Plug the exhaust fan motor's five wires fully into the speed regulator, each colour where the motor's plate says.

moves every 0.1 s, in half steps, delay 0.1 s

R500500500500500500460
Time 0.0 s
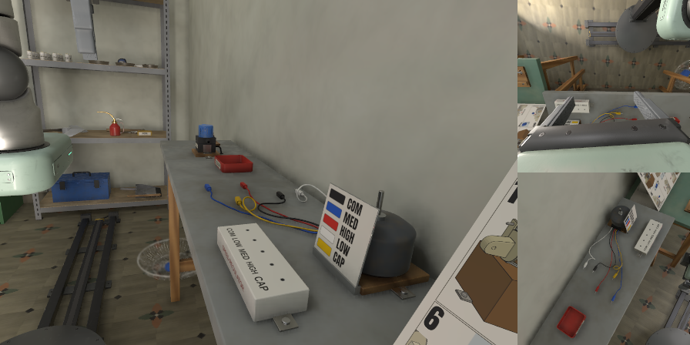C516 R435495373505600500456503590110e361408422

R509508504502496499460
R525518511505488497460
R542532519511480495460
R556544527515472493468
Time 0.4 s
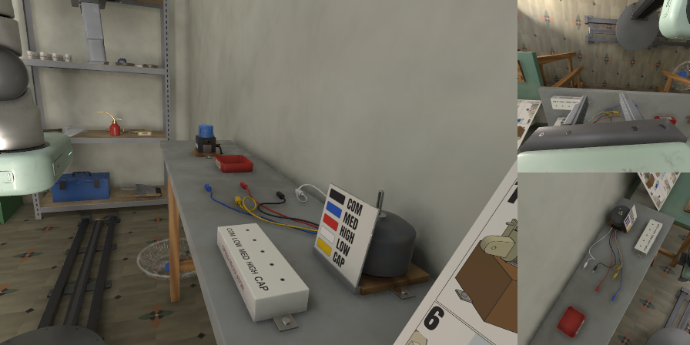C516 R439498375507600503451501587043e363409421

R564548532515468493500
R566550532516466492500
R565550531515466491500
R565550531515466491500
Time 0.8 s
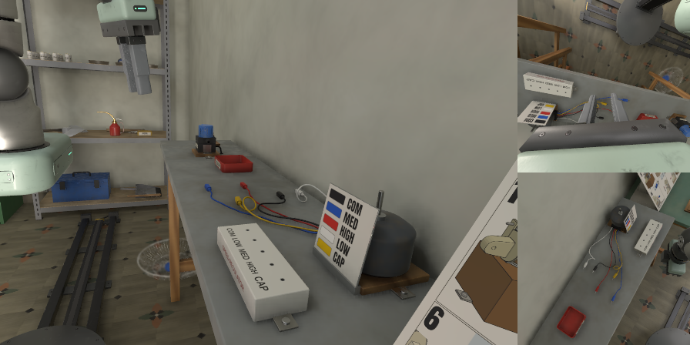C516 R453509382509598517431494572026e375411413

R565550533516466492500
R565550531516468492500
R565550531517468490500
R563548530517468490500e562542448
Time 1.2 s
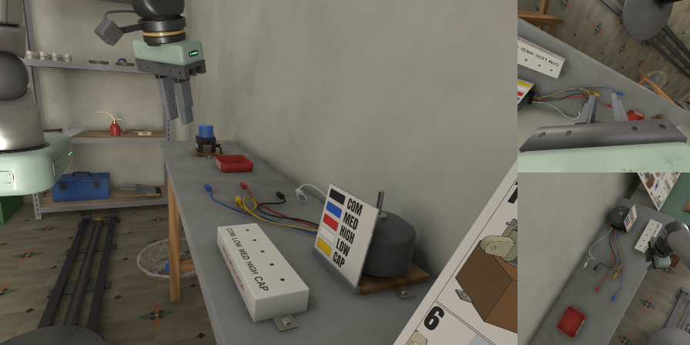C516 R469521390509594533413491548026e393419401

R563548530516466492500e562550448
R563550530516466492500
R562552533515468491500
R559552532515468491500
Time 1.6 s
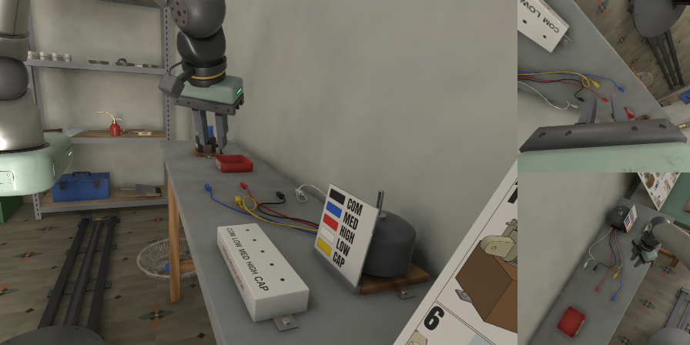C516 R481531395504589545404492526026e404428393

R553554533516466492500
R550558535516468492500
R538558536514470492500
R522556533512474493500
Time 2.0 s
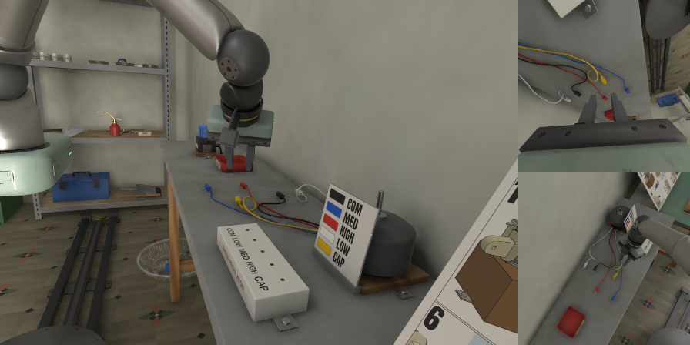C516 R493543403497583556400496500026e419444386

R511546526510480494500
R502534520507486496500
R498520513503492498500
R499508505
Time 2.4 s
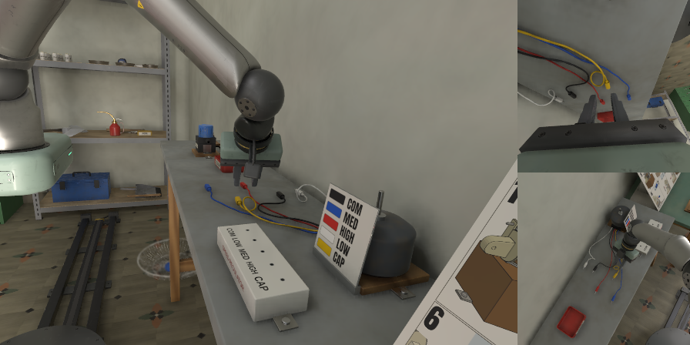C516 R495553408491579560401500486026e426454383

hold
hold
R499502503
R492516514
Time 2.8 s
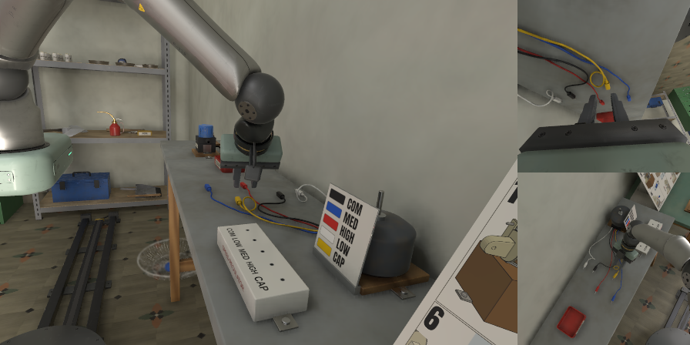C516 R495553409491579560401500485026e426455383

R487530524500498500500
R485540530
R487544529500498500500e510516497
R491540524
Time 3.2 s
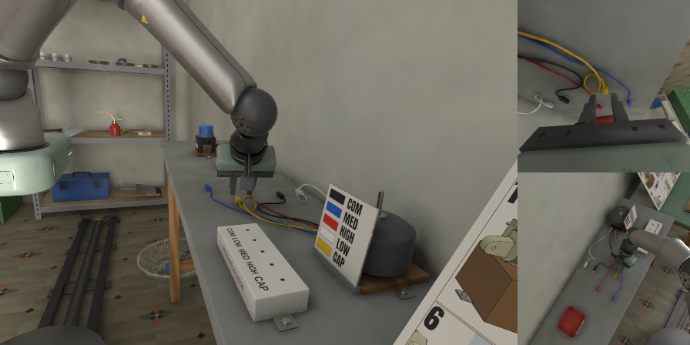C516 R492560414490579560401500484026e427456384

R495530515
R498514508
hold
hold
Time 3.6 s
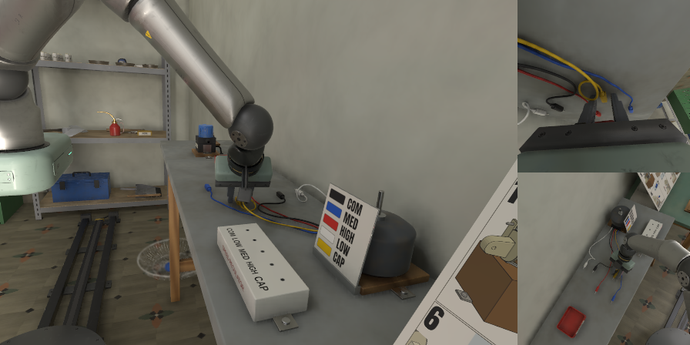C516 R491565417490579560401500484026e429459383

R502500499500500500474
hold
hold
hold
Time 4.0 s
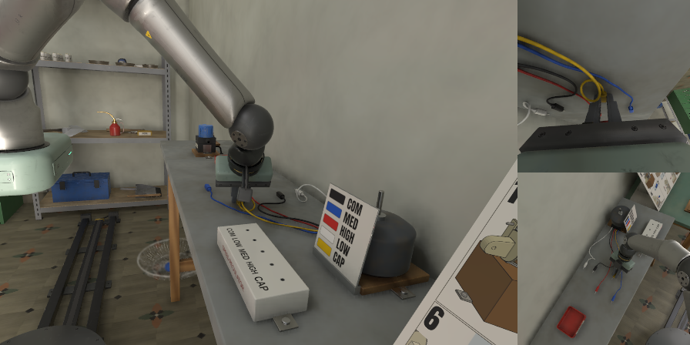C516 R491565417490579560401500484011e429459383

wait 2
R501490495497496495500
R503478489494492487500
R506468482491490477500
R507464477488486472500
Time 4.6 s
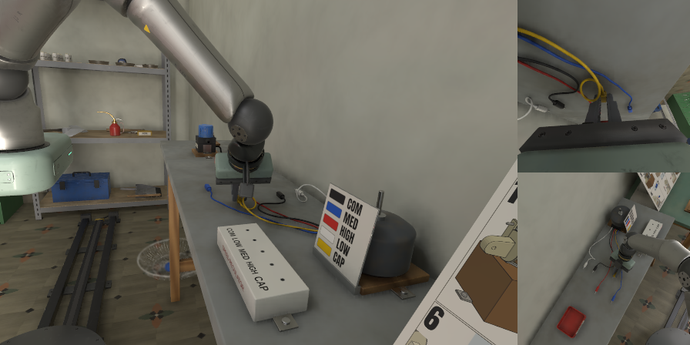C516 R492562415493581558402506480011e426454384

R508462471485484472500
R510466466484484470500
R511470461484486470500
R512470458484486470500
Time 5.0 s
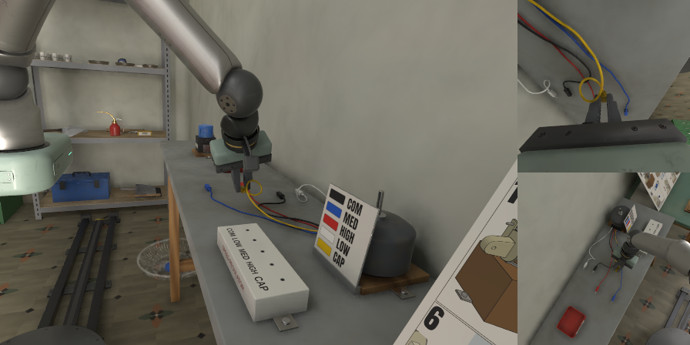C516 R494554409507587548409525467011e419445383

R512472458482486471500
R512476455482484471500
R513478452482484471500
R513480452483484473500
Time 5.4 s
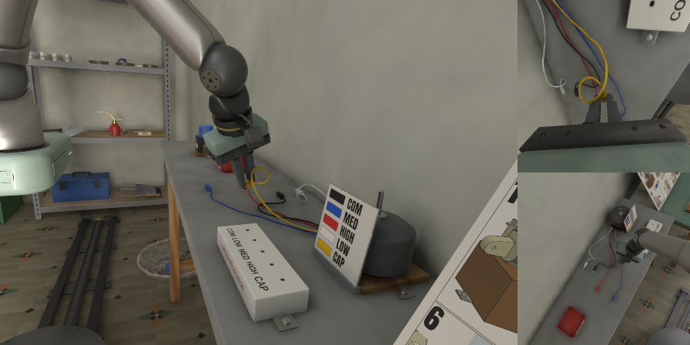C516 R496549400520590539419538454011e413441382

R514478450481484472500
R516480448481484472500
R515482447481484472500
R515484447480484475500e471500471
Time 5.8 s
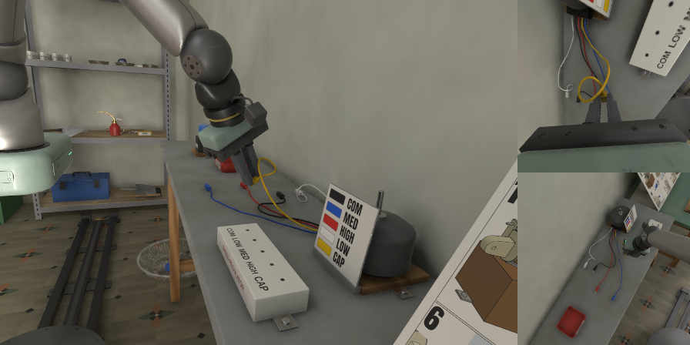C516 R499544389535589530435546439011e407438379

R513484445480484475500
R515484444480484475500
R514484442478482476500
R514482442477480477500
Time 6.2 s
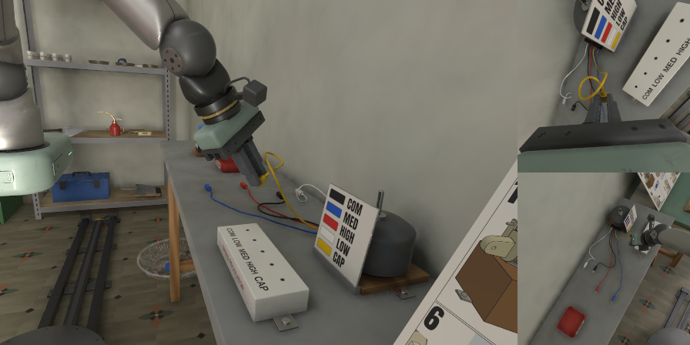C516 R503540375551584521456546423011e399439370

R514482442479480477500
R514482442479480477500
R515484440478480478500
R515486440479478480500
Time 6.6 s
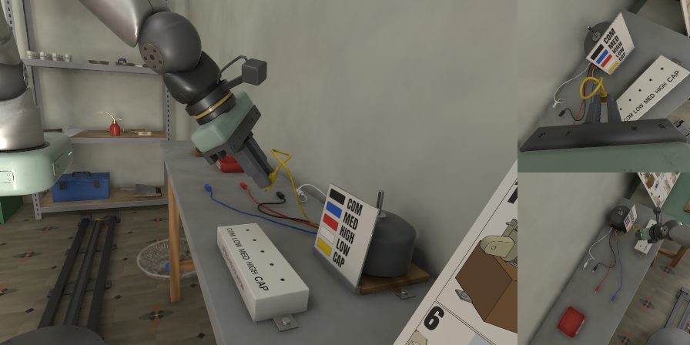C516 R506537364560578517474539412011e395442364

R513490441479476480500
R511496437479476480500
R511502437480476482500
R510510440481474484500
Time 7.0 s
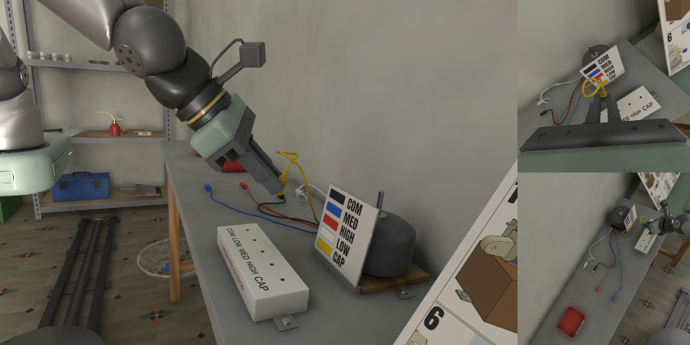C516 R509535350569571516495526404011e389451353

R507522446481474484500
R504532453482474485500
R502540464483476487500
R501542474486478488500
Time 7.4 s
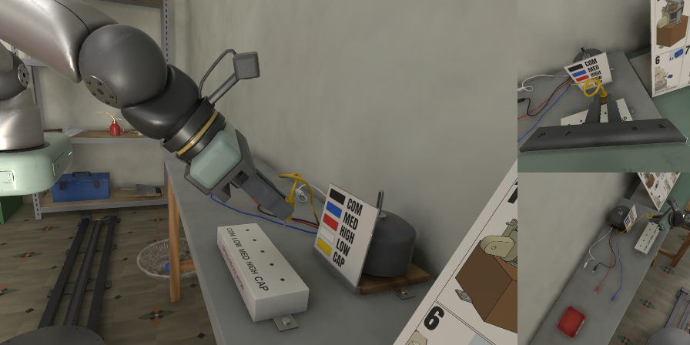C516 R510539338573565520518511402011e385467342

R500538484489482490500
R499532491490484492500
R498524497494490494500
R498516497498494497500
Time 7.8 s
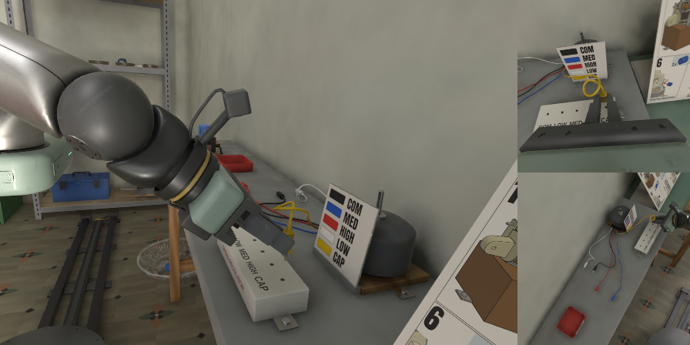C516 R510547334575561525532499405011e383481337

R499510498
hold
R500502500
hold
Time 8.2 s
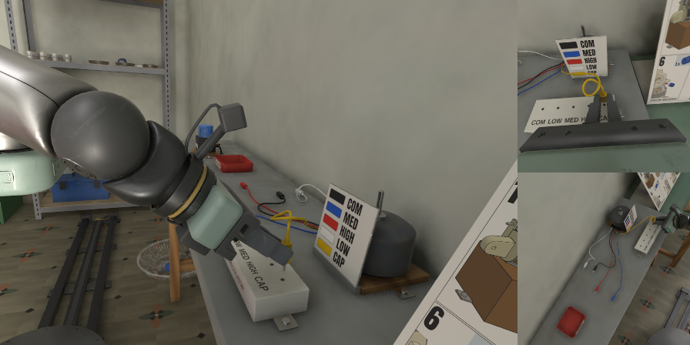C516 R510550334575560527535498406011e382485336

hold
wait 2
R500504500
R498508501
R498510501
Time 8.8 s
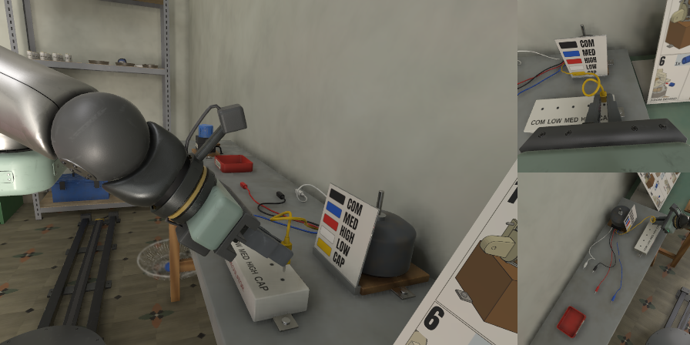C516 R510550334575561527535498406011e382485336

R497510499
R499510498
R500510500
R501512502
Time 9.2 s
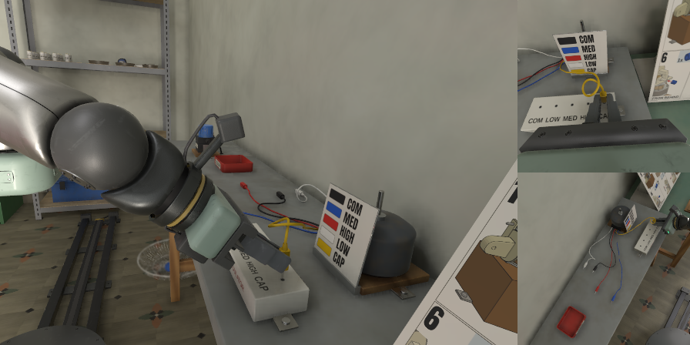C516 R510553333575560527535498406011e382487336

R500512500
R500512500
R500516500
R500518500
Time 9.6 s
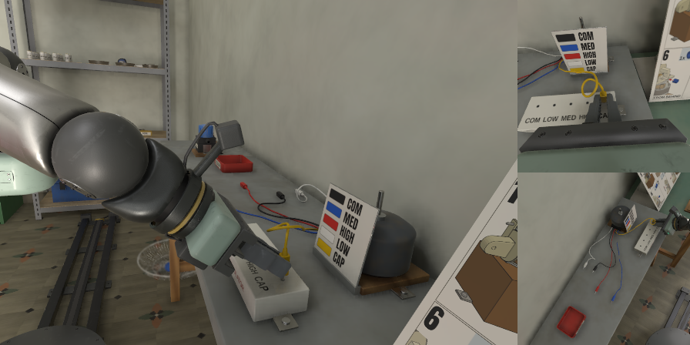C516 R510554334575560527535498406011e382488335

R500516500
R500522500
R500524500
R500528500
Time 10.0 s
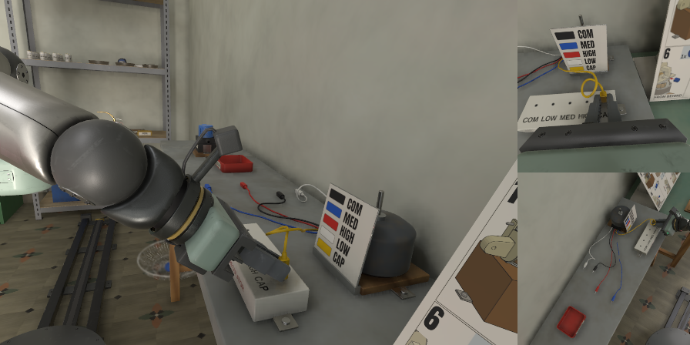C516 R510555334576559527535498406011e382490335

R500528500
hold
hold
R500510500
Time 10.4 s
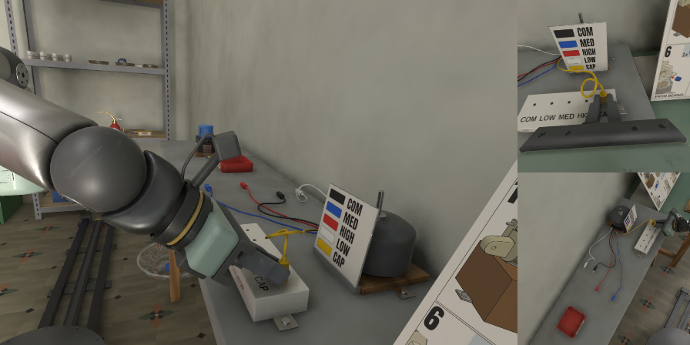C516 R510557334576559527535498406011e382491335

R500500500
R500498500
hold
hold
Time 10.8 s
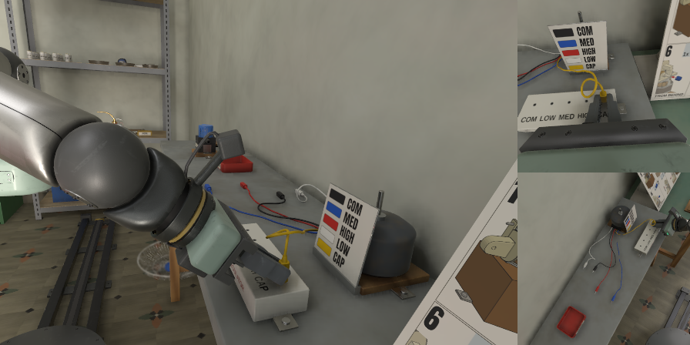C516 R510557334575560527535498406011e383489335

R499496498500500500513
hold
hold
hold
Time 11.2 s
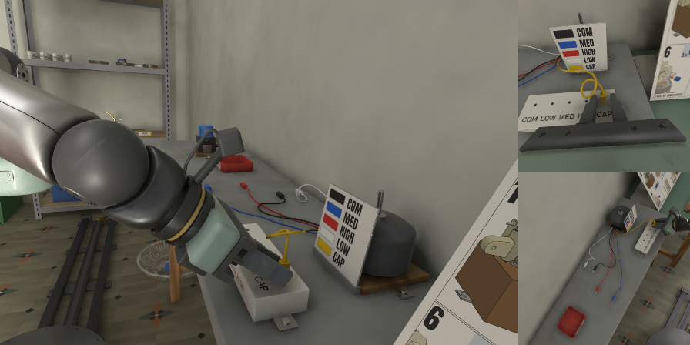C516 R510556333575560527535498406024e383489335

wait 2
R488484496501504502503
R474466492505508504500
R462450499510516508500
R457448514514524512500
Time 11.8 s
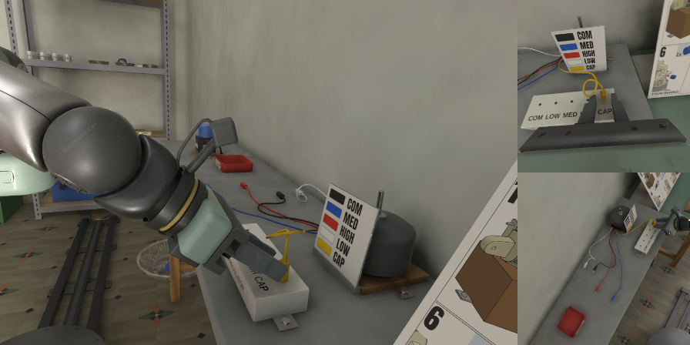C516 R507552333575561525532500405027e380484335

R460454543517528516500
R467464562518528515500
R475470574519524516500
R475476574520524518500
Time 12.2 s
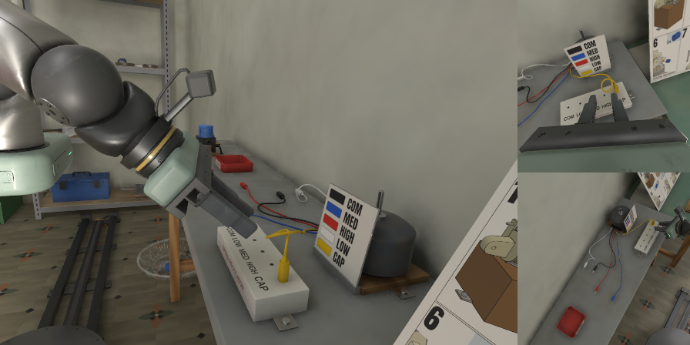C516 R499542341573566518512514402027e376462342

R476480576520524518500
R477482577520522521500
R478486576521520523500
R478488576521520523500
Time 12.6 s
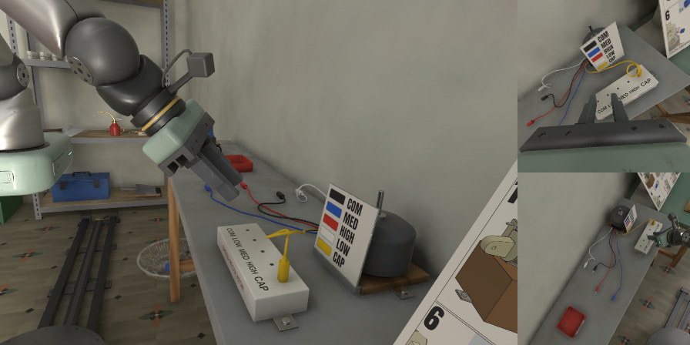C516 R493537357566573516491529405027e380444355

R477492575519518524500
R480496575520516525500
R482500574520516525500
R481502570518516526500
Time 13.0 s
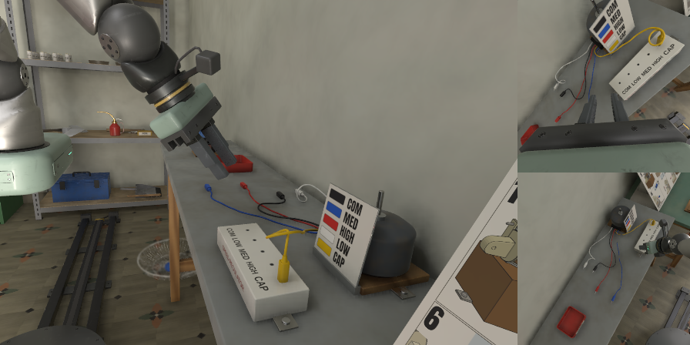C516 R488536374555582519471540413027e385432370

R481506570519516528500e527482544
R483510569518514529500e529490536
R484512566516514530500
R486514565516514530500
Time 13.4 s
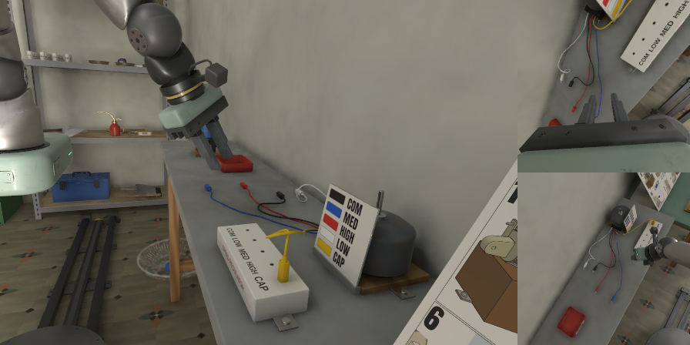C516 R484537390539588526452543424027e391428380

R486516562516512530500
R485518560516512530500
R488518561515512528500
R487518559513512529500
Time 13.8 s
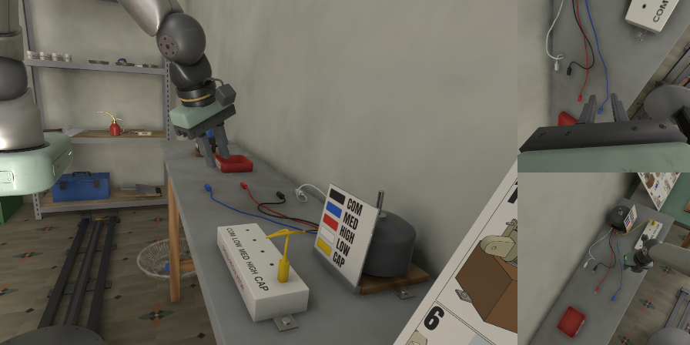C516 R481540404521592533435539435027e399428386

R486518558512512532500
R488518557512514532500
R485522553512514532500
R486526550512512532500
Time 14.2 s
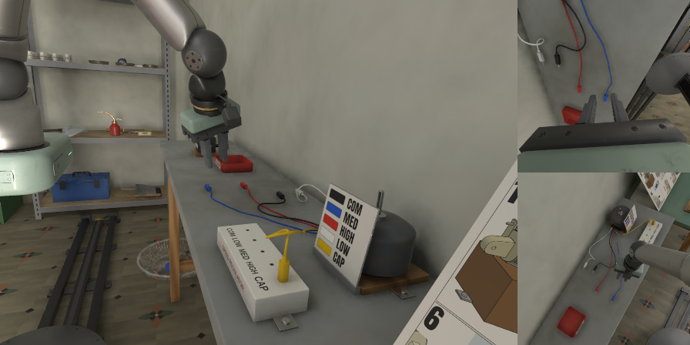C516 R478545418501591542419526447027e410433391

R486530546511512530500
R485532542511512530500
R487532533509512527500
R491532527507510524500e531536493
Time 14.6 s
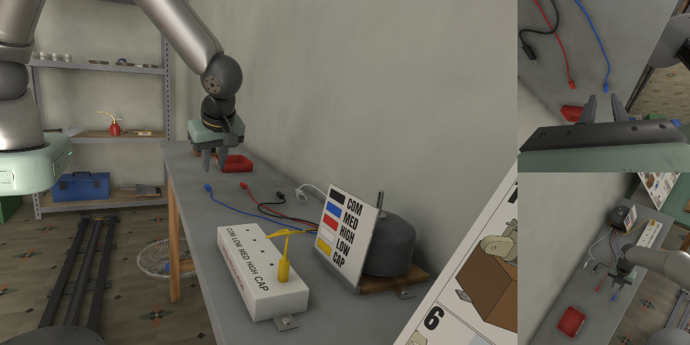C516 R475551427486586550411511455027e417439391

R490526518506506517500
R495520510503504510500
R497510507500502504500
hold
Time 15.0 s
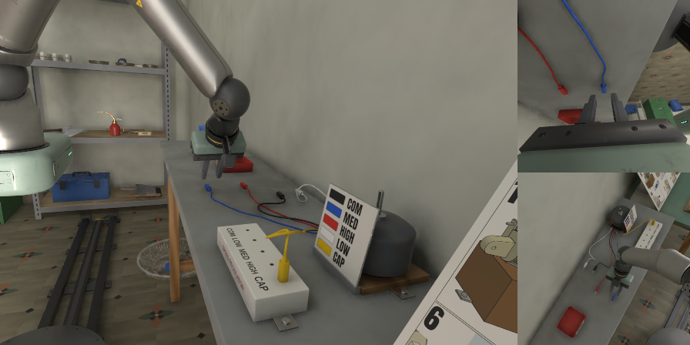C516 R473556431477581554408501461027e422445390

hold
hold
R497512507
R493524516
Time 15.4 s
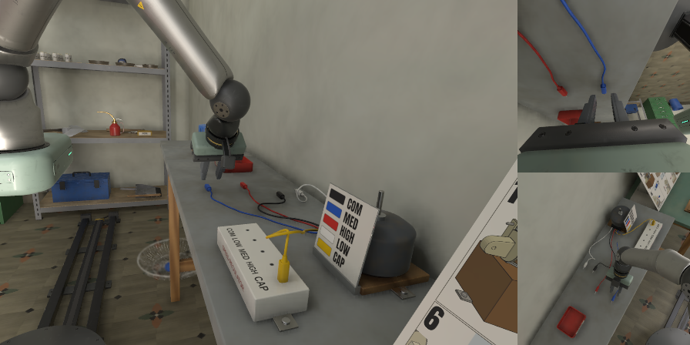C516 R473557432477581554408500461027e423445391

R492532521
R492532521
R493524516
R495516510
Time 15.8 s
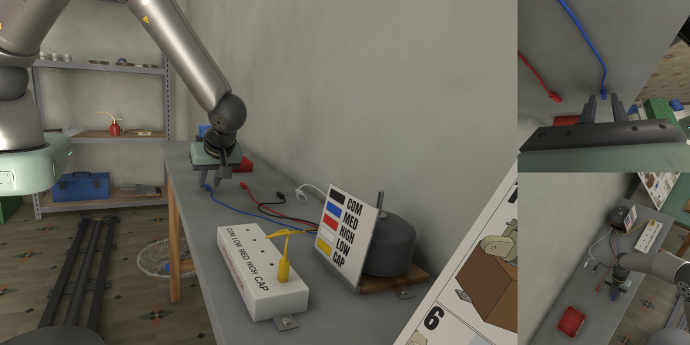C516 R471564437477581554408500461027e426449391

R498510504
R501504502
R500500500
hold
R500500500500500500473
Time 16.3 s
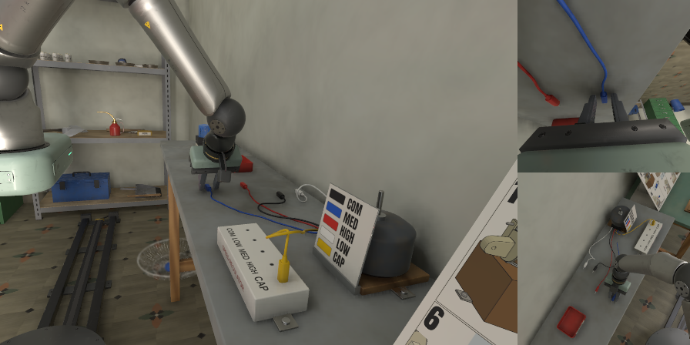C516 R471565437477581554408500461027e426449391

hold
hold
hold
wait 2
R503488493499498494500
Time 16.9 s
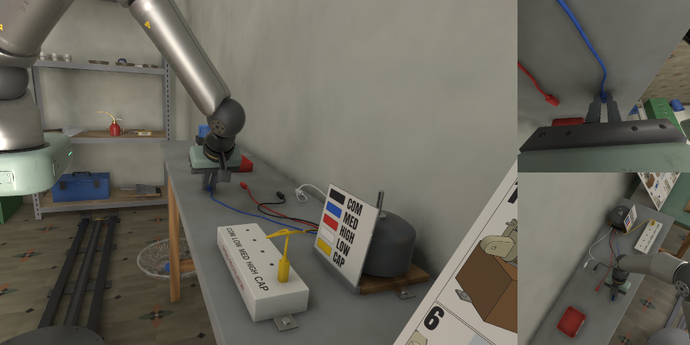C516 R471565437477581554408500461011e427449391

R506476487496494486500
R507466481494490478500
R512460474491488470500
R513458467490488468500
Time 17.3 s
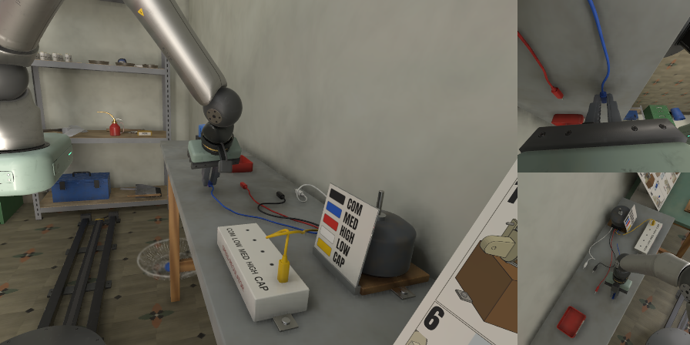C516 R472561435483584551410508457011e422444392

R516462460490488468500
R518468456489486467500
R517470455489486467500
R517472450488488468500e456476482
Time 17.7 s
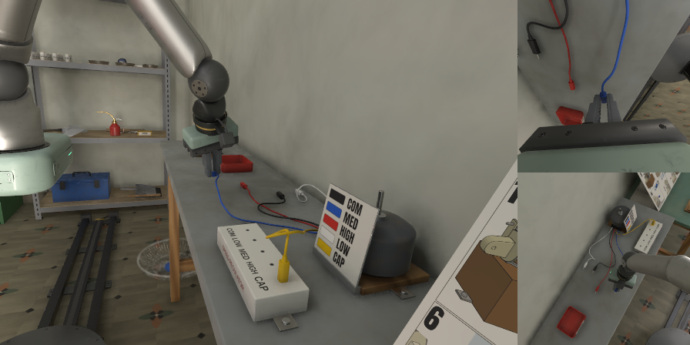C516 R475553426501590543419526447011e412435391

R519474446488488468500e458480481
R519476446489488470500e462482483
R521478445486486469500e464486482
R519480442484486470500e465490477
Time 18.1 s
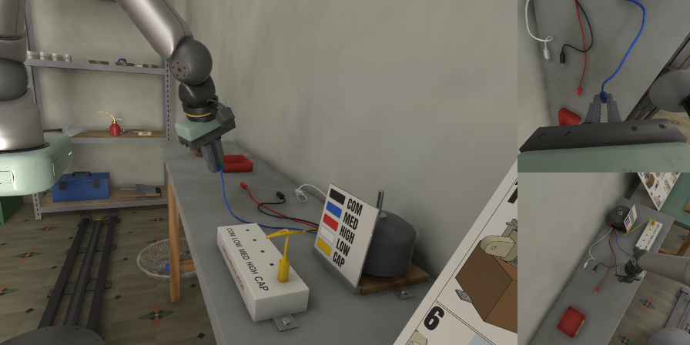C516 R479547415519591536433539437011e403430387

R519480439484488470500e465494472
R521480438484486470500e465498470
R521482438484486470500e467504464
R520482436484486470500e466508460
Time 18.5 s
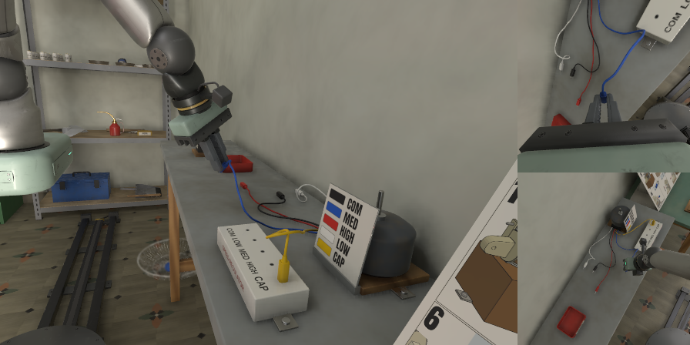C516 R484542402537589528450544425011e395429382

R521480434483484473500
R521480434482484474500
R520480432482484474500
R520478429482482474500
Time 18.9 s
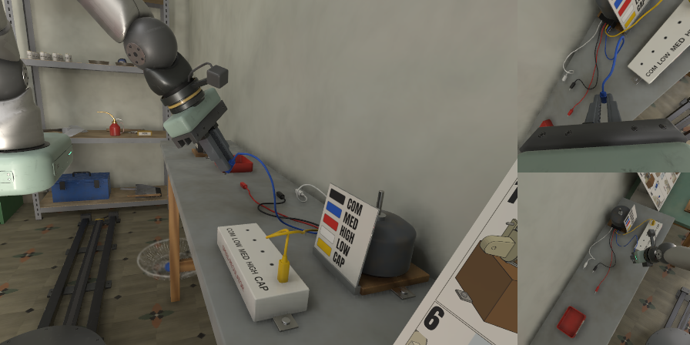C516 R488538387552582522469542415011e388431373

R522478428482482474500
R521480427480480475500
R518484426479478477500
R519490423480478479500
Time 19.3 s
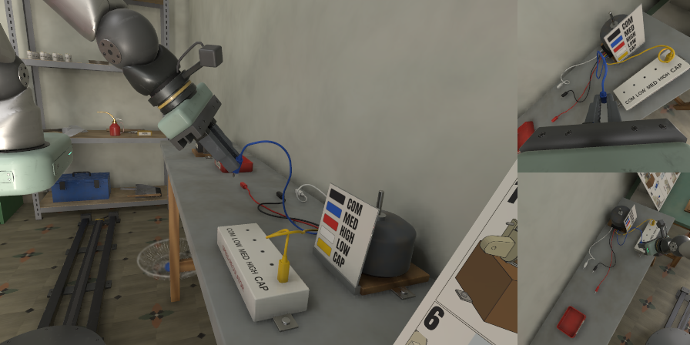C516 R493533371565574519490533406011e380438360

R519498423481478481500
R515514428481476481500
R508532437481476481500
R502550457482476483500
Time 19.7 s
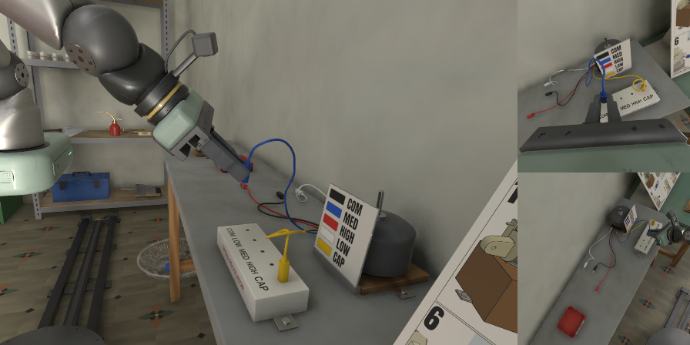C516 R497533355572566521512518402011e374453347

R499560479485478486500
R505558492488480488500
R513548499491482489500
R521534504494490494500
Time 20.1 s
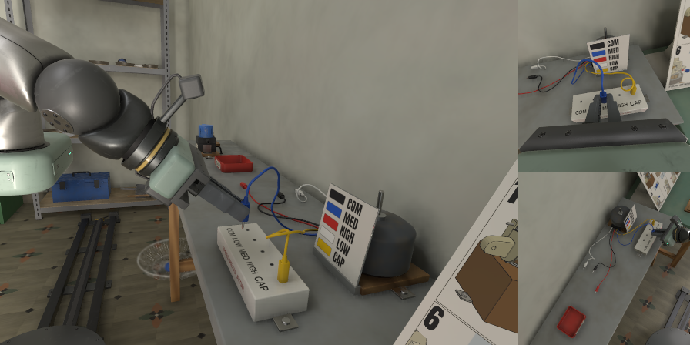C516 R498546348575560527532504405011e371477335

R526522508496496498500
R525512511
R519506507
R512502504
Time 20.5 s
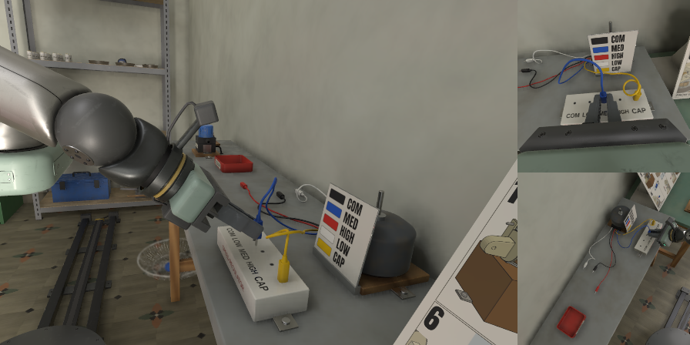C516 R502550349575559529535501406011e375480335

R505500501
R503500501
hold
hold
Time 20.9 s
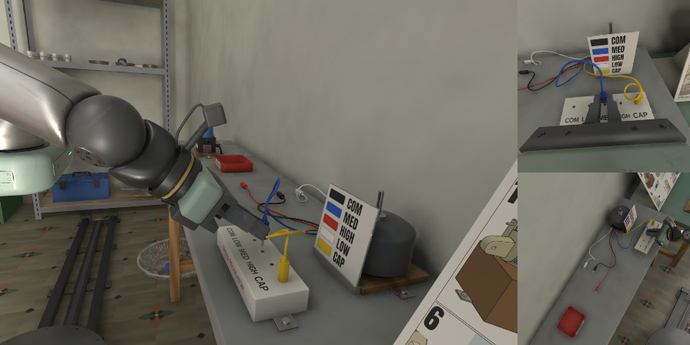C516 R504551350575559528535501406011e377480335

hold
R500502500501500497500
R500506500500500496500
R499508498500500496500
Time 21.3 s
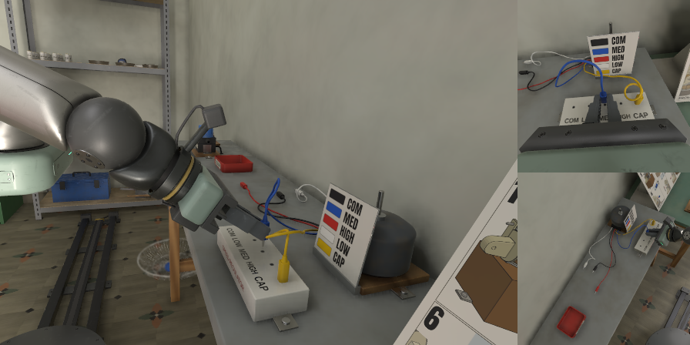C516 R504551350576558529535500406011e376482335

R500510500
R500512500
R500512500
R500510500
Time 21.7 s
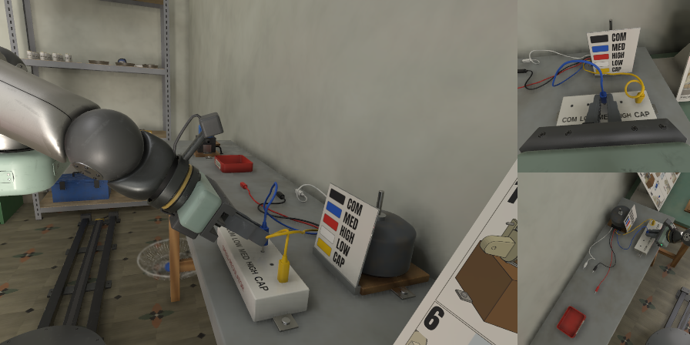C516 R504553350577557529535500406011e376484334

R500512500
R500514500
R500514500
R500516500
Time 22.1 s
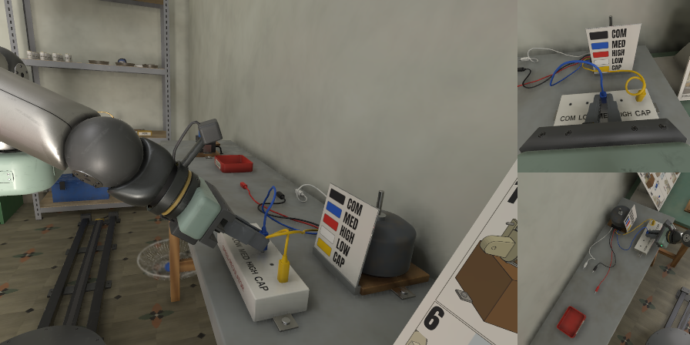C516 R504555350577557528535500406011e376485334

R500518500
R500518500
R500520500
R500522500
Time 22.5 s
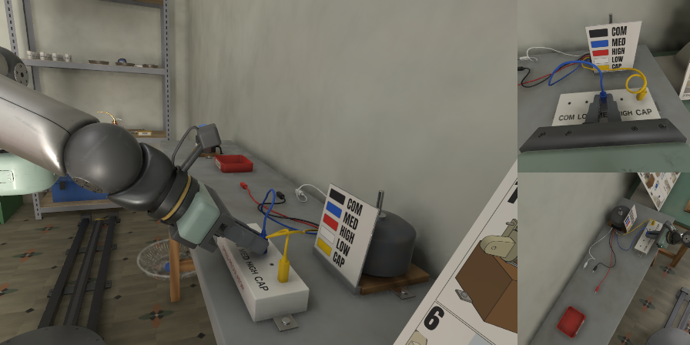C516 R504556350578556529535500406011e376487334

hold
hold
R500510500
R500500500
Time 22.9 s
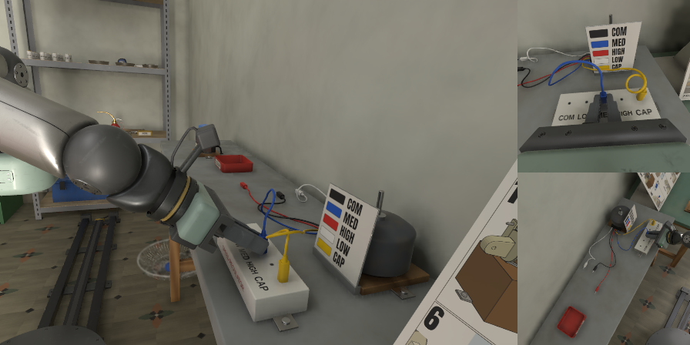C516 R504556350578555529535500406011e375488334

R500498500
hold
hold
R500498500500500500513
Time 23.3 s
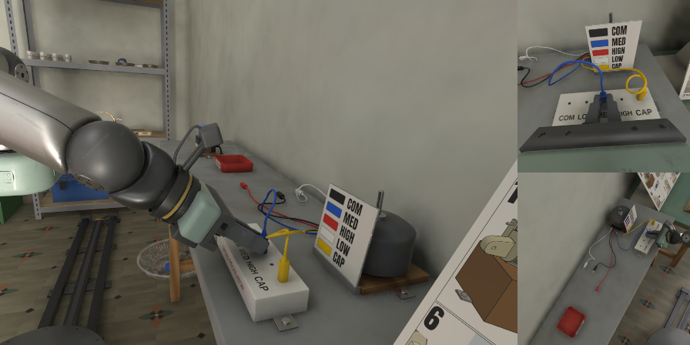C516 R504556350577557528535500406011e376486334

hold
hold
R498500501
hold
hold
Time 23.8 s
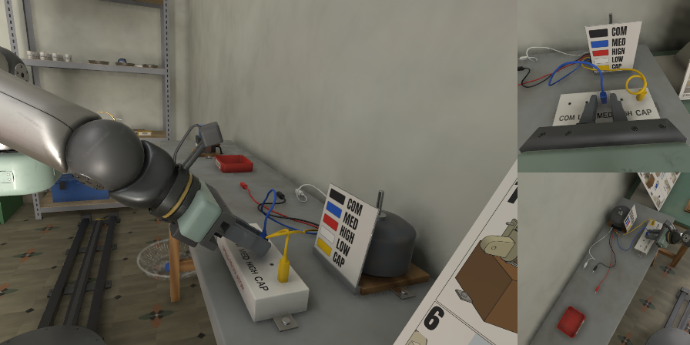C516 R504556350577557528535500406024e376486334

hold
R490486495504504502503
R479472492506508506500
R471460494508516509500
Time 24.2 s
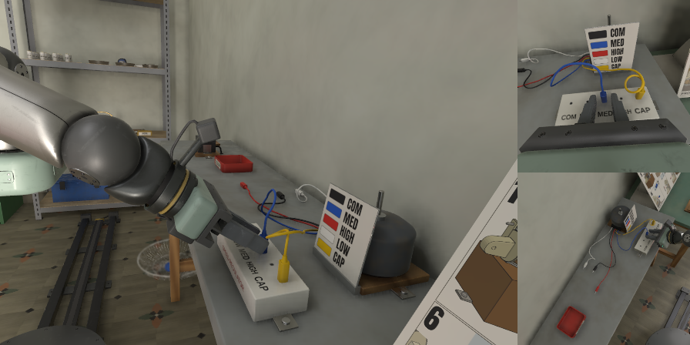C516 R503554349577558528533502406027e375484334

R473456502513522513500
R485456518518526517500
R499462533519526519500
R509468546518524517500
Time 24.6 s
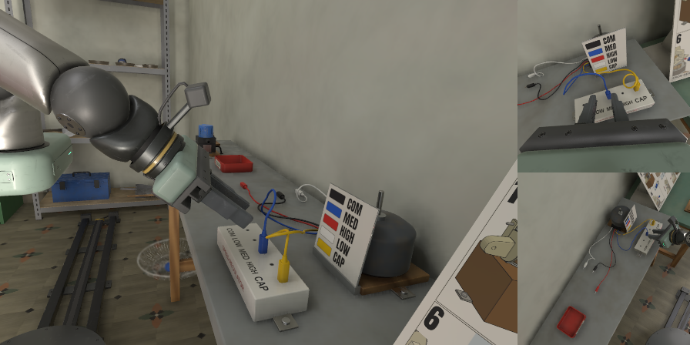C516 R498544352574563521515515402027e374466340

R514474550519526516500
R515478552520524518500
R516480553520522521500
R516484553520522521500
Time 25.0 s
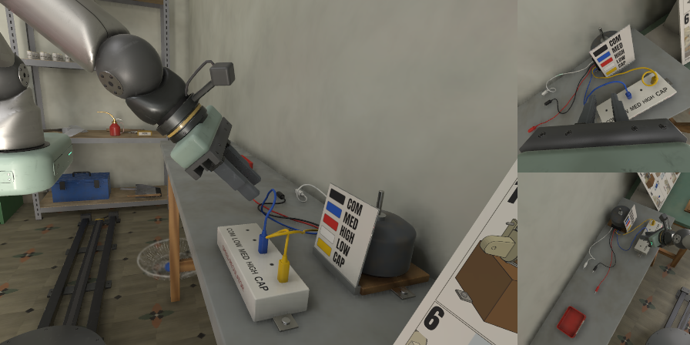C516 R501539363569570518494530405027e384449352

R519486554520522521500
R518490552520522521500
R518494552521520523500
R518498552521518523500
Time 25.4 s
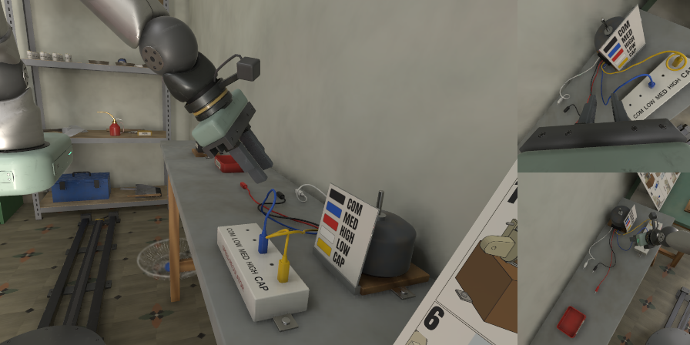C516 R505536375560578518472541413027e394439367

R518500552521518523500
R518502552521518523500
R517506551520518525500
R517510548520516525500
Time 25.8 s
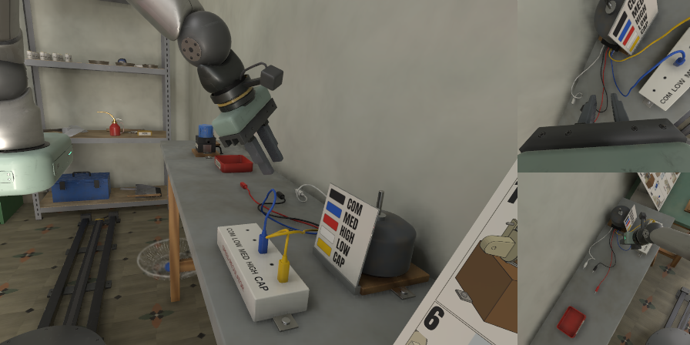C516 R509536386548584524453548426027e404437377

R518512550520514525500
R516514546518516526500
R516516546518516526500
R515518545518514526500e542534512
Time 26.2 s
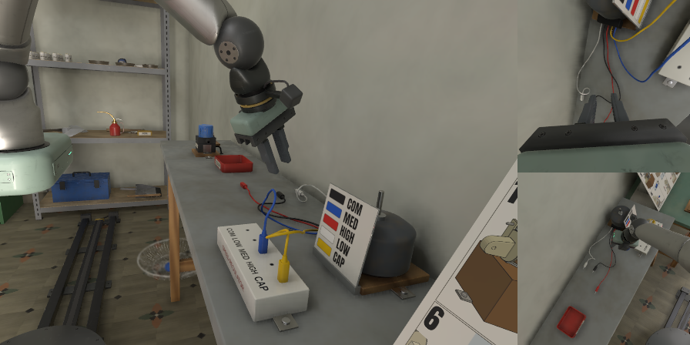C516 R512539397534589532435546440027e414440384

R516518542519514528500
R516518542519514528500
R514520543517514527500
R512520542517514527500
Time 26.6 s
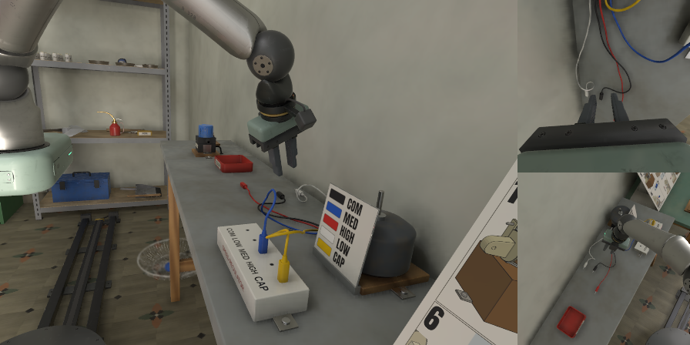C516 R516544407517589542418537456027e426450388

R512520542518514529500
R509524539516514530500
R507526538515514528500
R503528536515514528500
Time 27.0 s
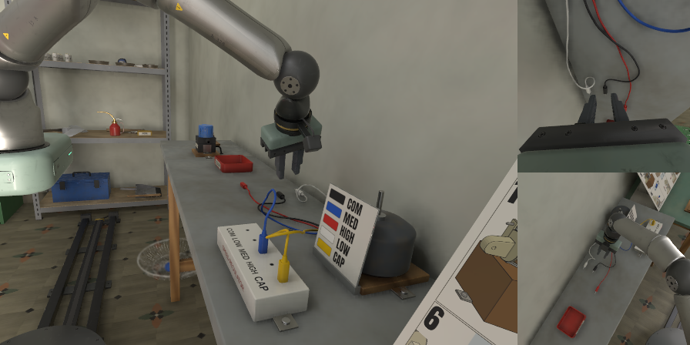C516 R518548415504586551408523468027e433459391

R501530532515512528500
R500528528514512527500
R497524523511510522500
R496522516508508516500
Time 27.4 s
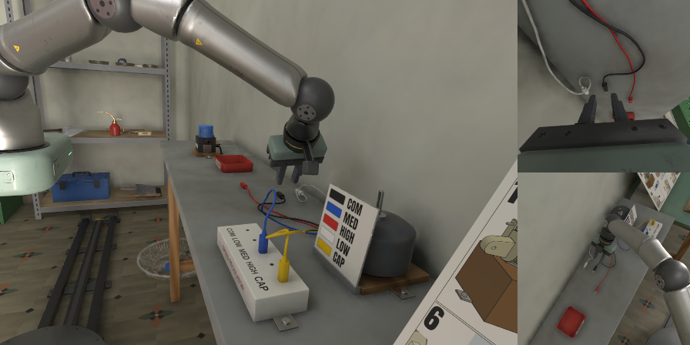C516 R518554422492580560403506478027e439471393

R496518512505504511500
hold
R501502502
R500500500
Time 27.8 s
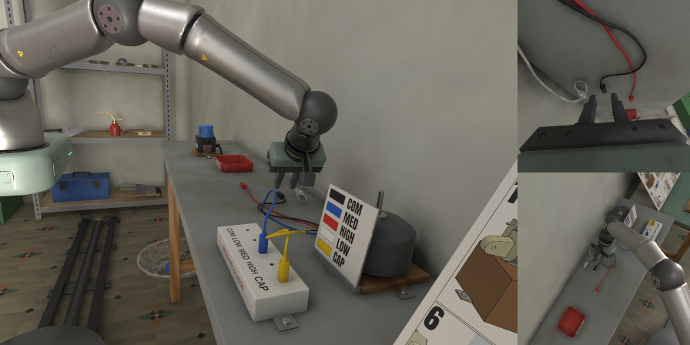C516 R517557424488577562402500481027e442476394

R500500500500502500500
hold
R500500500500500500500
R499504503500500500503
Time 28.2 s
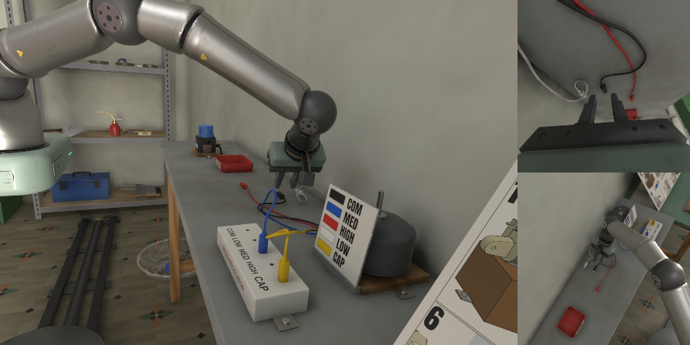C516 R518557424489577563402500482027e442476394

R498512508
R496522516500498500500
R496528524
R494530525
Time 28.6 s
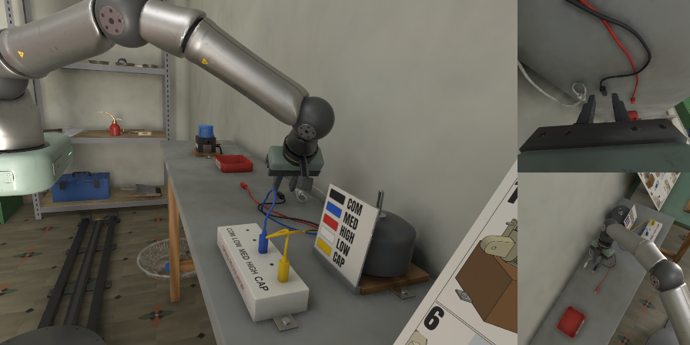C516 R517561427488577562402500481030e442476395

R495524519
R498516513
R500508507
hold
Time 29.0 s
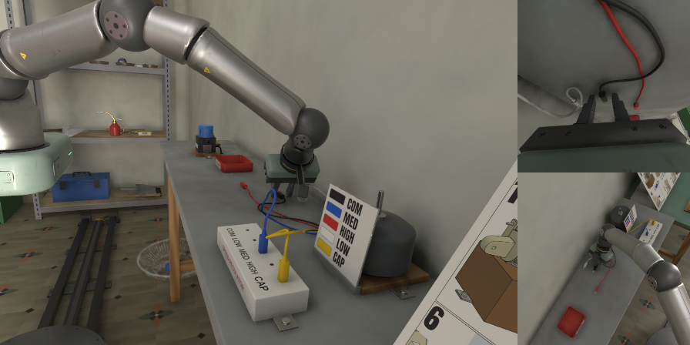C516 R516565431488577562402500481030e443478396

hold
R500500500500500500470
hold
hold
hold
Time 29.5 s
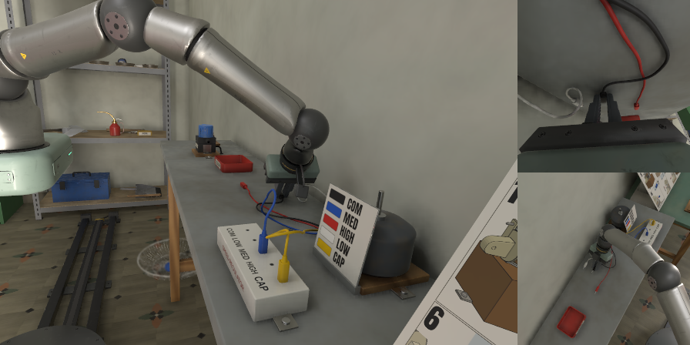C516 R516565431488577562402500481011e443478396

hold
hold
R499490494499496494500
R498478489496492486500
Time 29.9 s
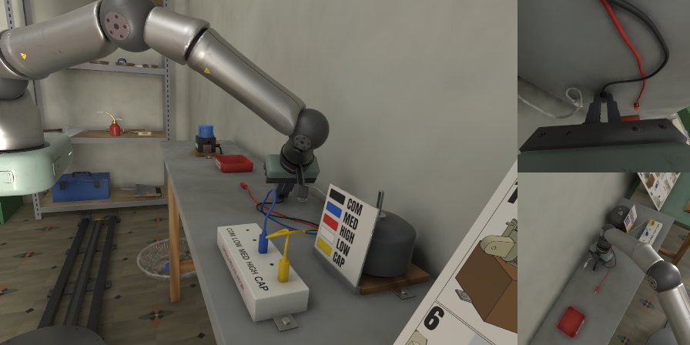C516 R516565431488577562402501480011e443478396

R497468483491490477500
R496464479488486472500
R493462474488484468500
R491466470486484469500
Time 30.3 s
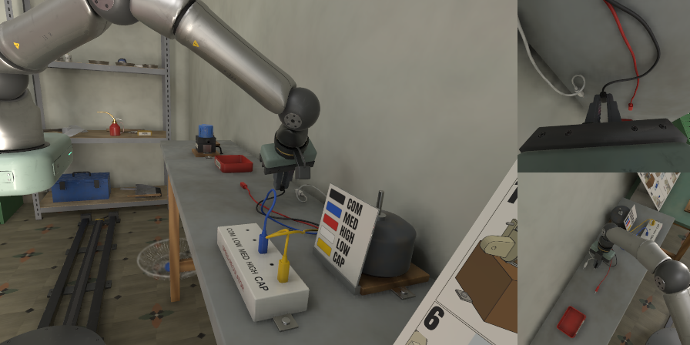C516 R515557426499583555407520469011e437464394

R491468466486486469500e459442478
R490468464486486469500
R490470460483484468500
R488472461483484468500
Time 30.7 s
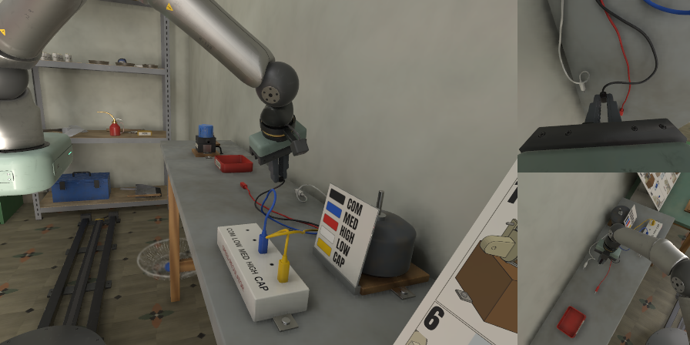C516 R513551419513587547416535458011e430454390

R487474459484484470500
R487476456482484471500
R487476456482486471500
R485476455482486471500
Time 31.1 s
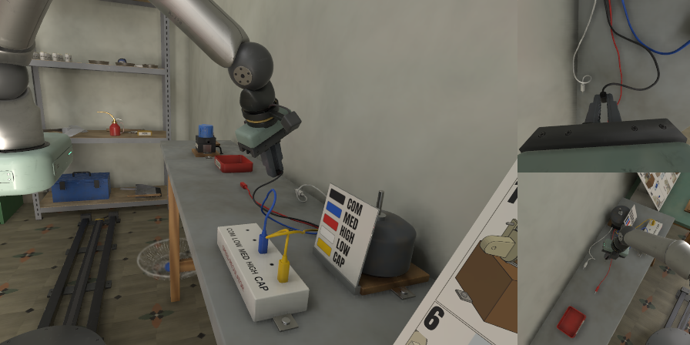C516 R511545410528588538432546443011e420444387

R483478452481484472500
R483480452479482473500
R483478452479482473500
R482478450479484473500
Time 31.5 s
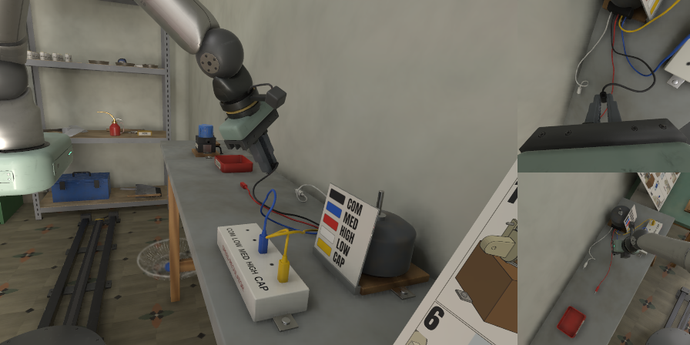C516 R507540399543585529451549428011e409438382

R482478448480484475500
R481480449478482476500
R481480449477480477500
R480480447477478477500
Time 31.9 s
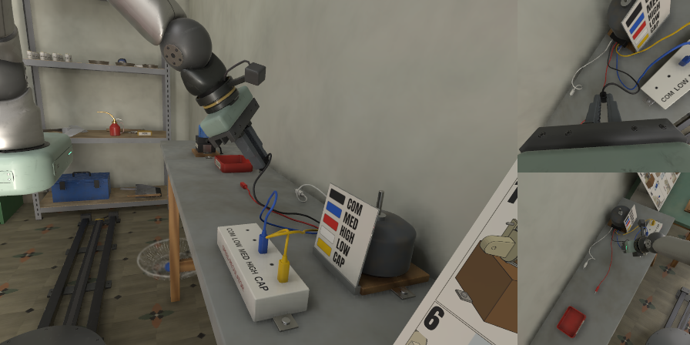C516 R503536388556580522471544415011e399435375

R478484445478478478500
R476488445479478480500
R474492446477478481500
R472500447477476481500
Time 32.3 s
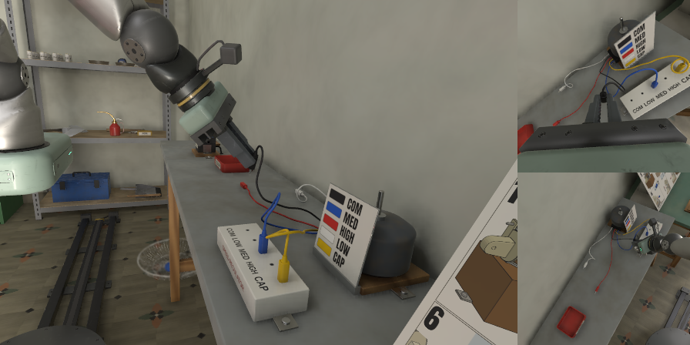C516 R498532376565574519493530405011e387437365

R474516453478474483500
R477532458479474485500
R482546471481474484500
R488556484481474484500
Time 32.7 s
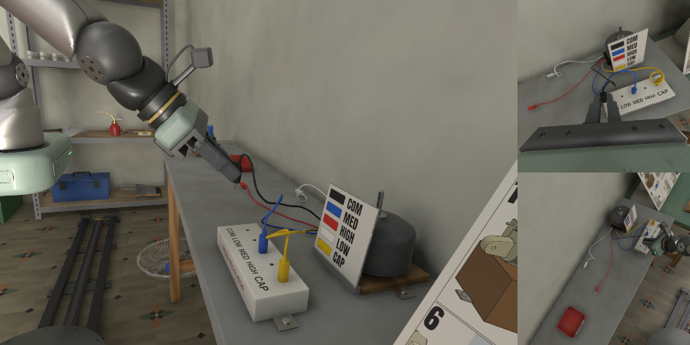C516 R492537366570568520515513402011e376445353

R498554492483476487500
R506546499485478490500
R516534504490486495500
R524524509495494496500
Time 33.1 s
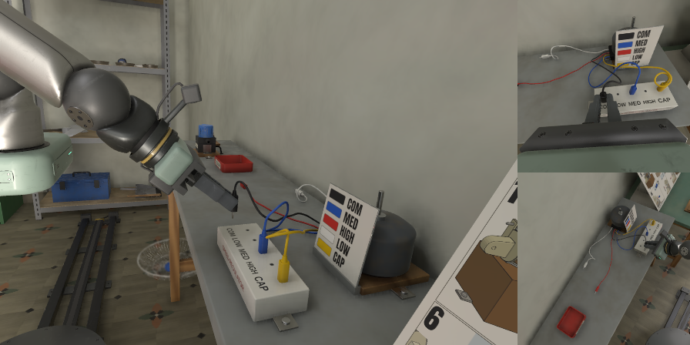C516 R493548365573564525534498406011e374462342

R524514509
R520506506500498500500
R515502505
hold
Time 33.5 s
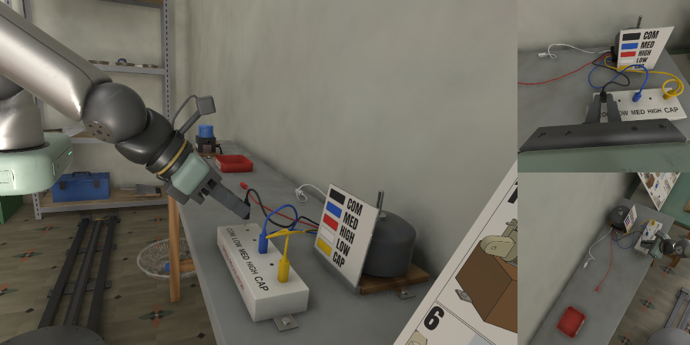C516 R498551366573564526535498406011e379464342

R503500501
hold
hold
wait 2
R498504501501500497500
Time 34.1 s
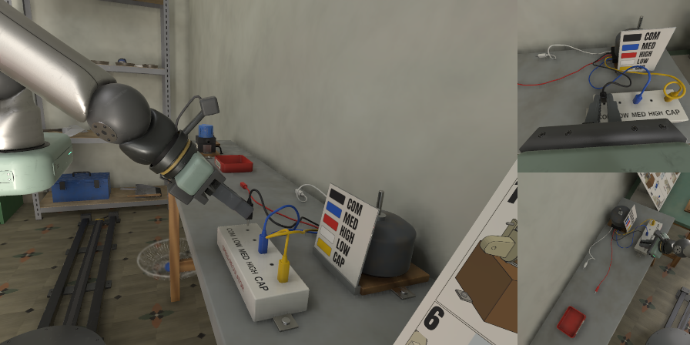C516 R498551366573564526535498406011e379464342

R498508501
R500510500
R500510500502500499500
R500512500
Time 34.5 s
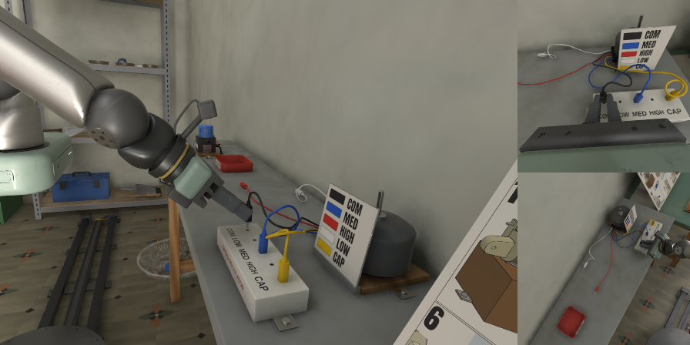C516 R498552367574563526535498406011e379467341

R500512500
R500512500
R500512500
R500514500
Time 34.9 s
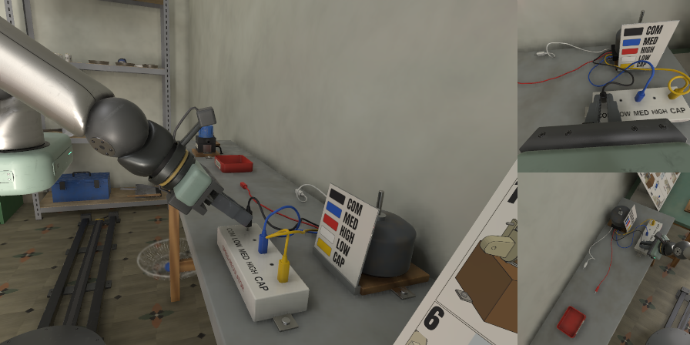C516 R498554366574562526535498406011e379469340

R500514500
R500516500
R500518500
R500518500
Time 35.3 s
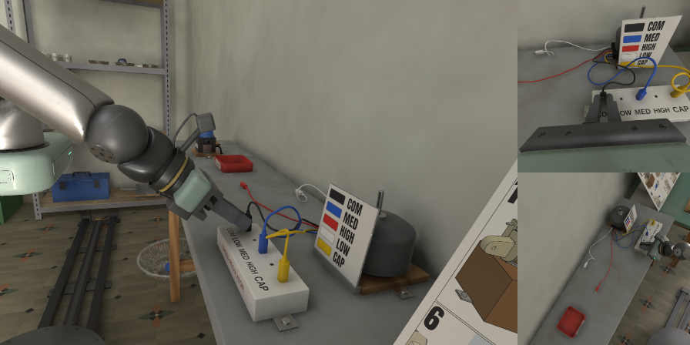C516 R498556366574561526535498406011e379470339

R500522500
hold
hold
R500510500
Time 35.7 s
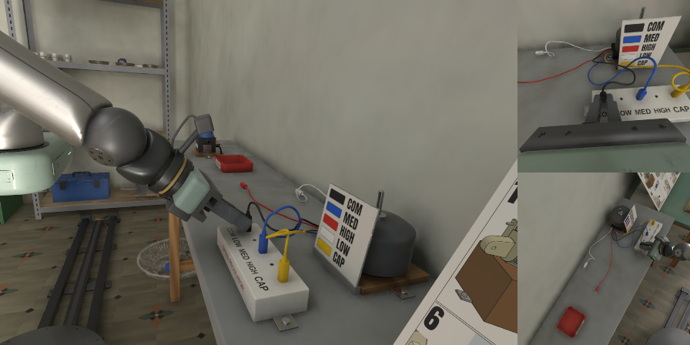C516 R498556366575560527535498406011e379472339

R500500500
R500498500
hold
hold
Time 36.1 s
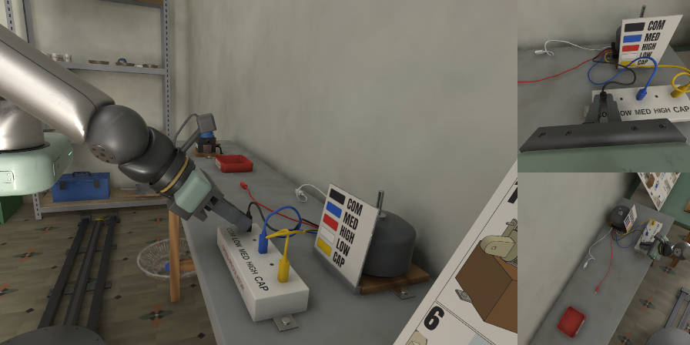C516 R498556367574562526535498406011e380470340

R499498498500500500513
hold
hold
hold
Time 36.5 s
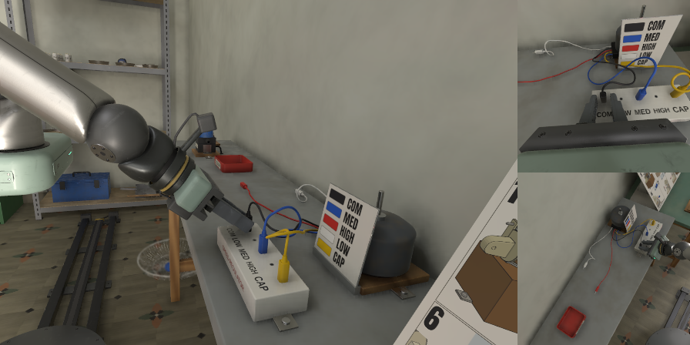C516 R498556366574562526535498406024e379470340

hold
hold
R488486496502504503500
R476470491505510504503
R469458495510516508500
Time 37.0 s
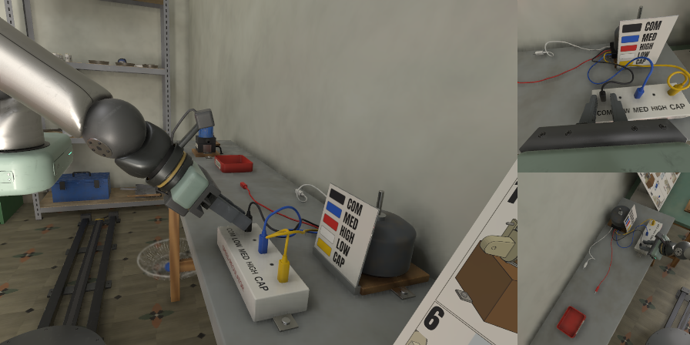C516 R496554365574563525533500405024e379468340

R472456503517522513500
R480456521518526515500
R490460541519526516500
R500466554520524518500
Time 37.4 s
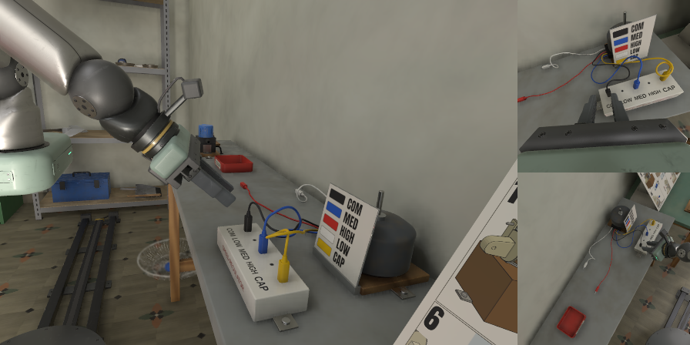C516 R491544368571567520515513402027e376453347

R502474557522524517500
R505478558522524517500
R506480560521522520500
R506484560521520523500
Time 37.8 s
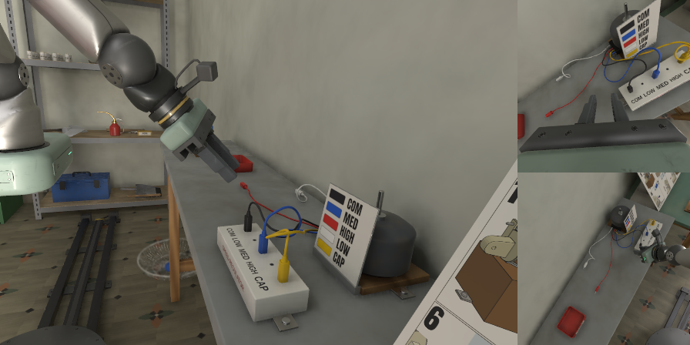C516 R491538383564574519491532406027e384436365

R506488560521518523500
R507492559522518524500
R507496559520518525500
R509500558518516526500
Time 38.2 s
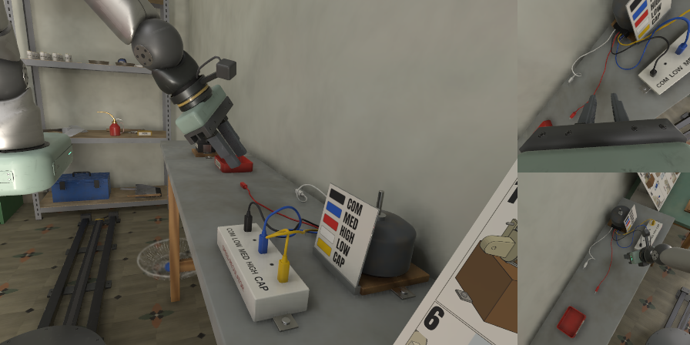C516 R493536394555581523474542413027e390431375

R508504556518514526500
R509508553519514528500
R509512553518516529500
R508514551518514529500
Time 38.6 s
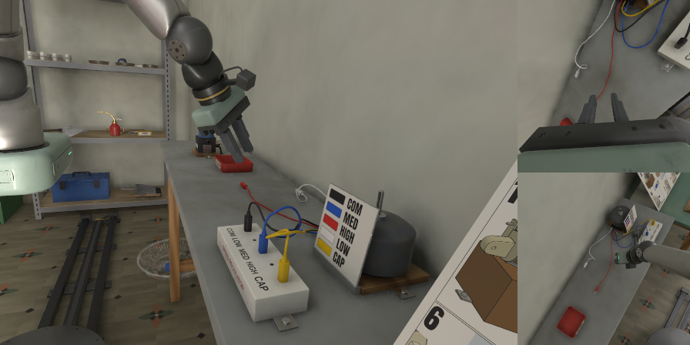C516 R494537406540587529455547424027e400429386

R507516550516514530500
R506518545516514530500e543524516
R507520547516512530500e544528511
R508520544514512531500e545530512
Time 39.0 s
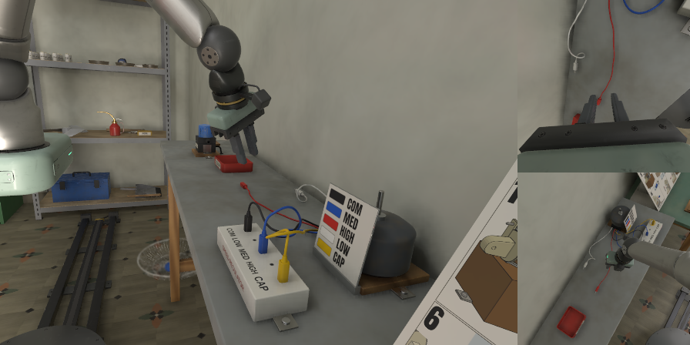C516 R496541417523590537436543436027e409432391

R508520544511512530500
R504520542511512530500
R502522541512514532500
R501524539512514532500
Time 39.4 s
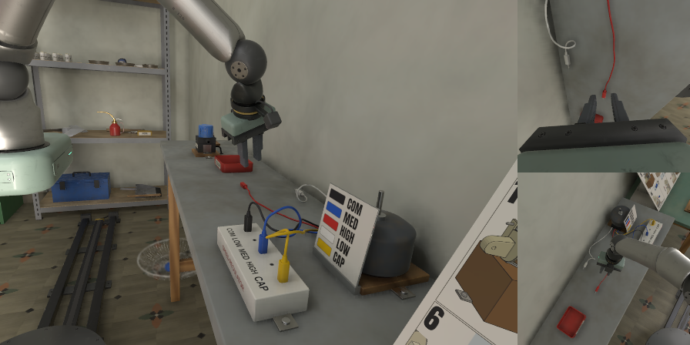C516 R497546428503589546420529448027e422441395

R499526538511512530500
R497528534510512532500
R495530531510514532500
R492528526510512529500
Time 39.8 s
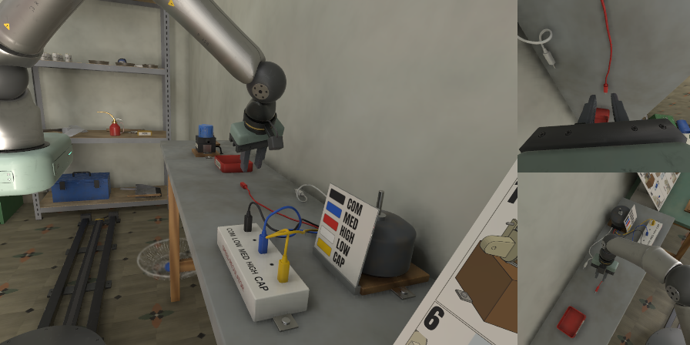C516 R497552436486584553410512458027e431451398

R493524519507510524500
R495522515503508517500
R496516512502506511500
R496508505503502505500
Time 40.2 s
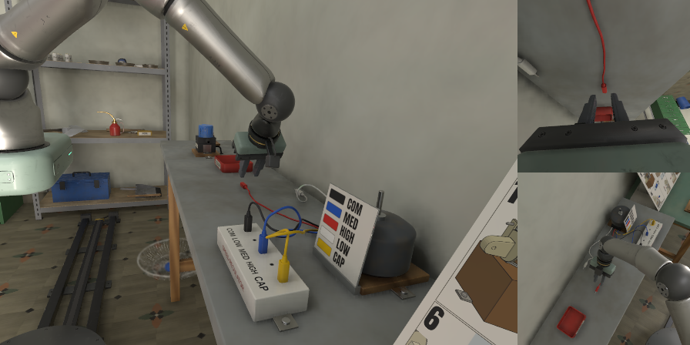C516 R495556439479580557407501464027e434456398

hold
R500500500
hold
R501502502
R498512508
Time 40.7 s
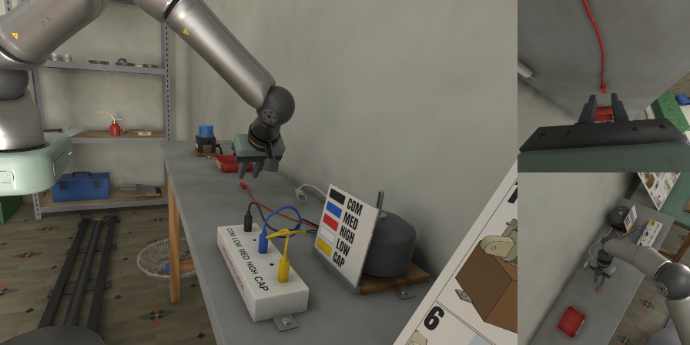C516 R495557440478579558407500464027e435458398

R493524516498500501500
R490530522
R491530524
R493524519
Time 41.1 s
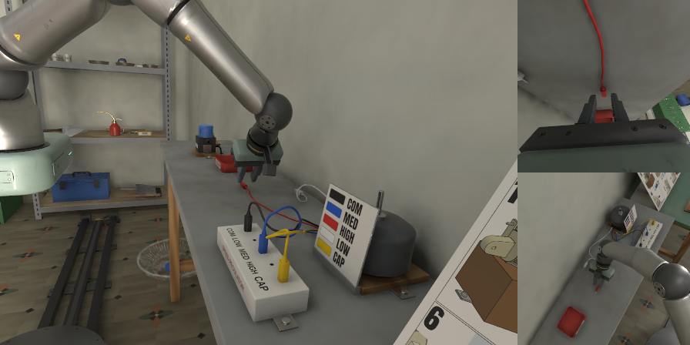C516 R494561443478579557407500464027e436459400

R496518512499500498500
hold
hold
R500500500
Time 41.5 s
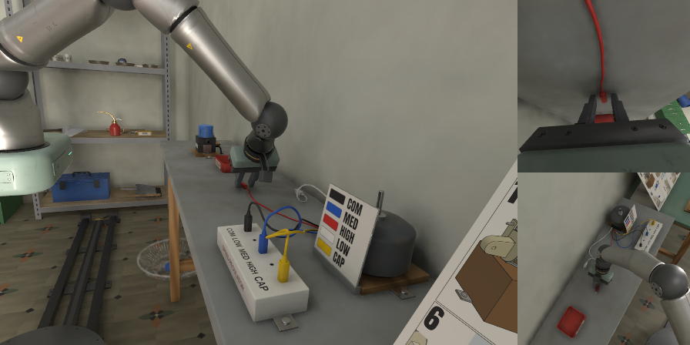C516 R493565446478579557407500464027e437460401

hold
R500500500500500500473
hold
R500500500
hold
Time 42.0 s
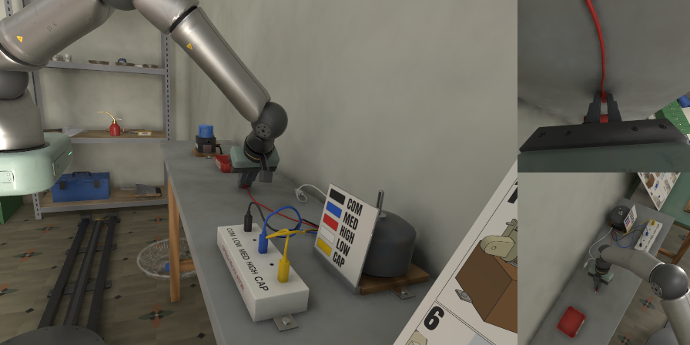C516 R493565446478579557407500464011e437460401

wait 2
R501488495499496494500
R503474486496494486500
R503460475493490476500
R505456466491488470500
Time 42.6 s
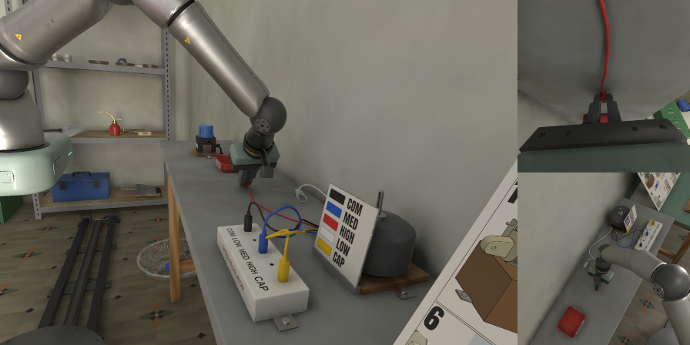C516 R493563444481581555408504462011e436457400

R507456458490488468500
R508460451490486468500e456454478
R507466446489486467500
R507470442488488468500
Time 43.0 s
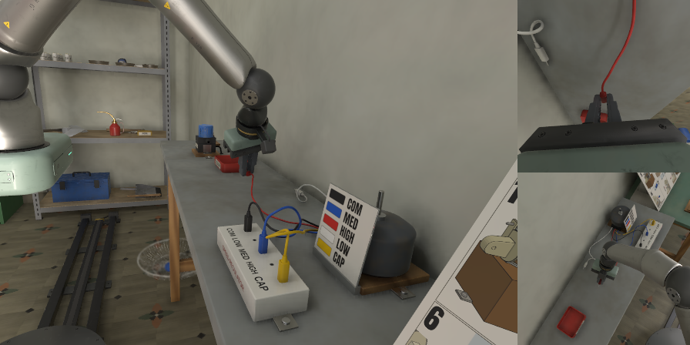C516 R495553435496588548415522452011e426446397

R509472441488488468500
R508476437488486468500
R506478433486486469500
R506480433486488469500
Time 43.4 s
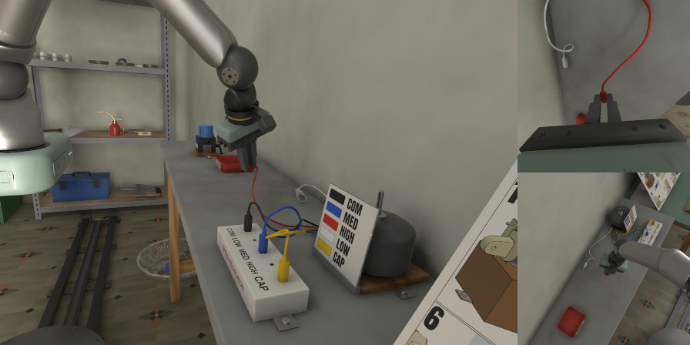C516 R496547422514590540428537441011e417438393

R507482430486486469500
R509482429484486470500
R508482428483486468500
R506482429484486470500
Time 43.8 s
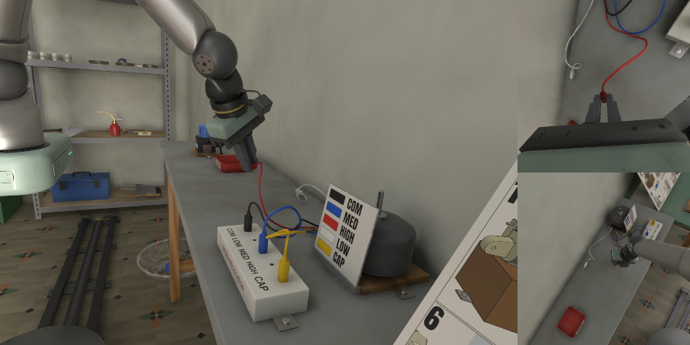C516 R498543407532589532445545430011e408434386

R505482424482486471500
R507482423481484472500
R506480421481484472500
R506480421482484474500
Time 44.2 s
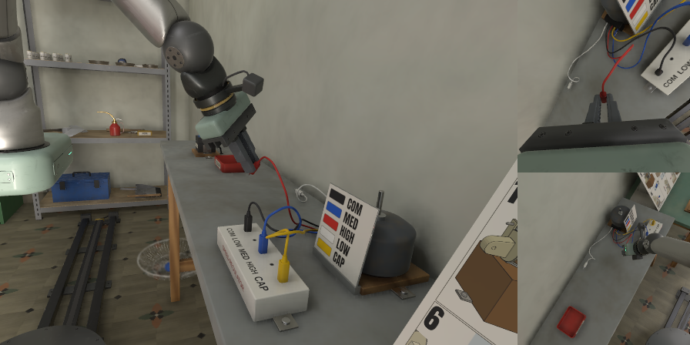C516 R499538388550583524467544417011e397435374

R505480420480482475500
R506478417480482475500
R505480415481480476500
R504482414479478477500
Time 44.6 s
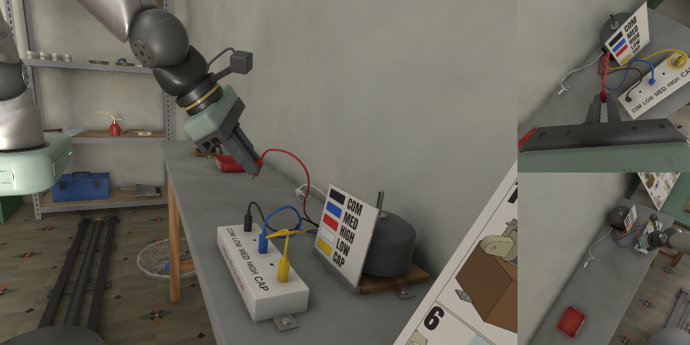C516 R501533370562575520487535407011e387440361

R503488412478478478500
R502496410479478480500
R499512414480476482500e461578432
R496530423481474484500
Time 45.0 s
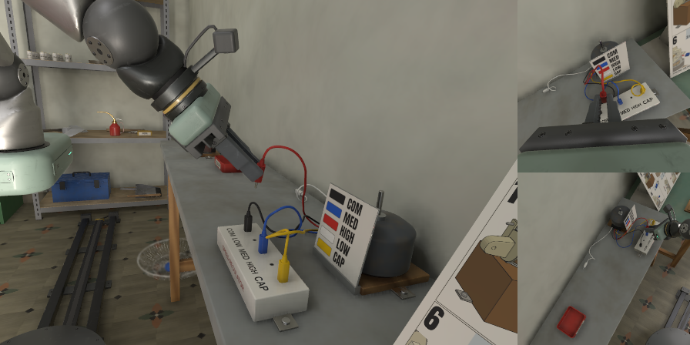C516 R501532350570568520509520402011e379454347

R494548448483476484500
R493560474485478486500
R500560488487482489500
R510554497489484490500
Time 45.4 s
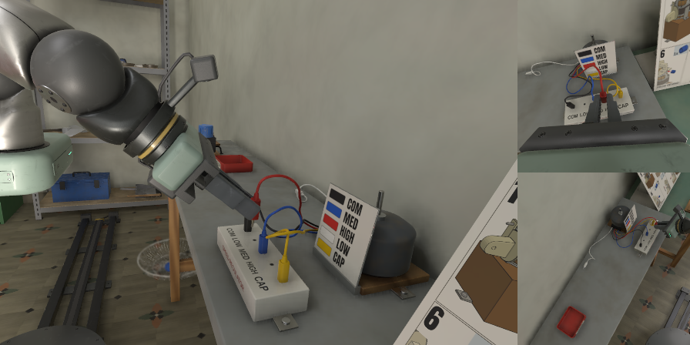C516 R500541341573564524526507404011e375468339

R521540504494490494500
R526524508496496498500
R525512511
R521506508
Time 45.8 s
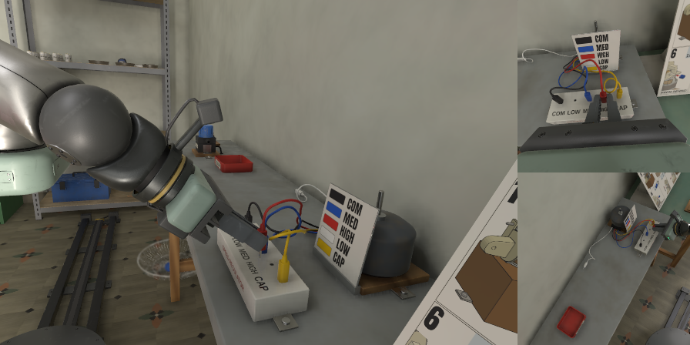C516 R504550341574562527534500406011e377479336

R512502504
R507500503
R502500499
hold
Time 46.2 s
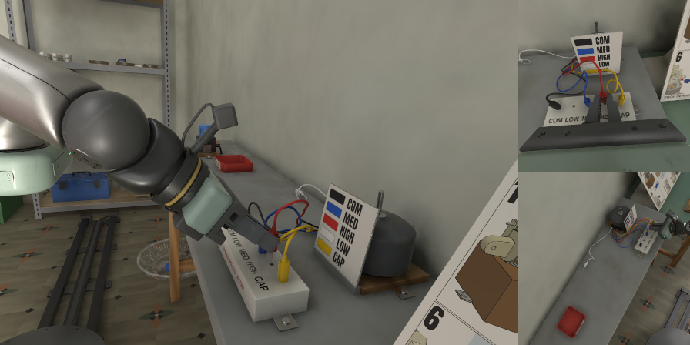C516 R507551342574562527534500406011e381479337

hold
R500500500500498500500
hold
hold
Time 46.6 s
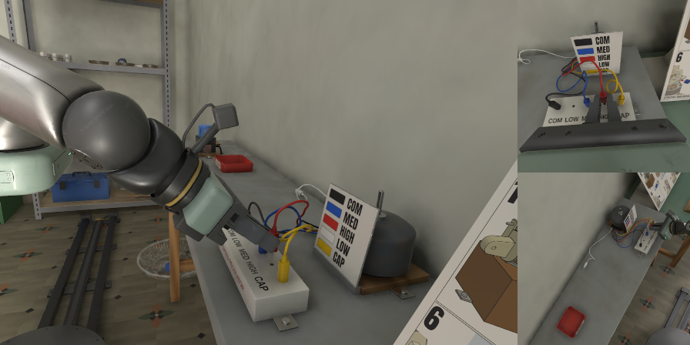C516 R507551342574562527535500406011e381480337

hold
R500504500503500498500
R501508502
R500510500
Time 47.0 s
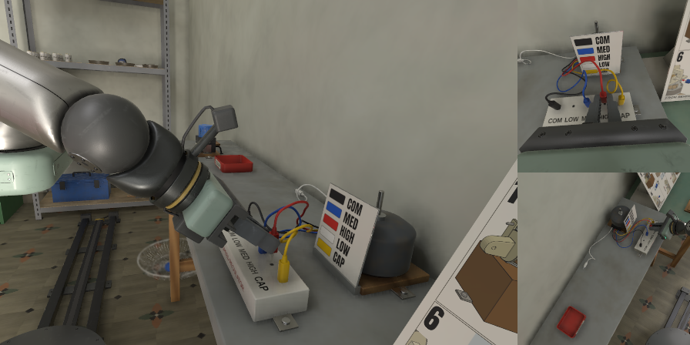C516 R507552342574561528535501406011e380481336

R501510502
R500512500502500499500
R500512500
R500510500
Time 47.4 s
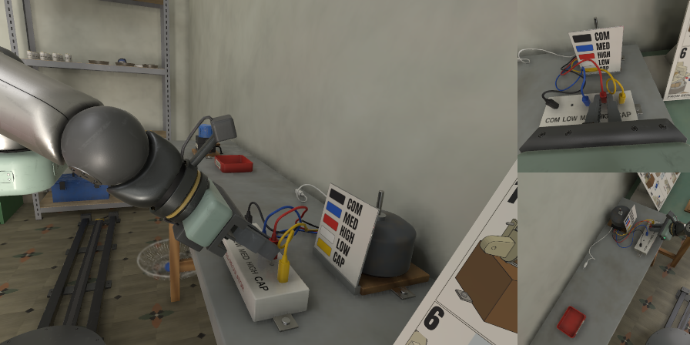C516 R507554342575560529535501406011e380484335

R500512500
R500514500
R500514500
R500518500498500501500
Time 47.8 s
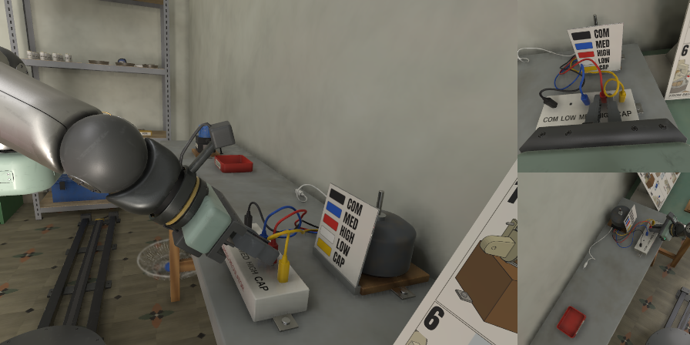C516 R507555342575559529535501406011e380485335

R500522500
R500520500
R500522500
hold
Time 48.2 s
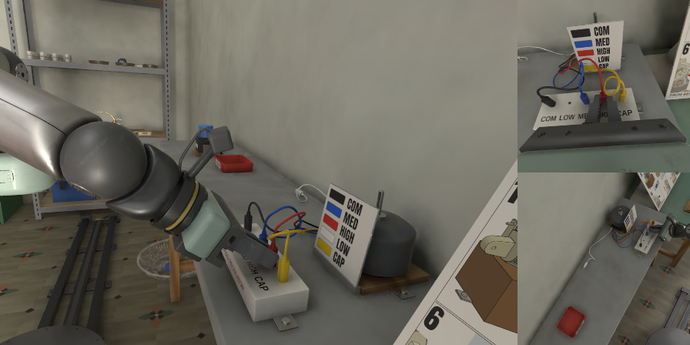C516 R507556342576559528535501406011e380487335

hold
R500510500
R500500500
R500498500
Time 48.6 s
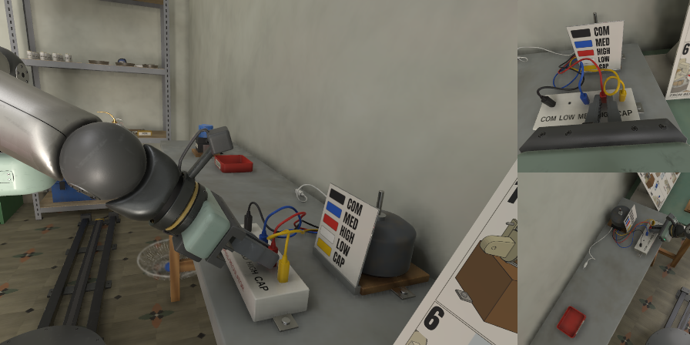C516 R507556342576559529535501406011e380487335

hold
hold
R498498501500500500513
hold
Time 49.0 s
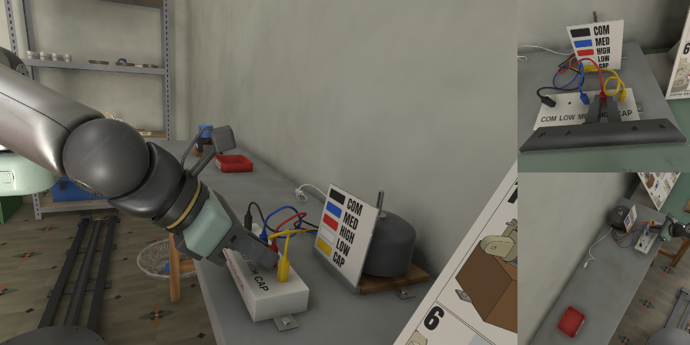C516 R507556342575560528535501406011e381485335

hold
hold
hold
hold
R488486496502504503500
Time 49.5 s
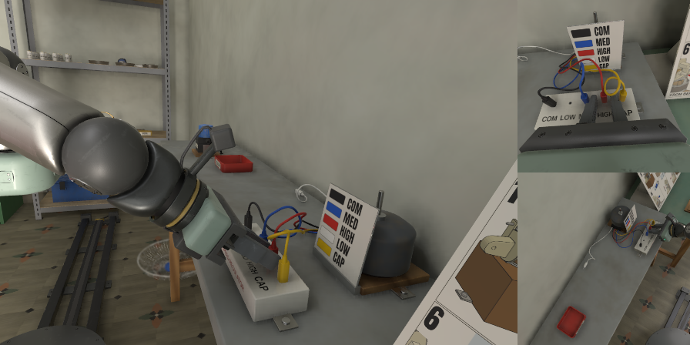C516 R507556342575560528535501406024e380485335

R476470491506510506503
R472456496511518510500
R475452506515524514500
R489454525517528516500
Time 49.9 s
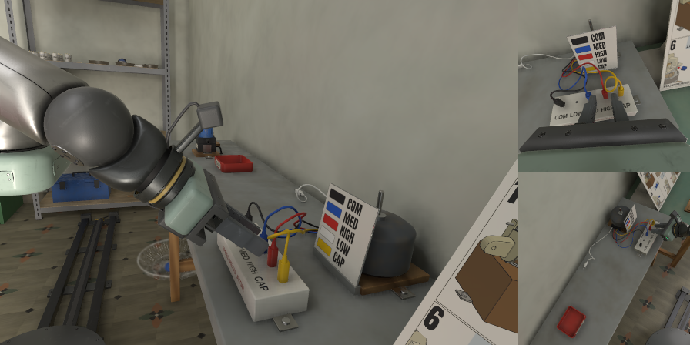C516 R502549341574563524525508404027e377476337

R504464545518528517500
R515472556519528516500
R516476558519528516500
R519480559520526518500
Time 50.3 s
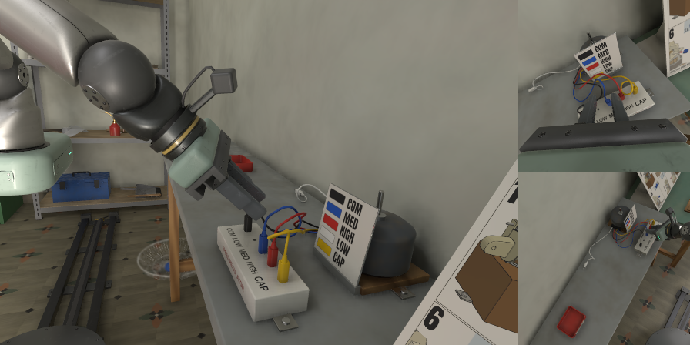C516 R503541351570569518501524403027e383457347

R521482562520526518500
R520484560522524517500
R520486560523524519500
R522490559521524520500
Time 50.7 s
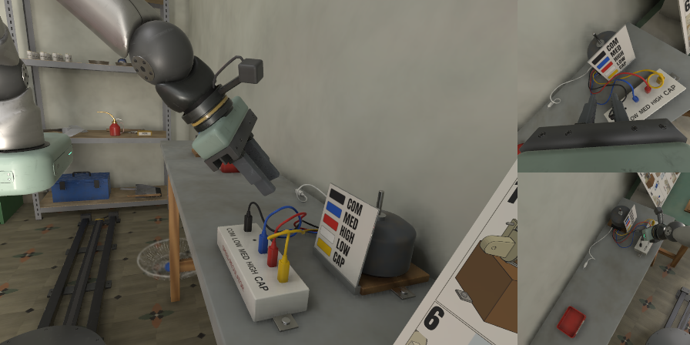C516 R507537364564575517479538410027e393445361

R523492561521522520500
R520496560522522522500
R519500559522522522500
R522500559522520522500
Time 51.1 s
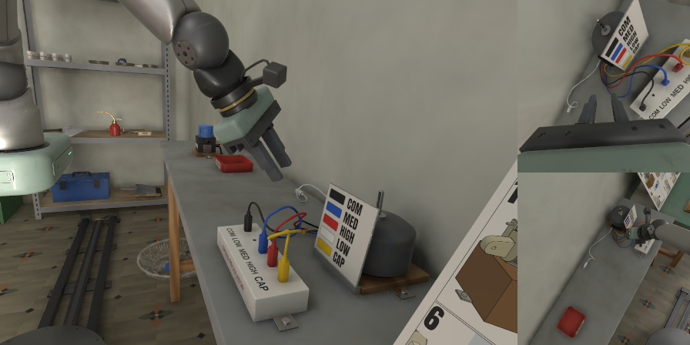C516 R512536378555581520457547423027e404439374

R521504558522520522500
R521508558522518522500
R521510558523518523500
R522514555522518524500
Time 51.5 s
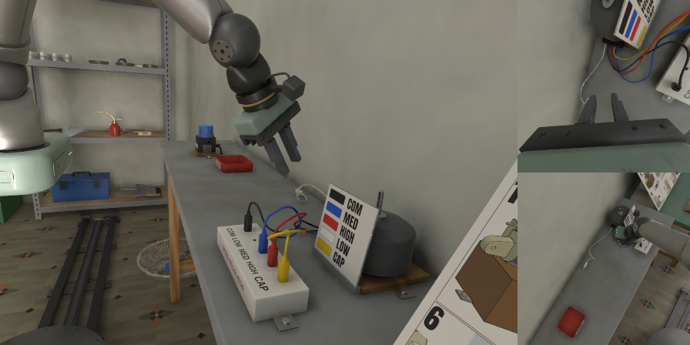C516 R517537391544586527438551440027e413440384

R522514555522518524500
R519516554522518524500
R519518551522518524500
R520518553523516526500
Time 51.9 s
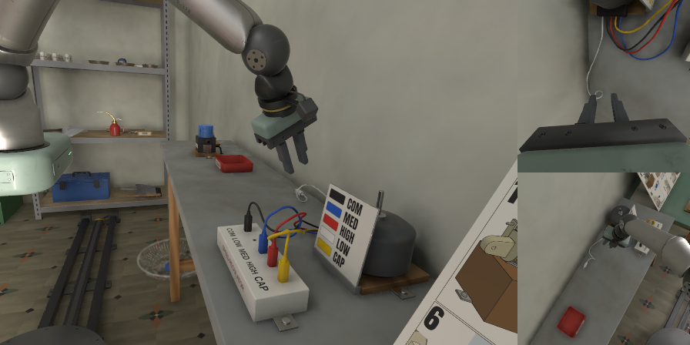C516 R522541404530588538420545460027e425447391

R519518551521516527500
R518520550521516527500
R518520550521516527500
R516522546518516526500
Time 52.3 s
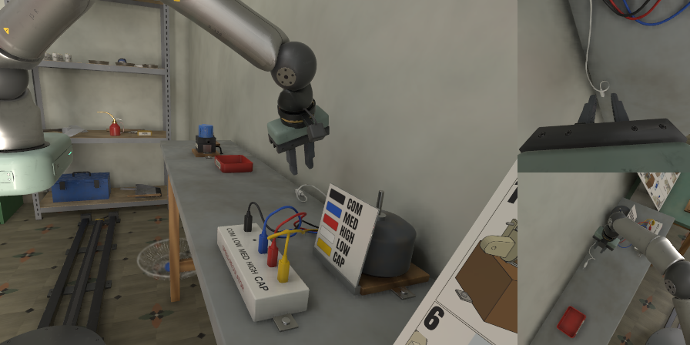C516 R526545415517586549408531477027e434458395

R513524548518516526500
R510530548519516528500
R509532541519516528500
R505532535516514526500
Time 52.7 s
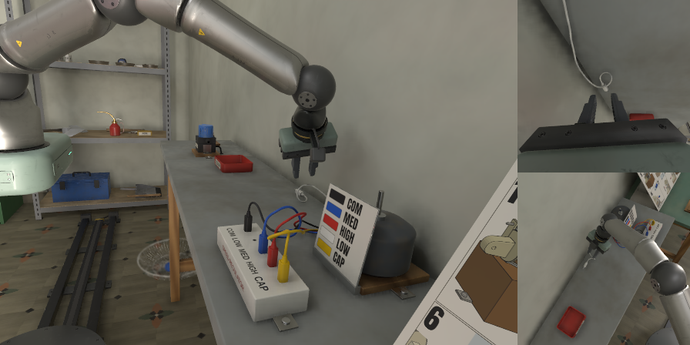C516 R529551426506580559401513492027e441471398

R500530528512512521500
R501526521509510515500
R501518513506506510500
R500510507
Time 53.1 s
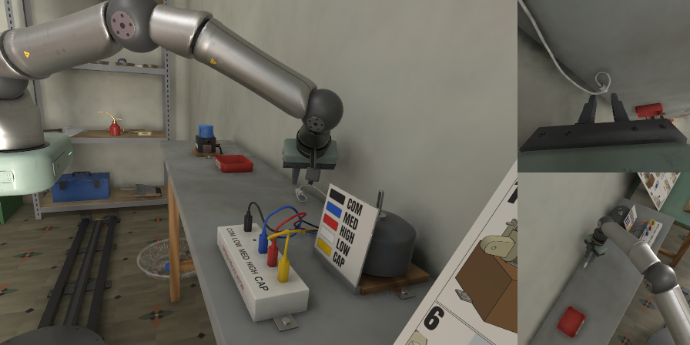C516 R529556430501576565400501500027e444478400

hold
hold
hold
R501512509500500500512
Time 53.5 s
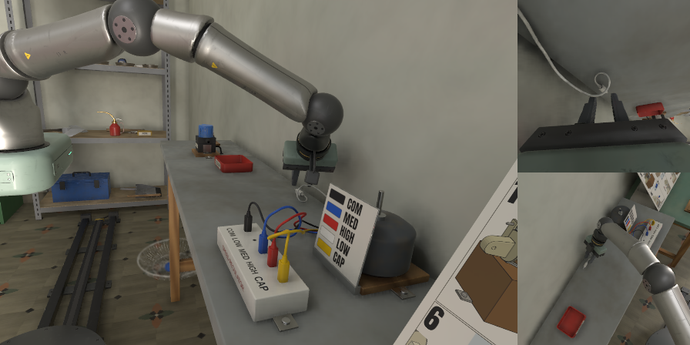C516 R529557431500576565400500500027e445479400

R500522519
R501530525
R501528525502502499500
R501524521
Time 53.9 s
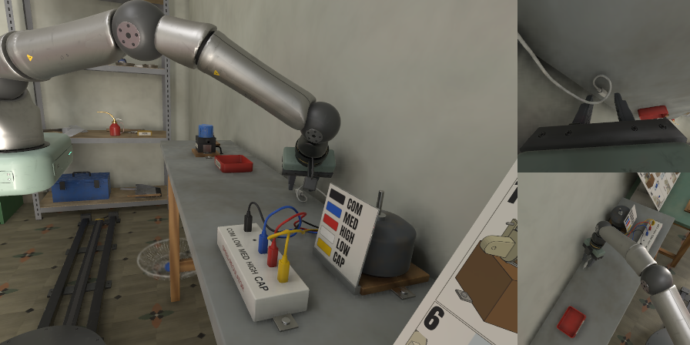C516 R529562435500576565400500500039e446481401

R499516514
R500508507
hold
hold
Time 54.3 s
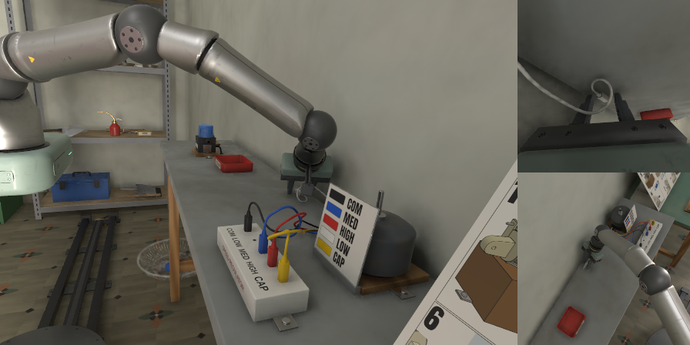C516 R529565438501575566400500501039e446483402

R500500500
R500500500500500500461
hold
hold
hold
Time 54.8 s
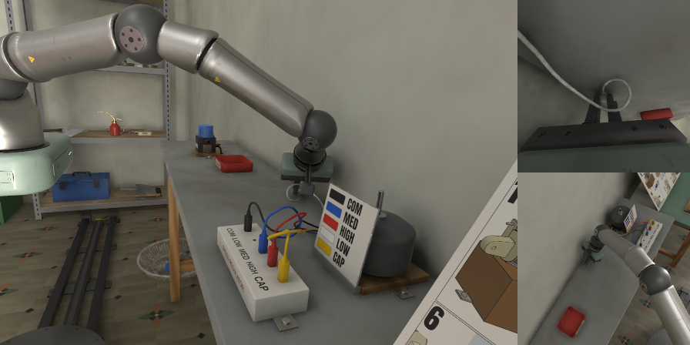C516 R529565438501576566400500501011e446483402

hold
hold
R497488495497496495500
R495476489493492488500
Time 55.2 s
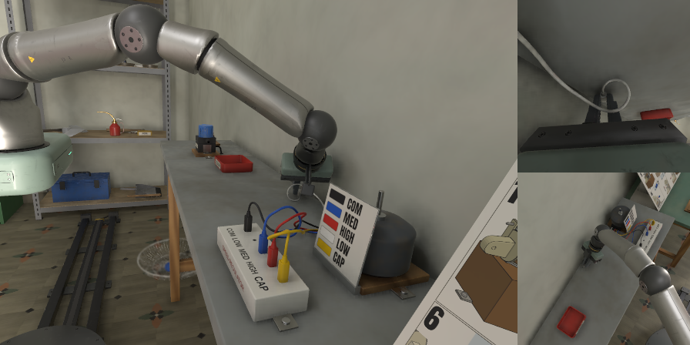C516 R528564437501576565400502500011e446481402

R495464480489488478500e480446486
R493460474486484473500e472436482
R490458468483482473500
R487462463482482471500
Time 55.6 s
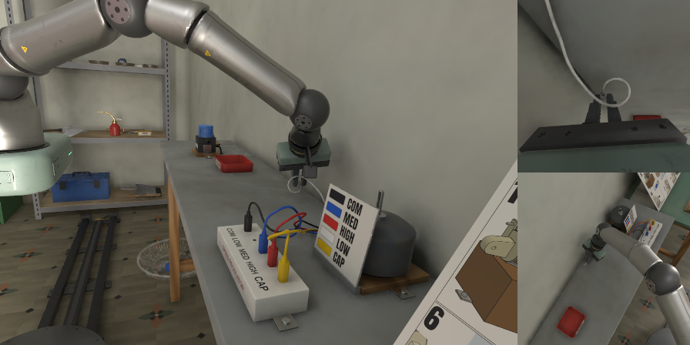C516 R527556432509581557403520488011e440468399

R485466460482482471500
R485468455482484474500
R484472454482484474500
R483474452481482472500
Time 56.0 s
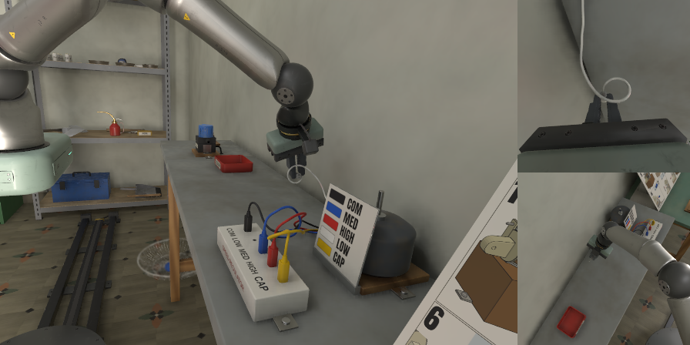C516 R524550423519585549410535474011e434458396

R482476450479482473500
R480478451480484475500
R481480449480484475500
R478480445480482475500
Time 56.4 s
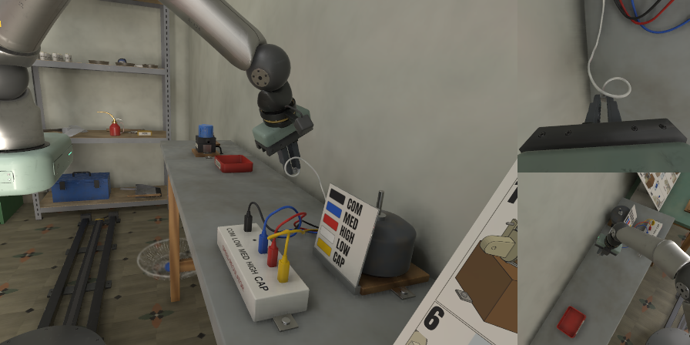C516 R519544411533587538426548454011e423445391

R478482445478482476500
R478482445478482476500
R478482445478482476500
R477482444477480477500
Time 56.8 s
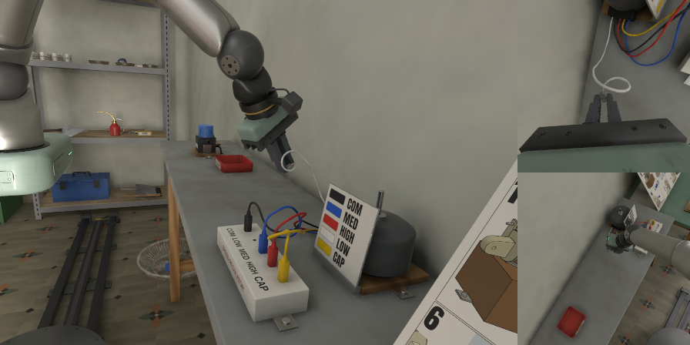C516 R514540399545585529443552436011e413439385

R477482444478480478500
R477482444478480478500
R477480444476480480500
R475480443476478480500
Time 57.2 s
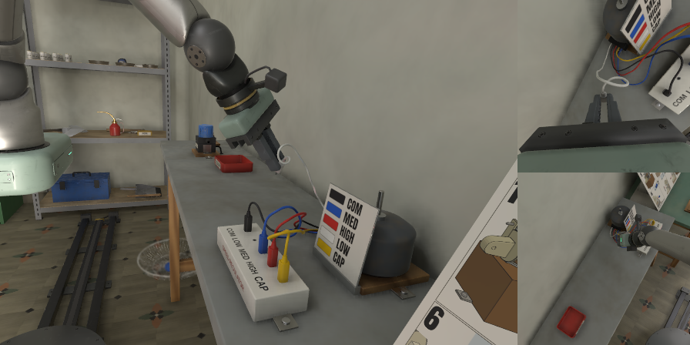C516 R510536388553581523461548421011e406437380

R475482443477478481500
R474484441477478481500
R475486443477476481500
R471490440478476483500
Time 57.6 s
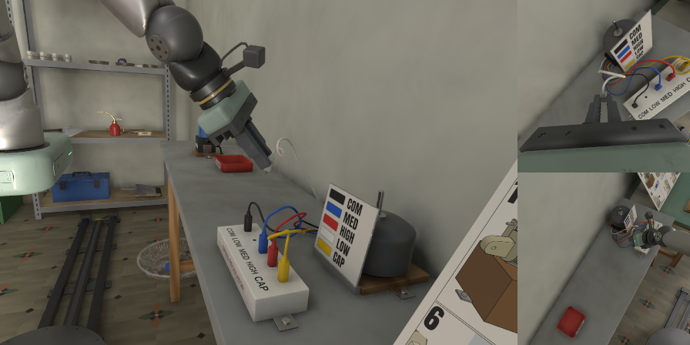C516 R504532375562577518482536409011e395436371

R471496440479476485500
R470504443477474486500
R472518447477474486500
R475532454479472485500
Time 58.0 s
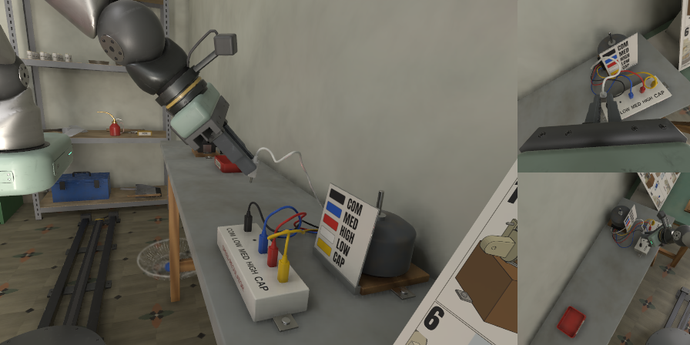C516 R497533361568572518507518402011e381443356

R480548470481472484500
R485556483482474485500
R496554493484476489500
R506548499486480492500
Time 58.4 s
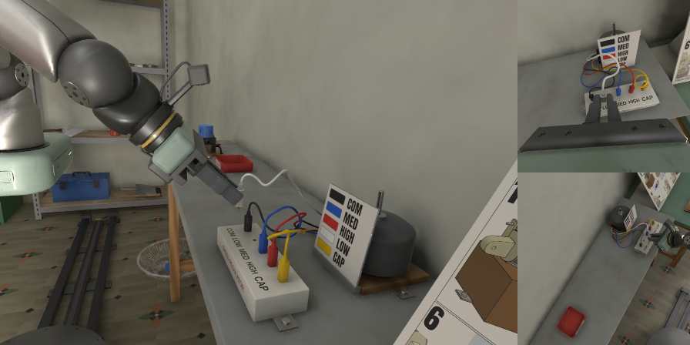C516 R494543356571567522526504403011e375454346

R518536503490486495500
R526524508495492496500
R524514509
R519506507
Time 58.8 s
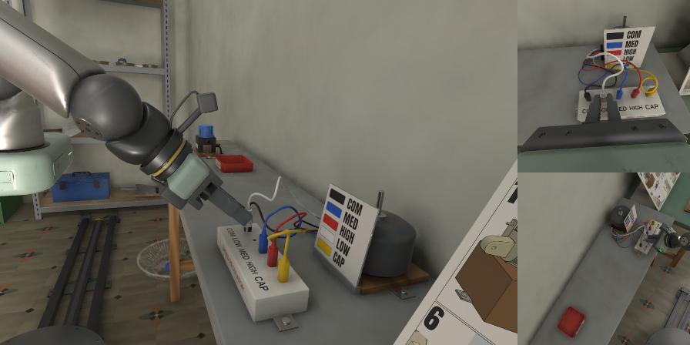C516 R498550357571566524535497406011e378464342

R513502506
R508500502
hold
hold
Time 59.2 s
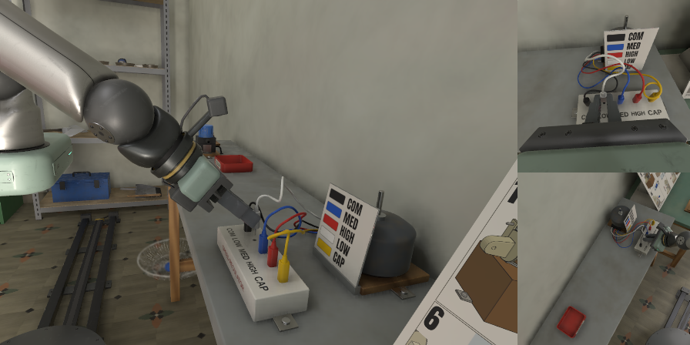C516 R501550358571566524535497406011e381465342

hold
R500502500
R500506500
R500510500503500501500
R500510500
R500510500
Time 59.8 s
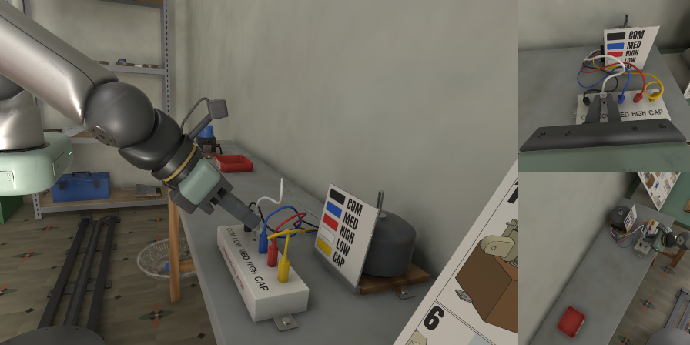C516 R501552358571566525535498406011e381466342

R498512501
R500512500
R499512498
R499516498
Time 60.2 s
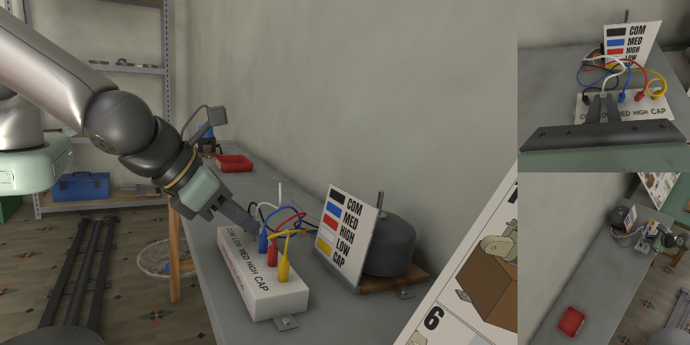C516 R501553358572565525535498406011e382468341

R498518501
R500518500
R500522500
R500524500
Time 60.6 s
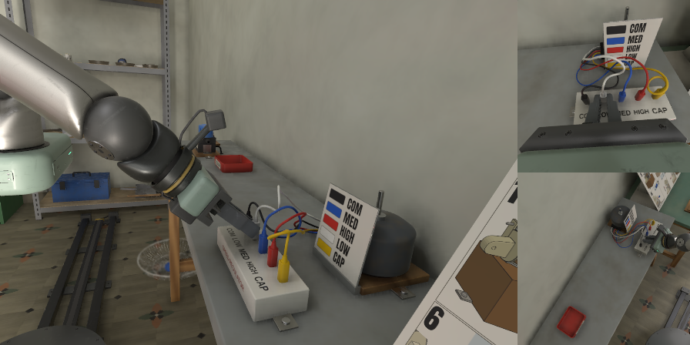C516 R501555358572564525534498406011e381470340

R500528500
R500530500
hold
hold
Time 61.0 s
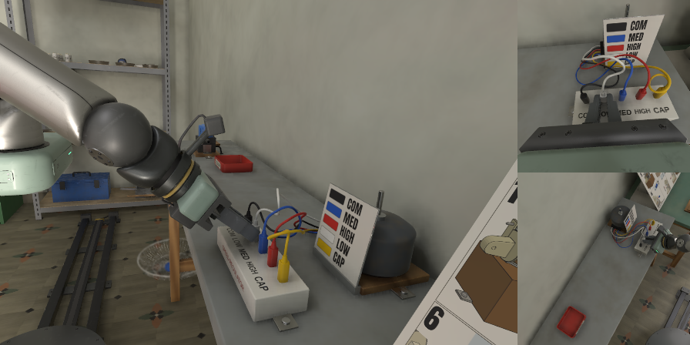C516 R501556358573564525535498406011e381472339

R500510500
R500500500
R498498501
hold
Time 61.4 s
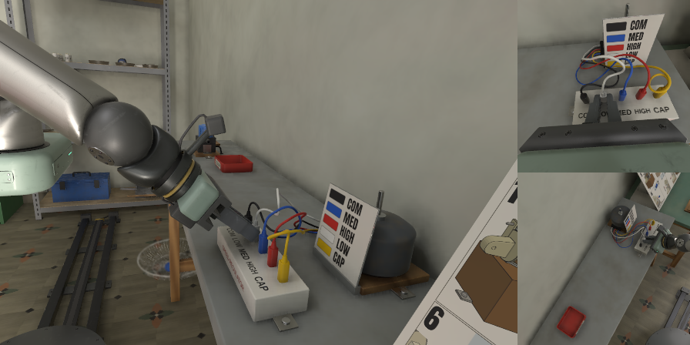C516 R501556358572565525534499406011e382470340

hold
R500498500498500501513
hold
hold
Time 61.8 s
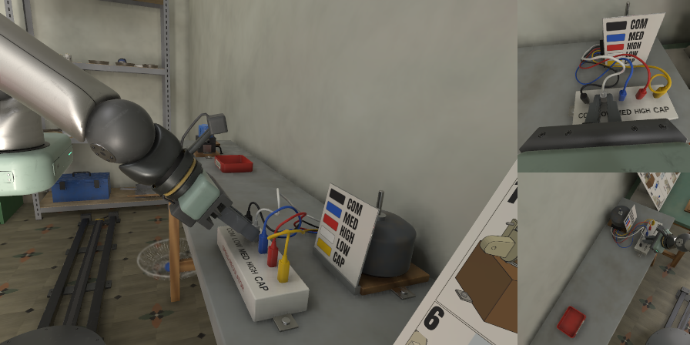C516 R501556358571566525534498406011e382469341

hold
hold
hold
R484482493499500503500
R468460489498500508500
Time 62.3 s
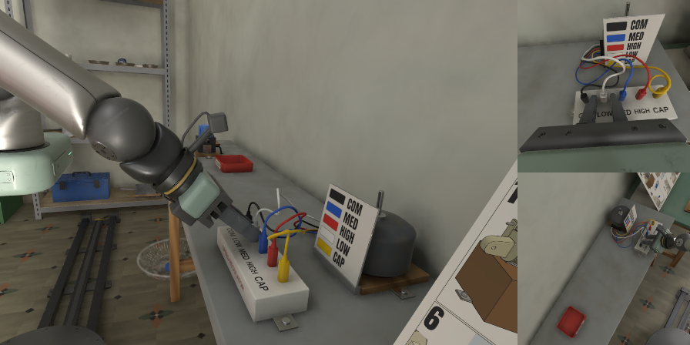C516 R500555358571566525534498406024e382469341

R456434485496500516500
R456420485495498522500e474414542
R461418486495498522500e479422546
R472426489495500519500
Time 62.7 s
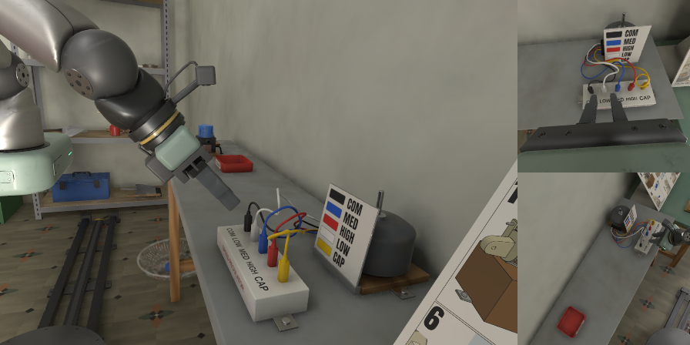C516 R491540355562575522535499406024e377454347

R482442494497500514500
R488460496496500509500
R493480497499500505500
hold
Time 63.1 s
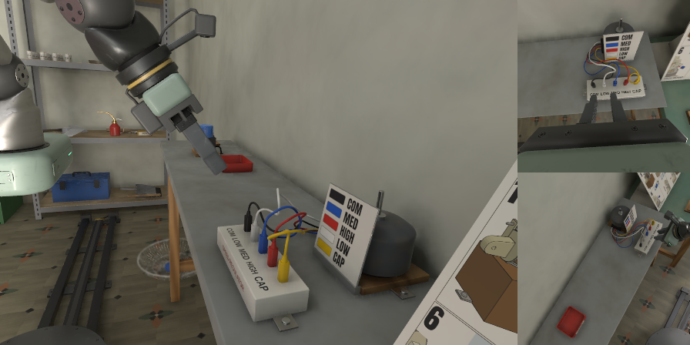C516 R487529354554582520535500406024e375442356

hold
hold
hold
hold
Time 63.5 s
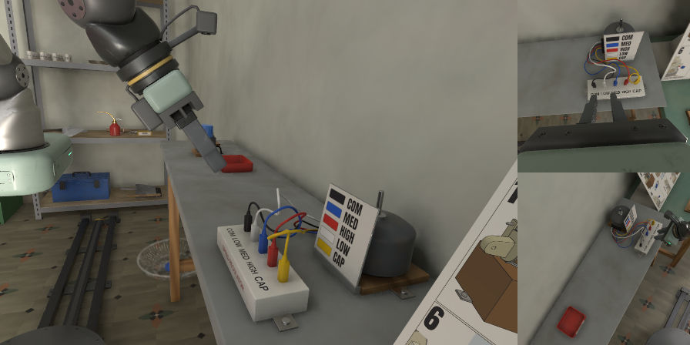C516 R487529354554582520535500406024e375442356

hold
hold
hold
hold
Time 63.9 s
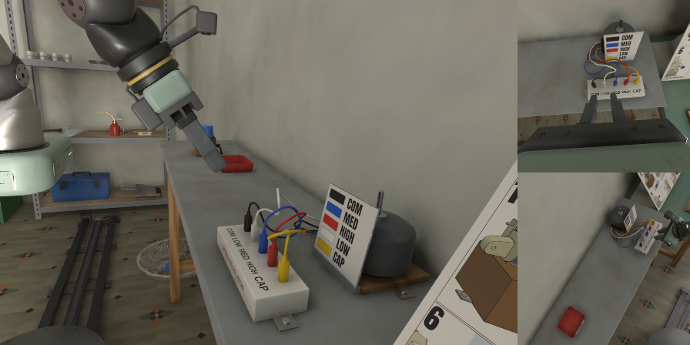C516 R487529354554582520535500406024e375442356

done
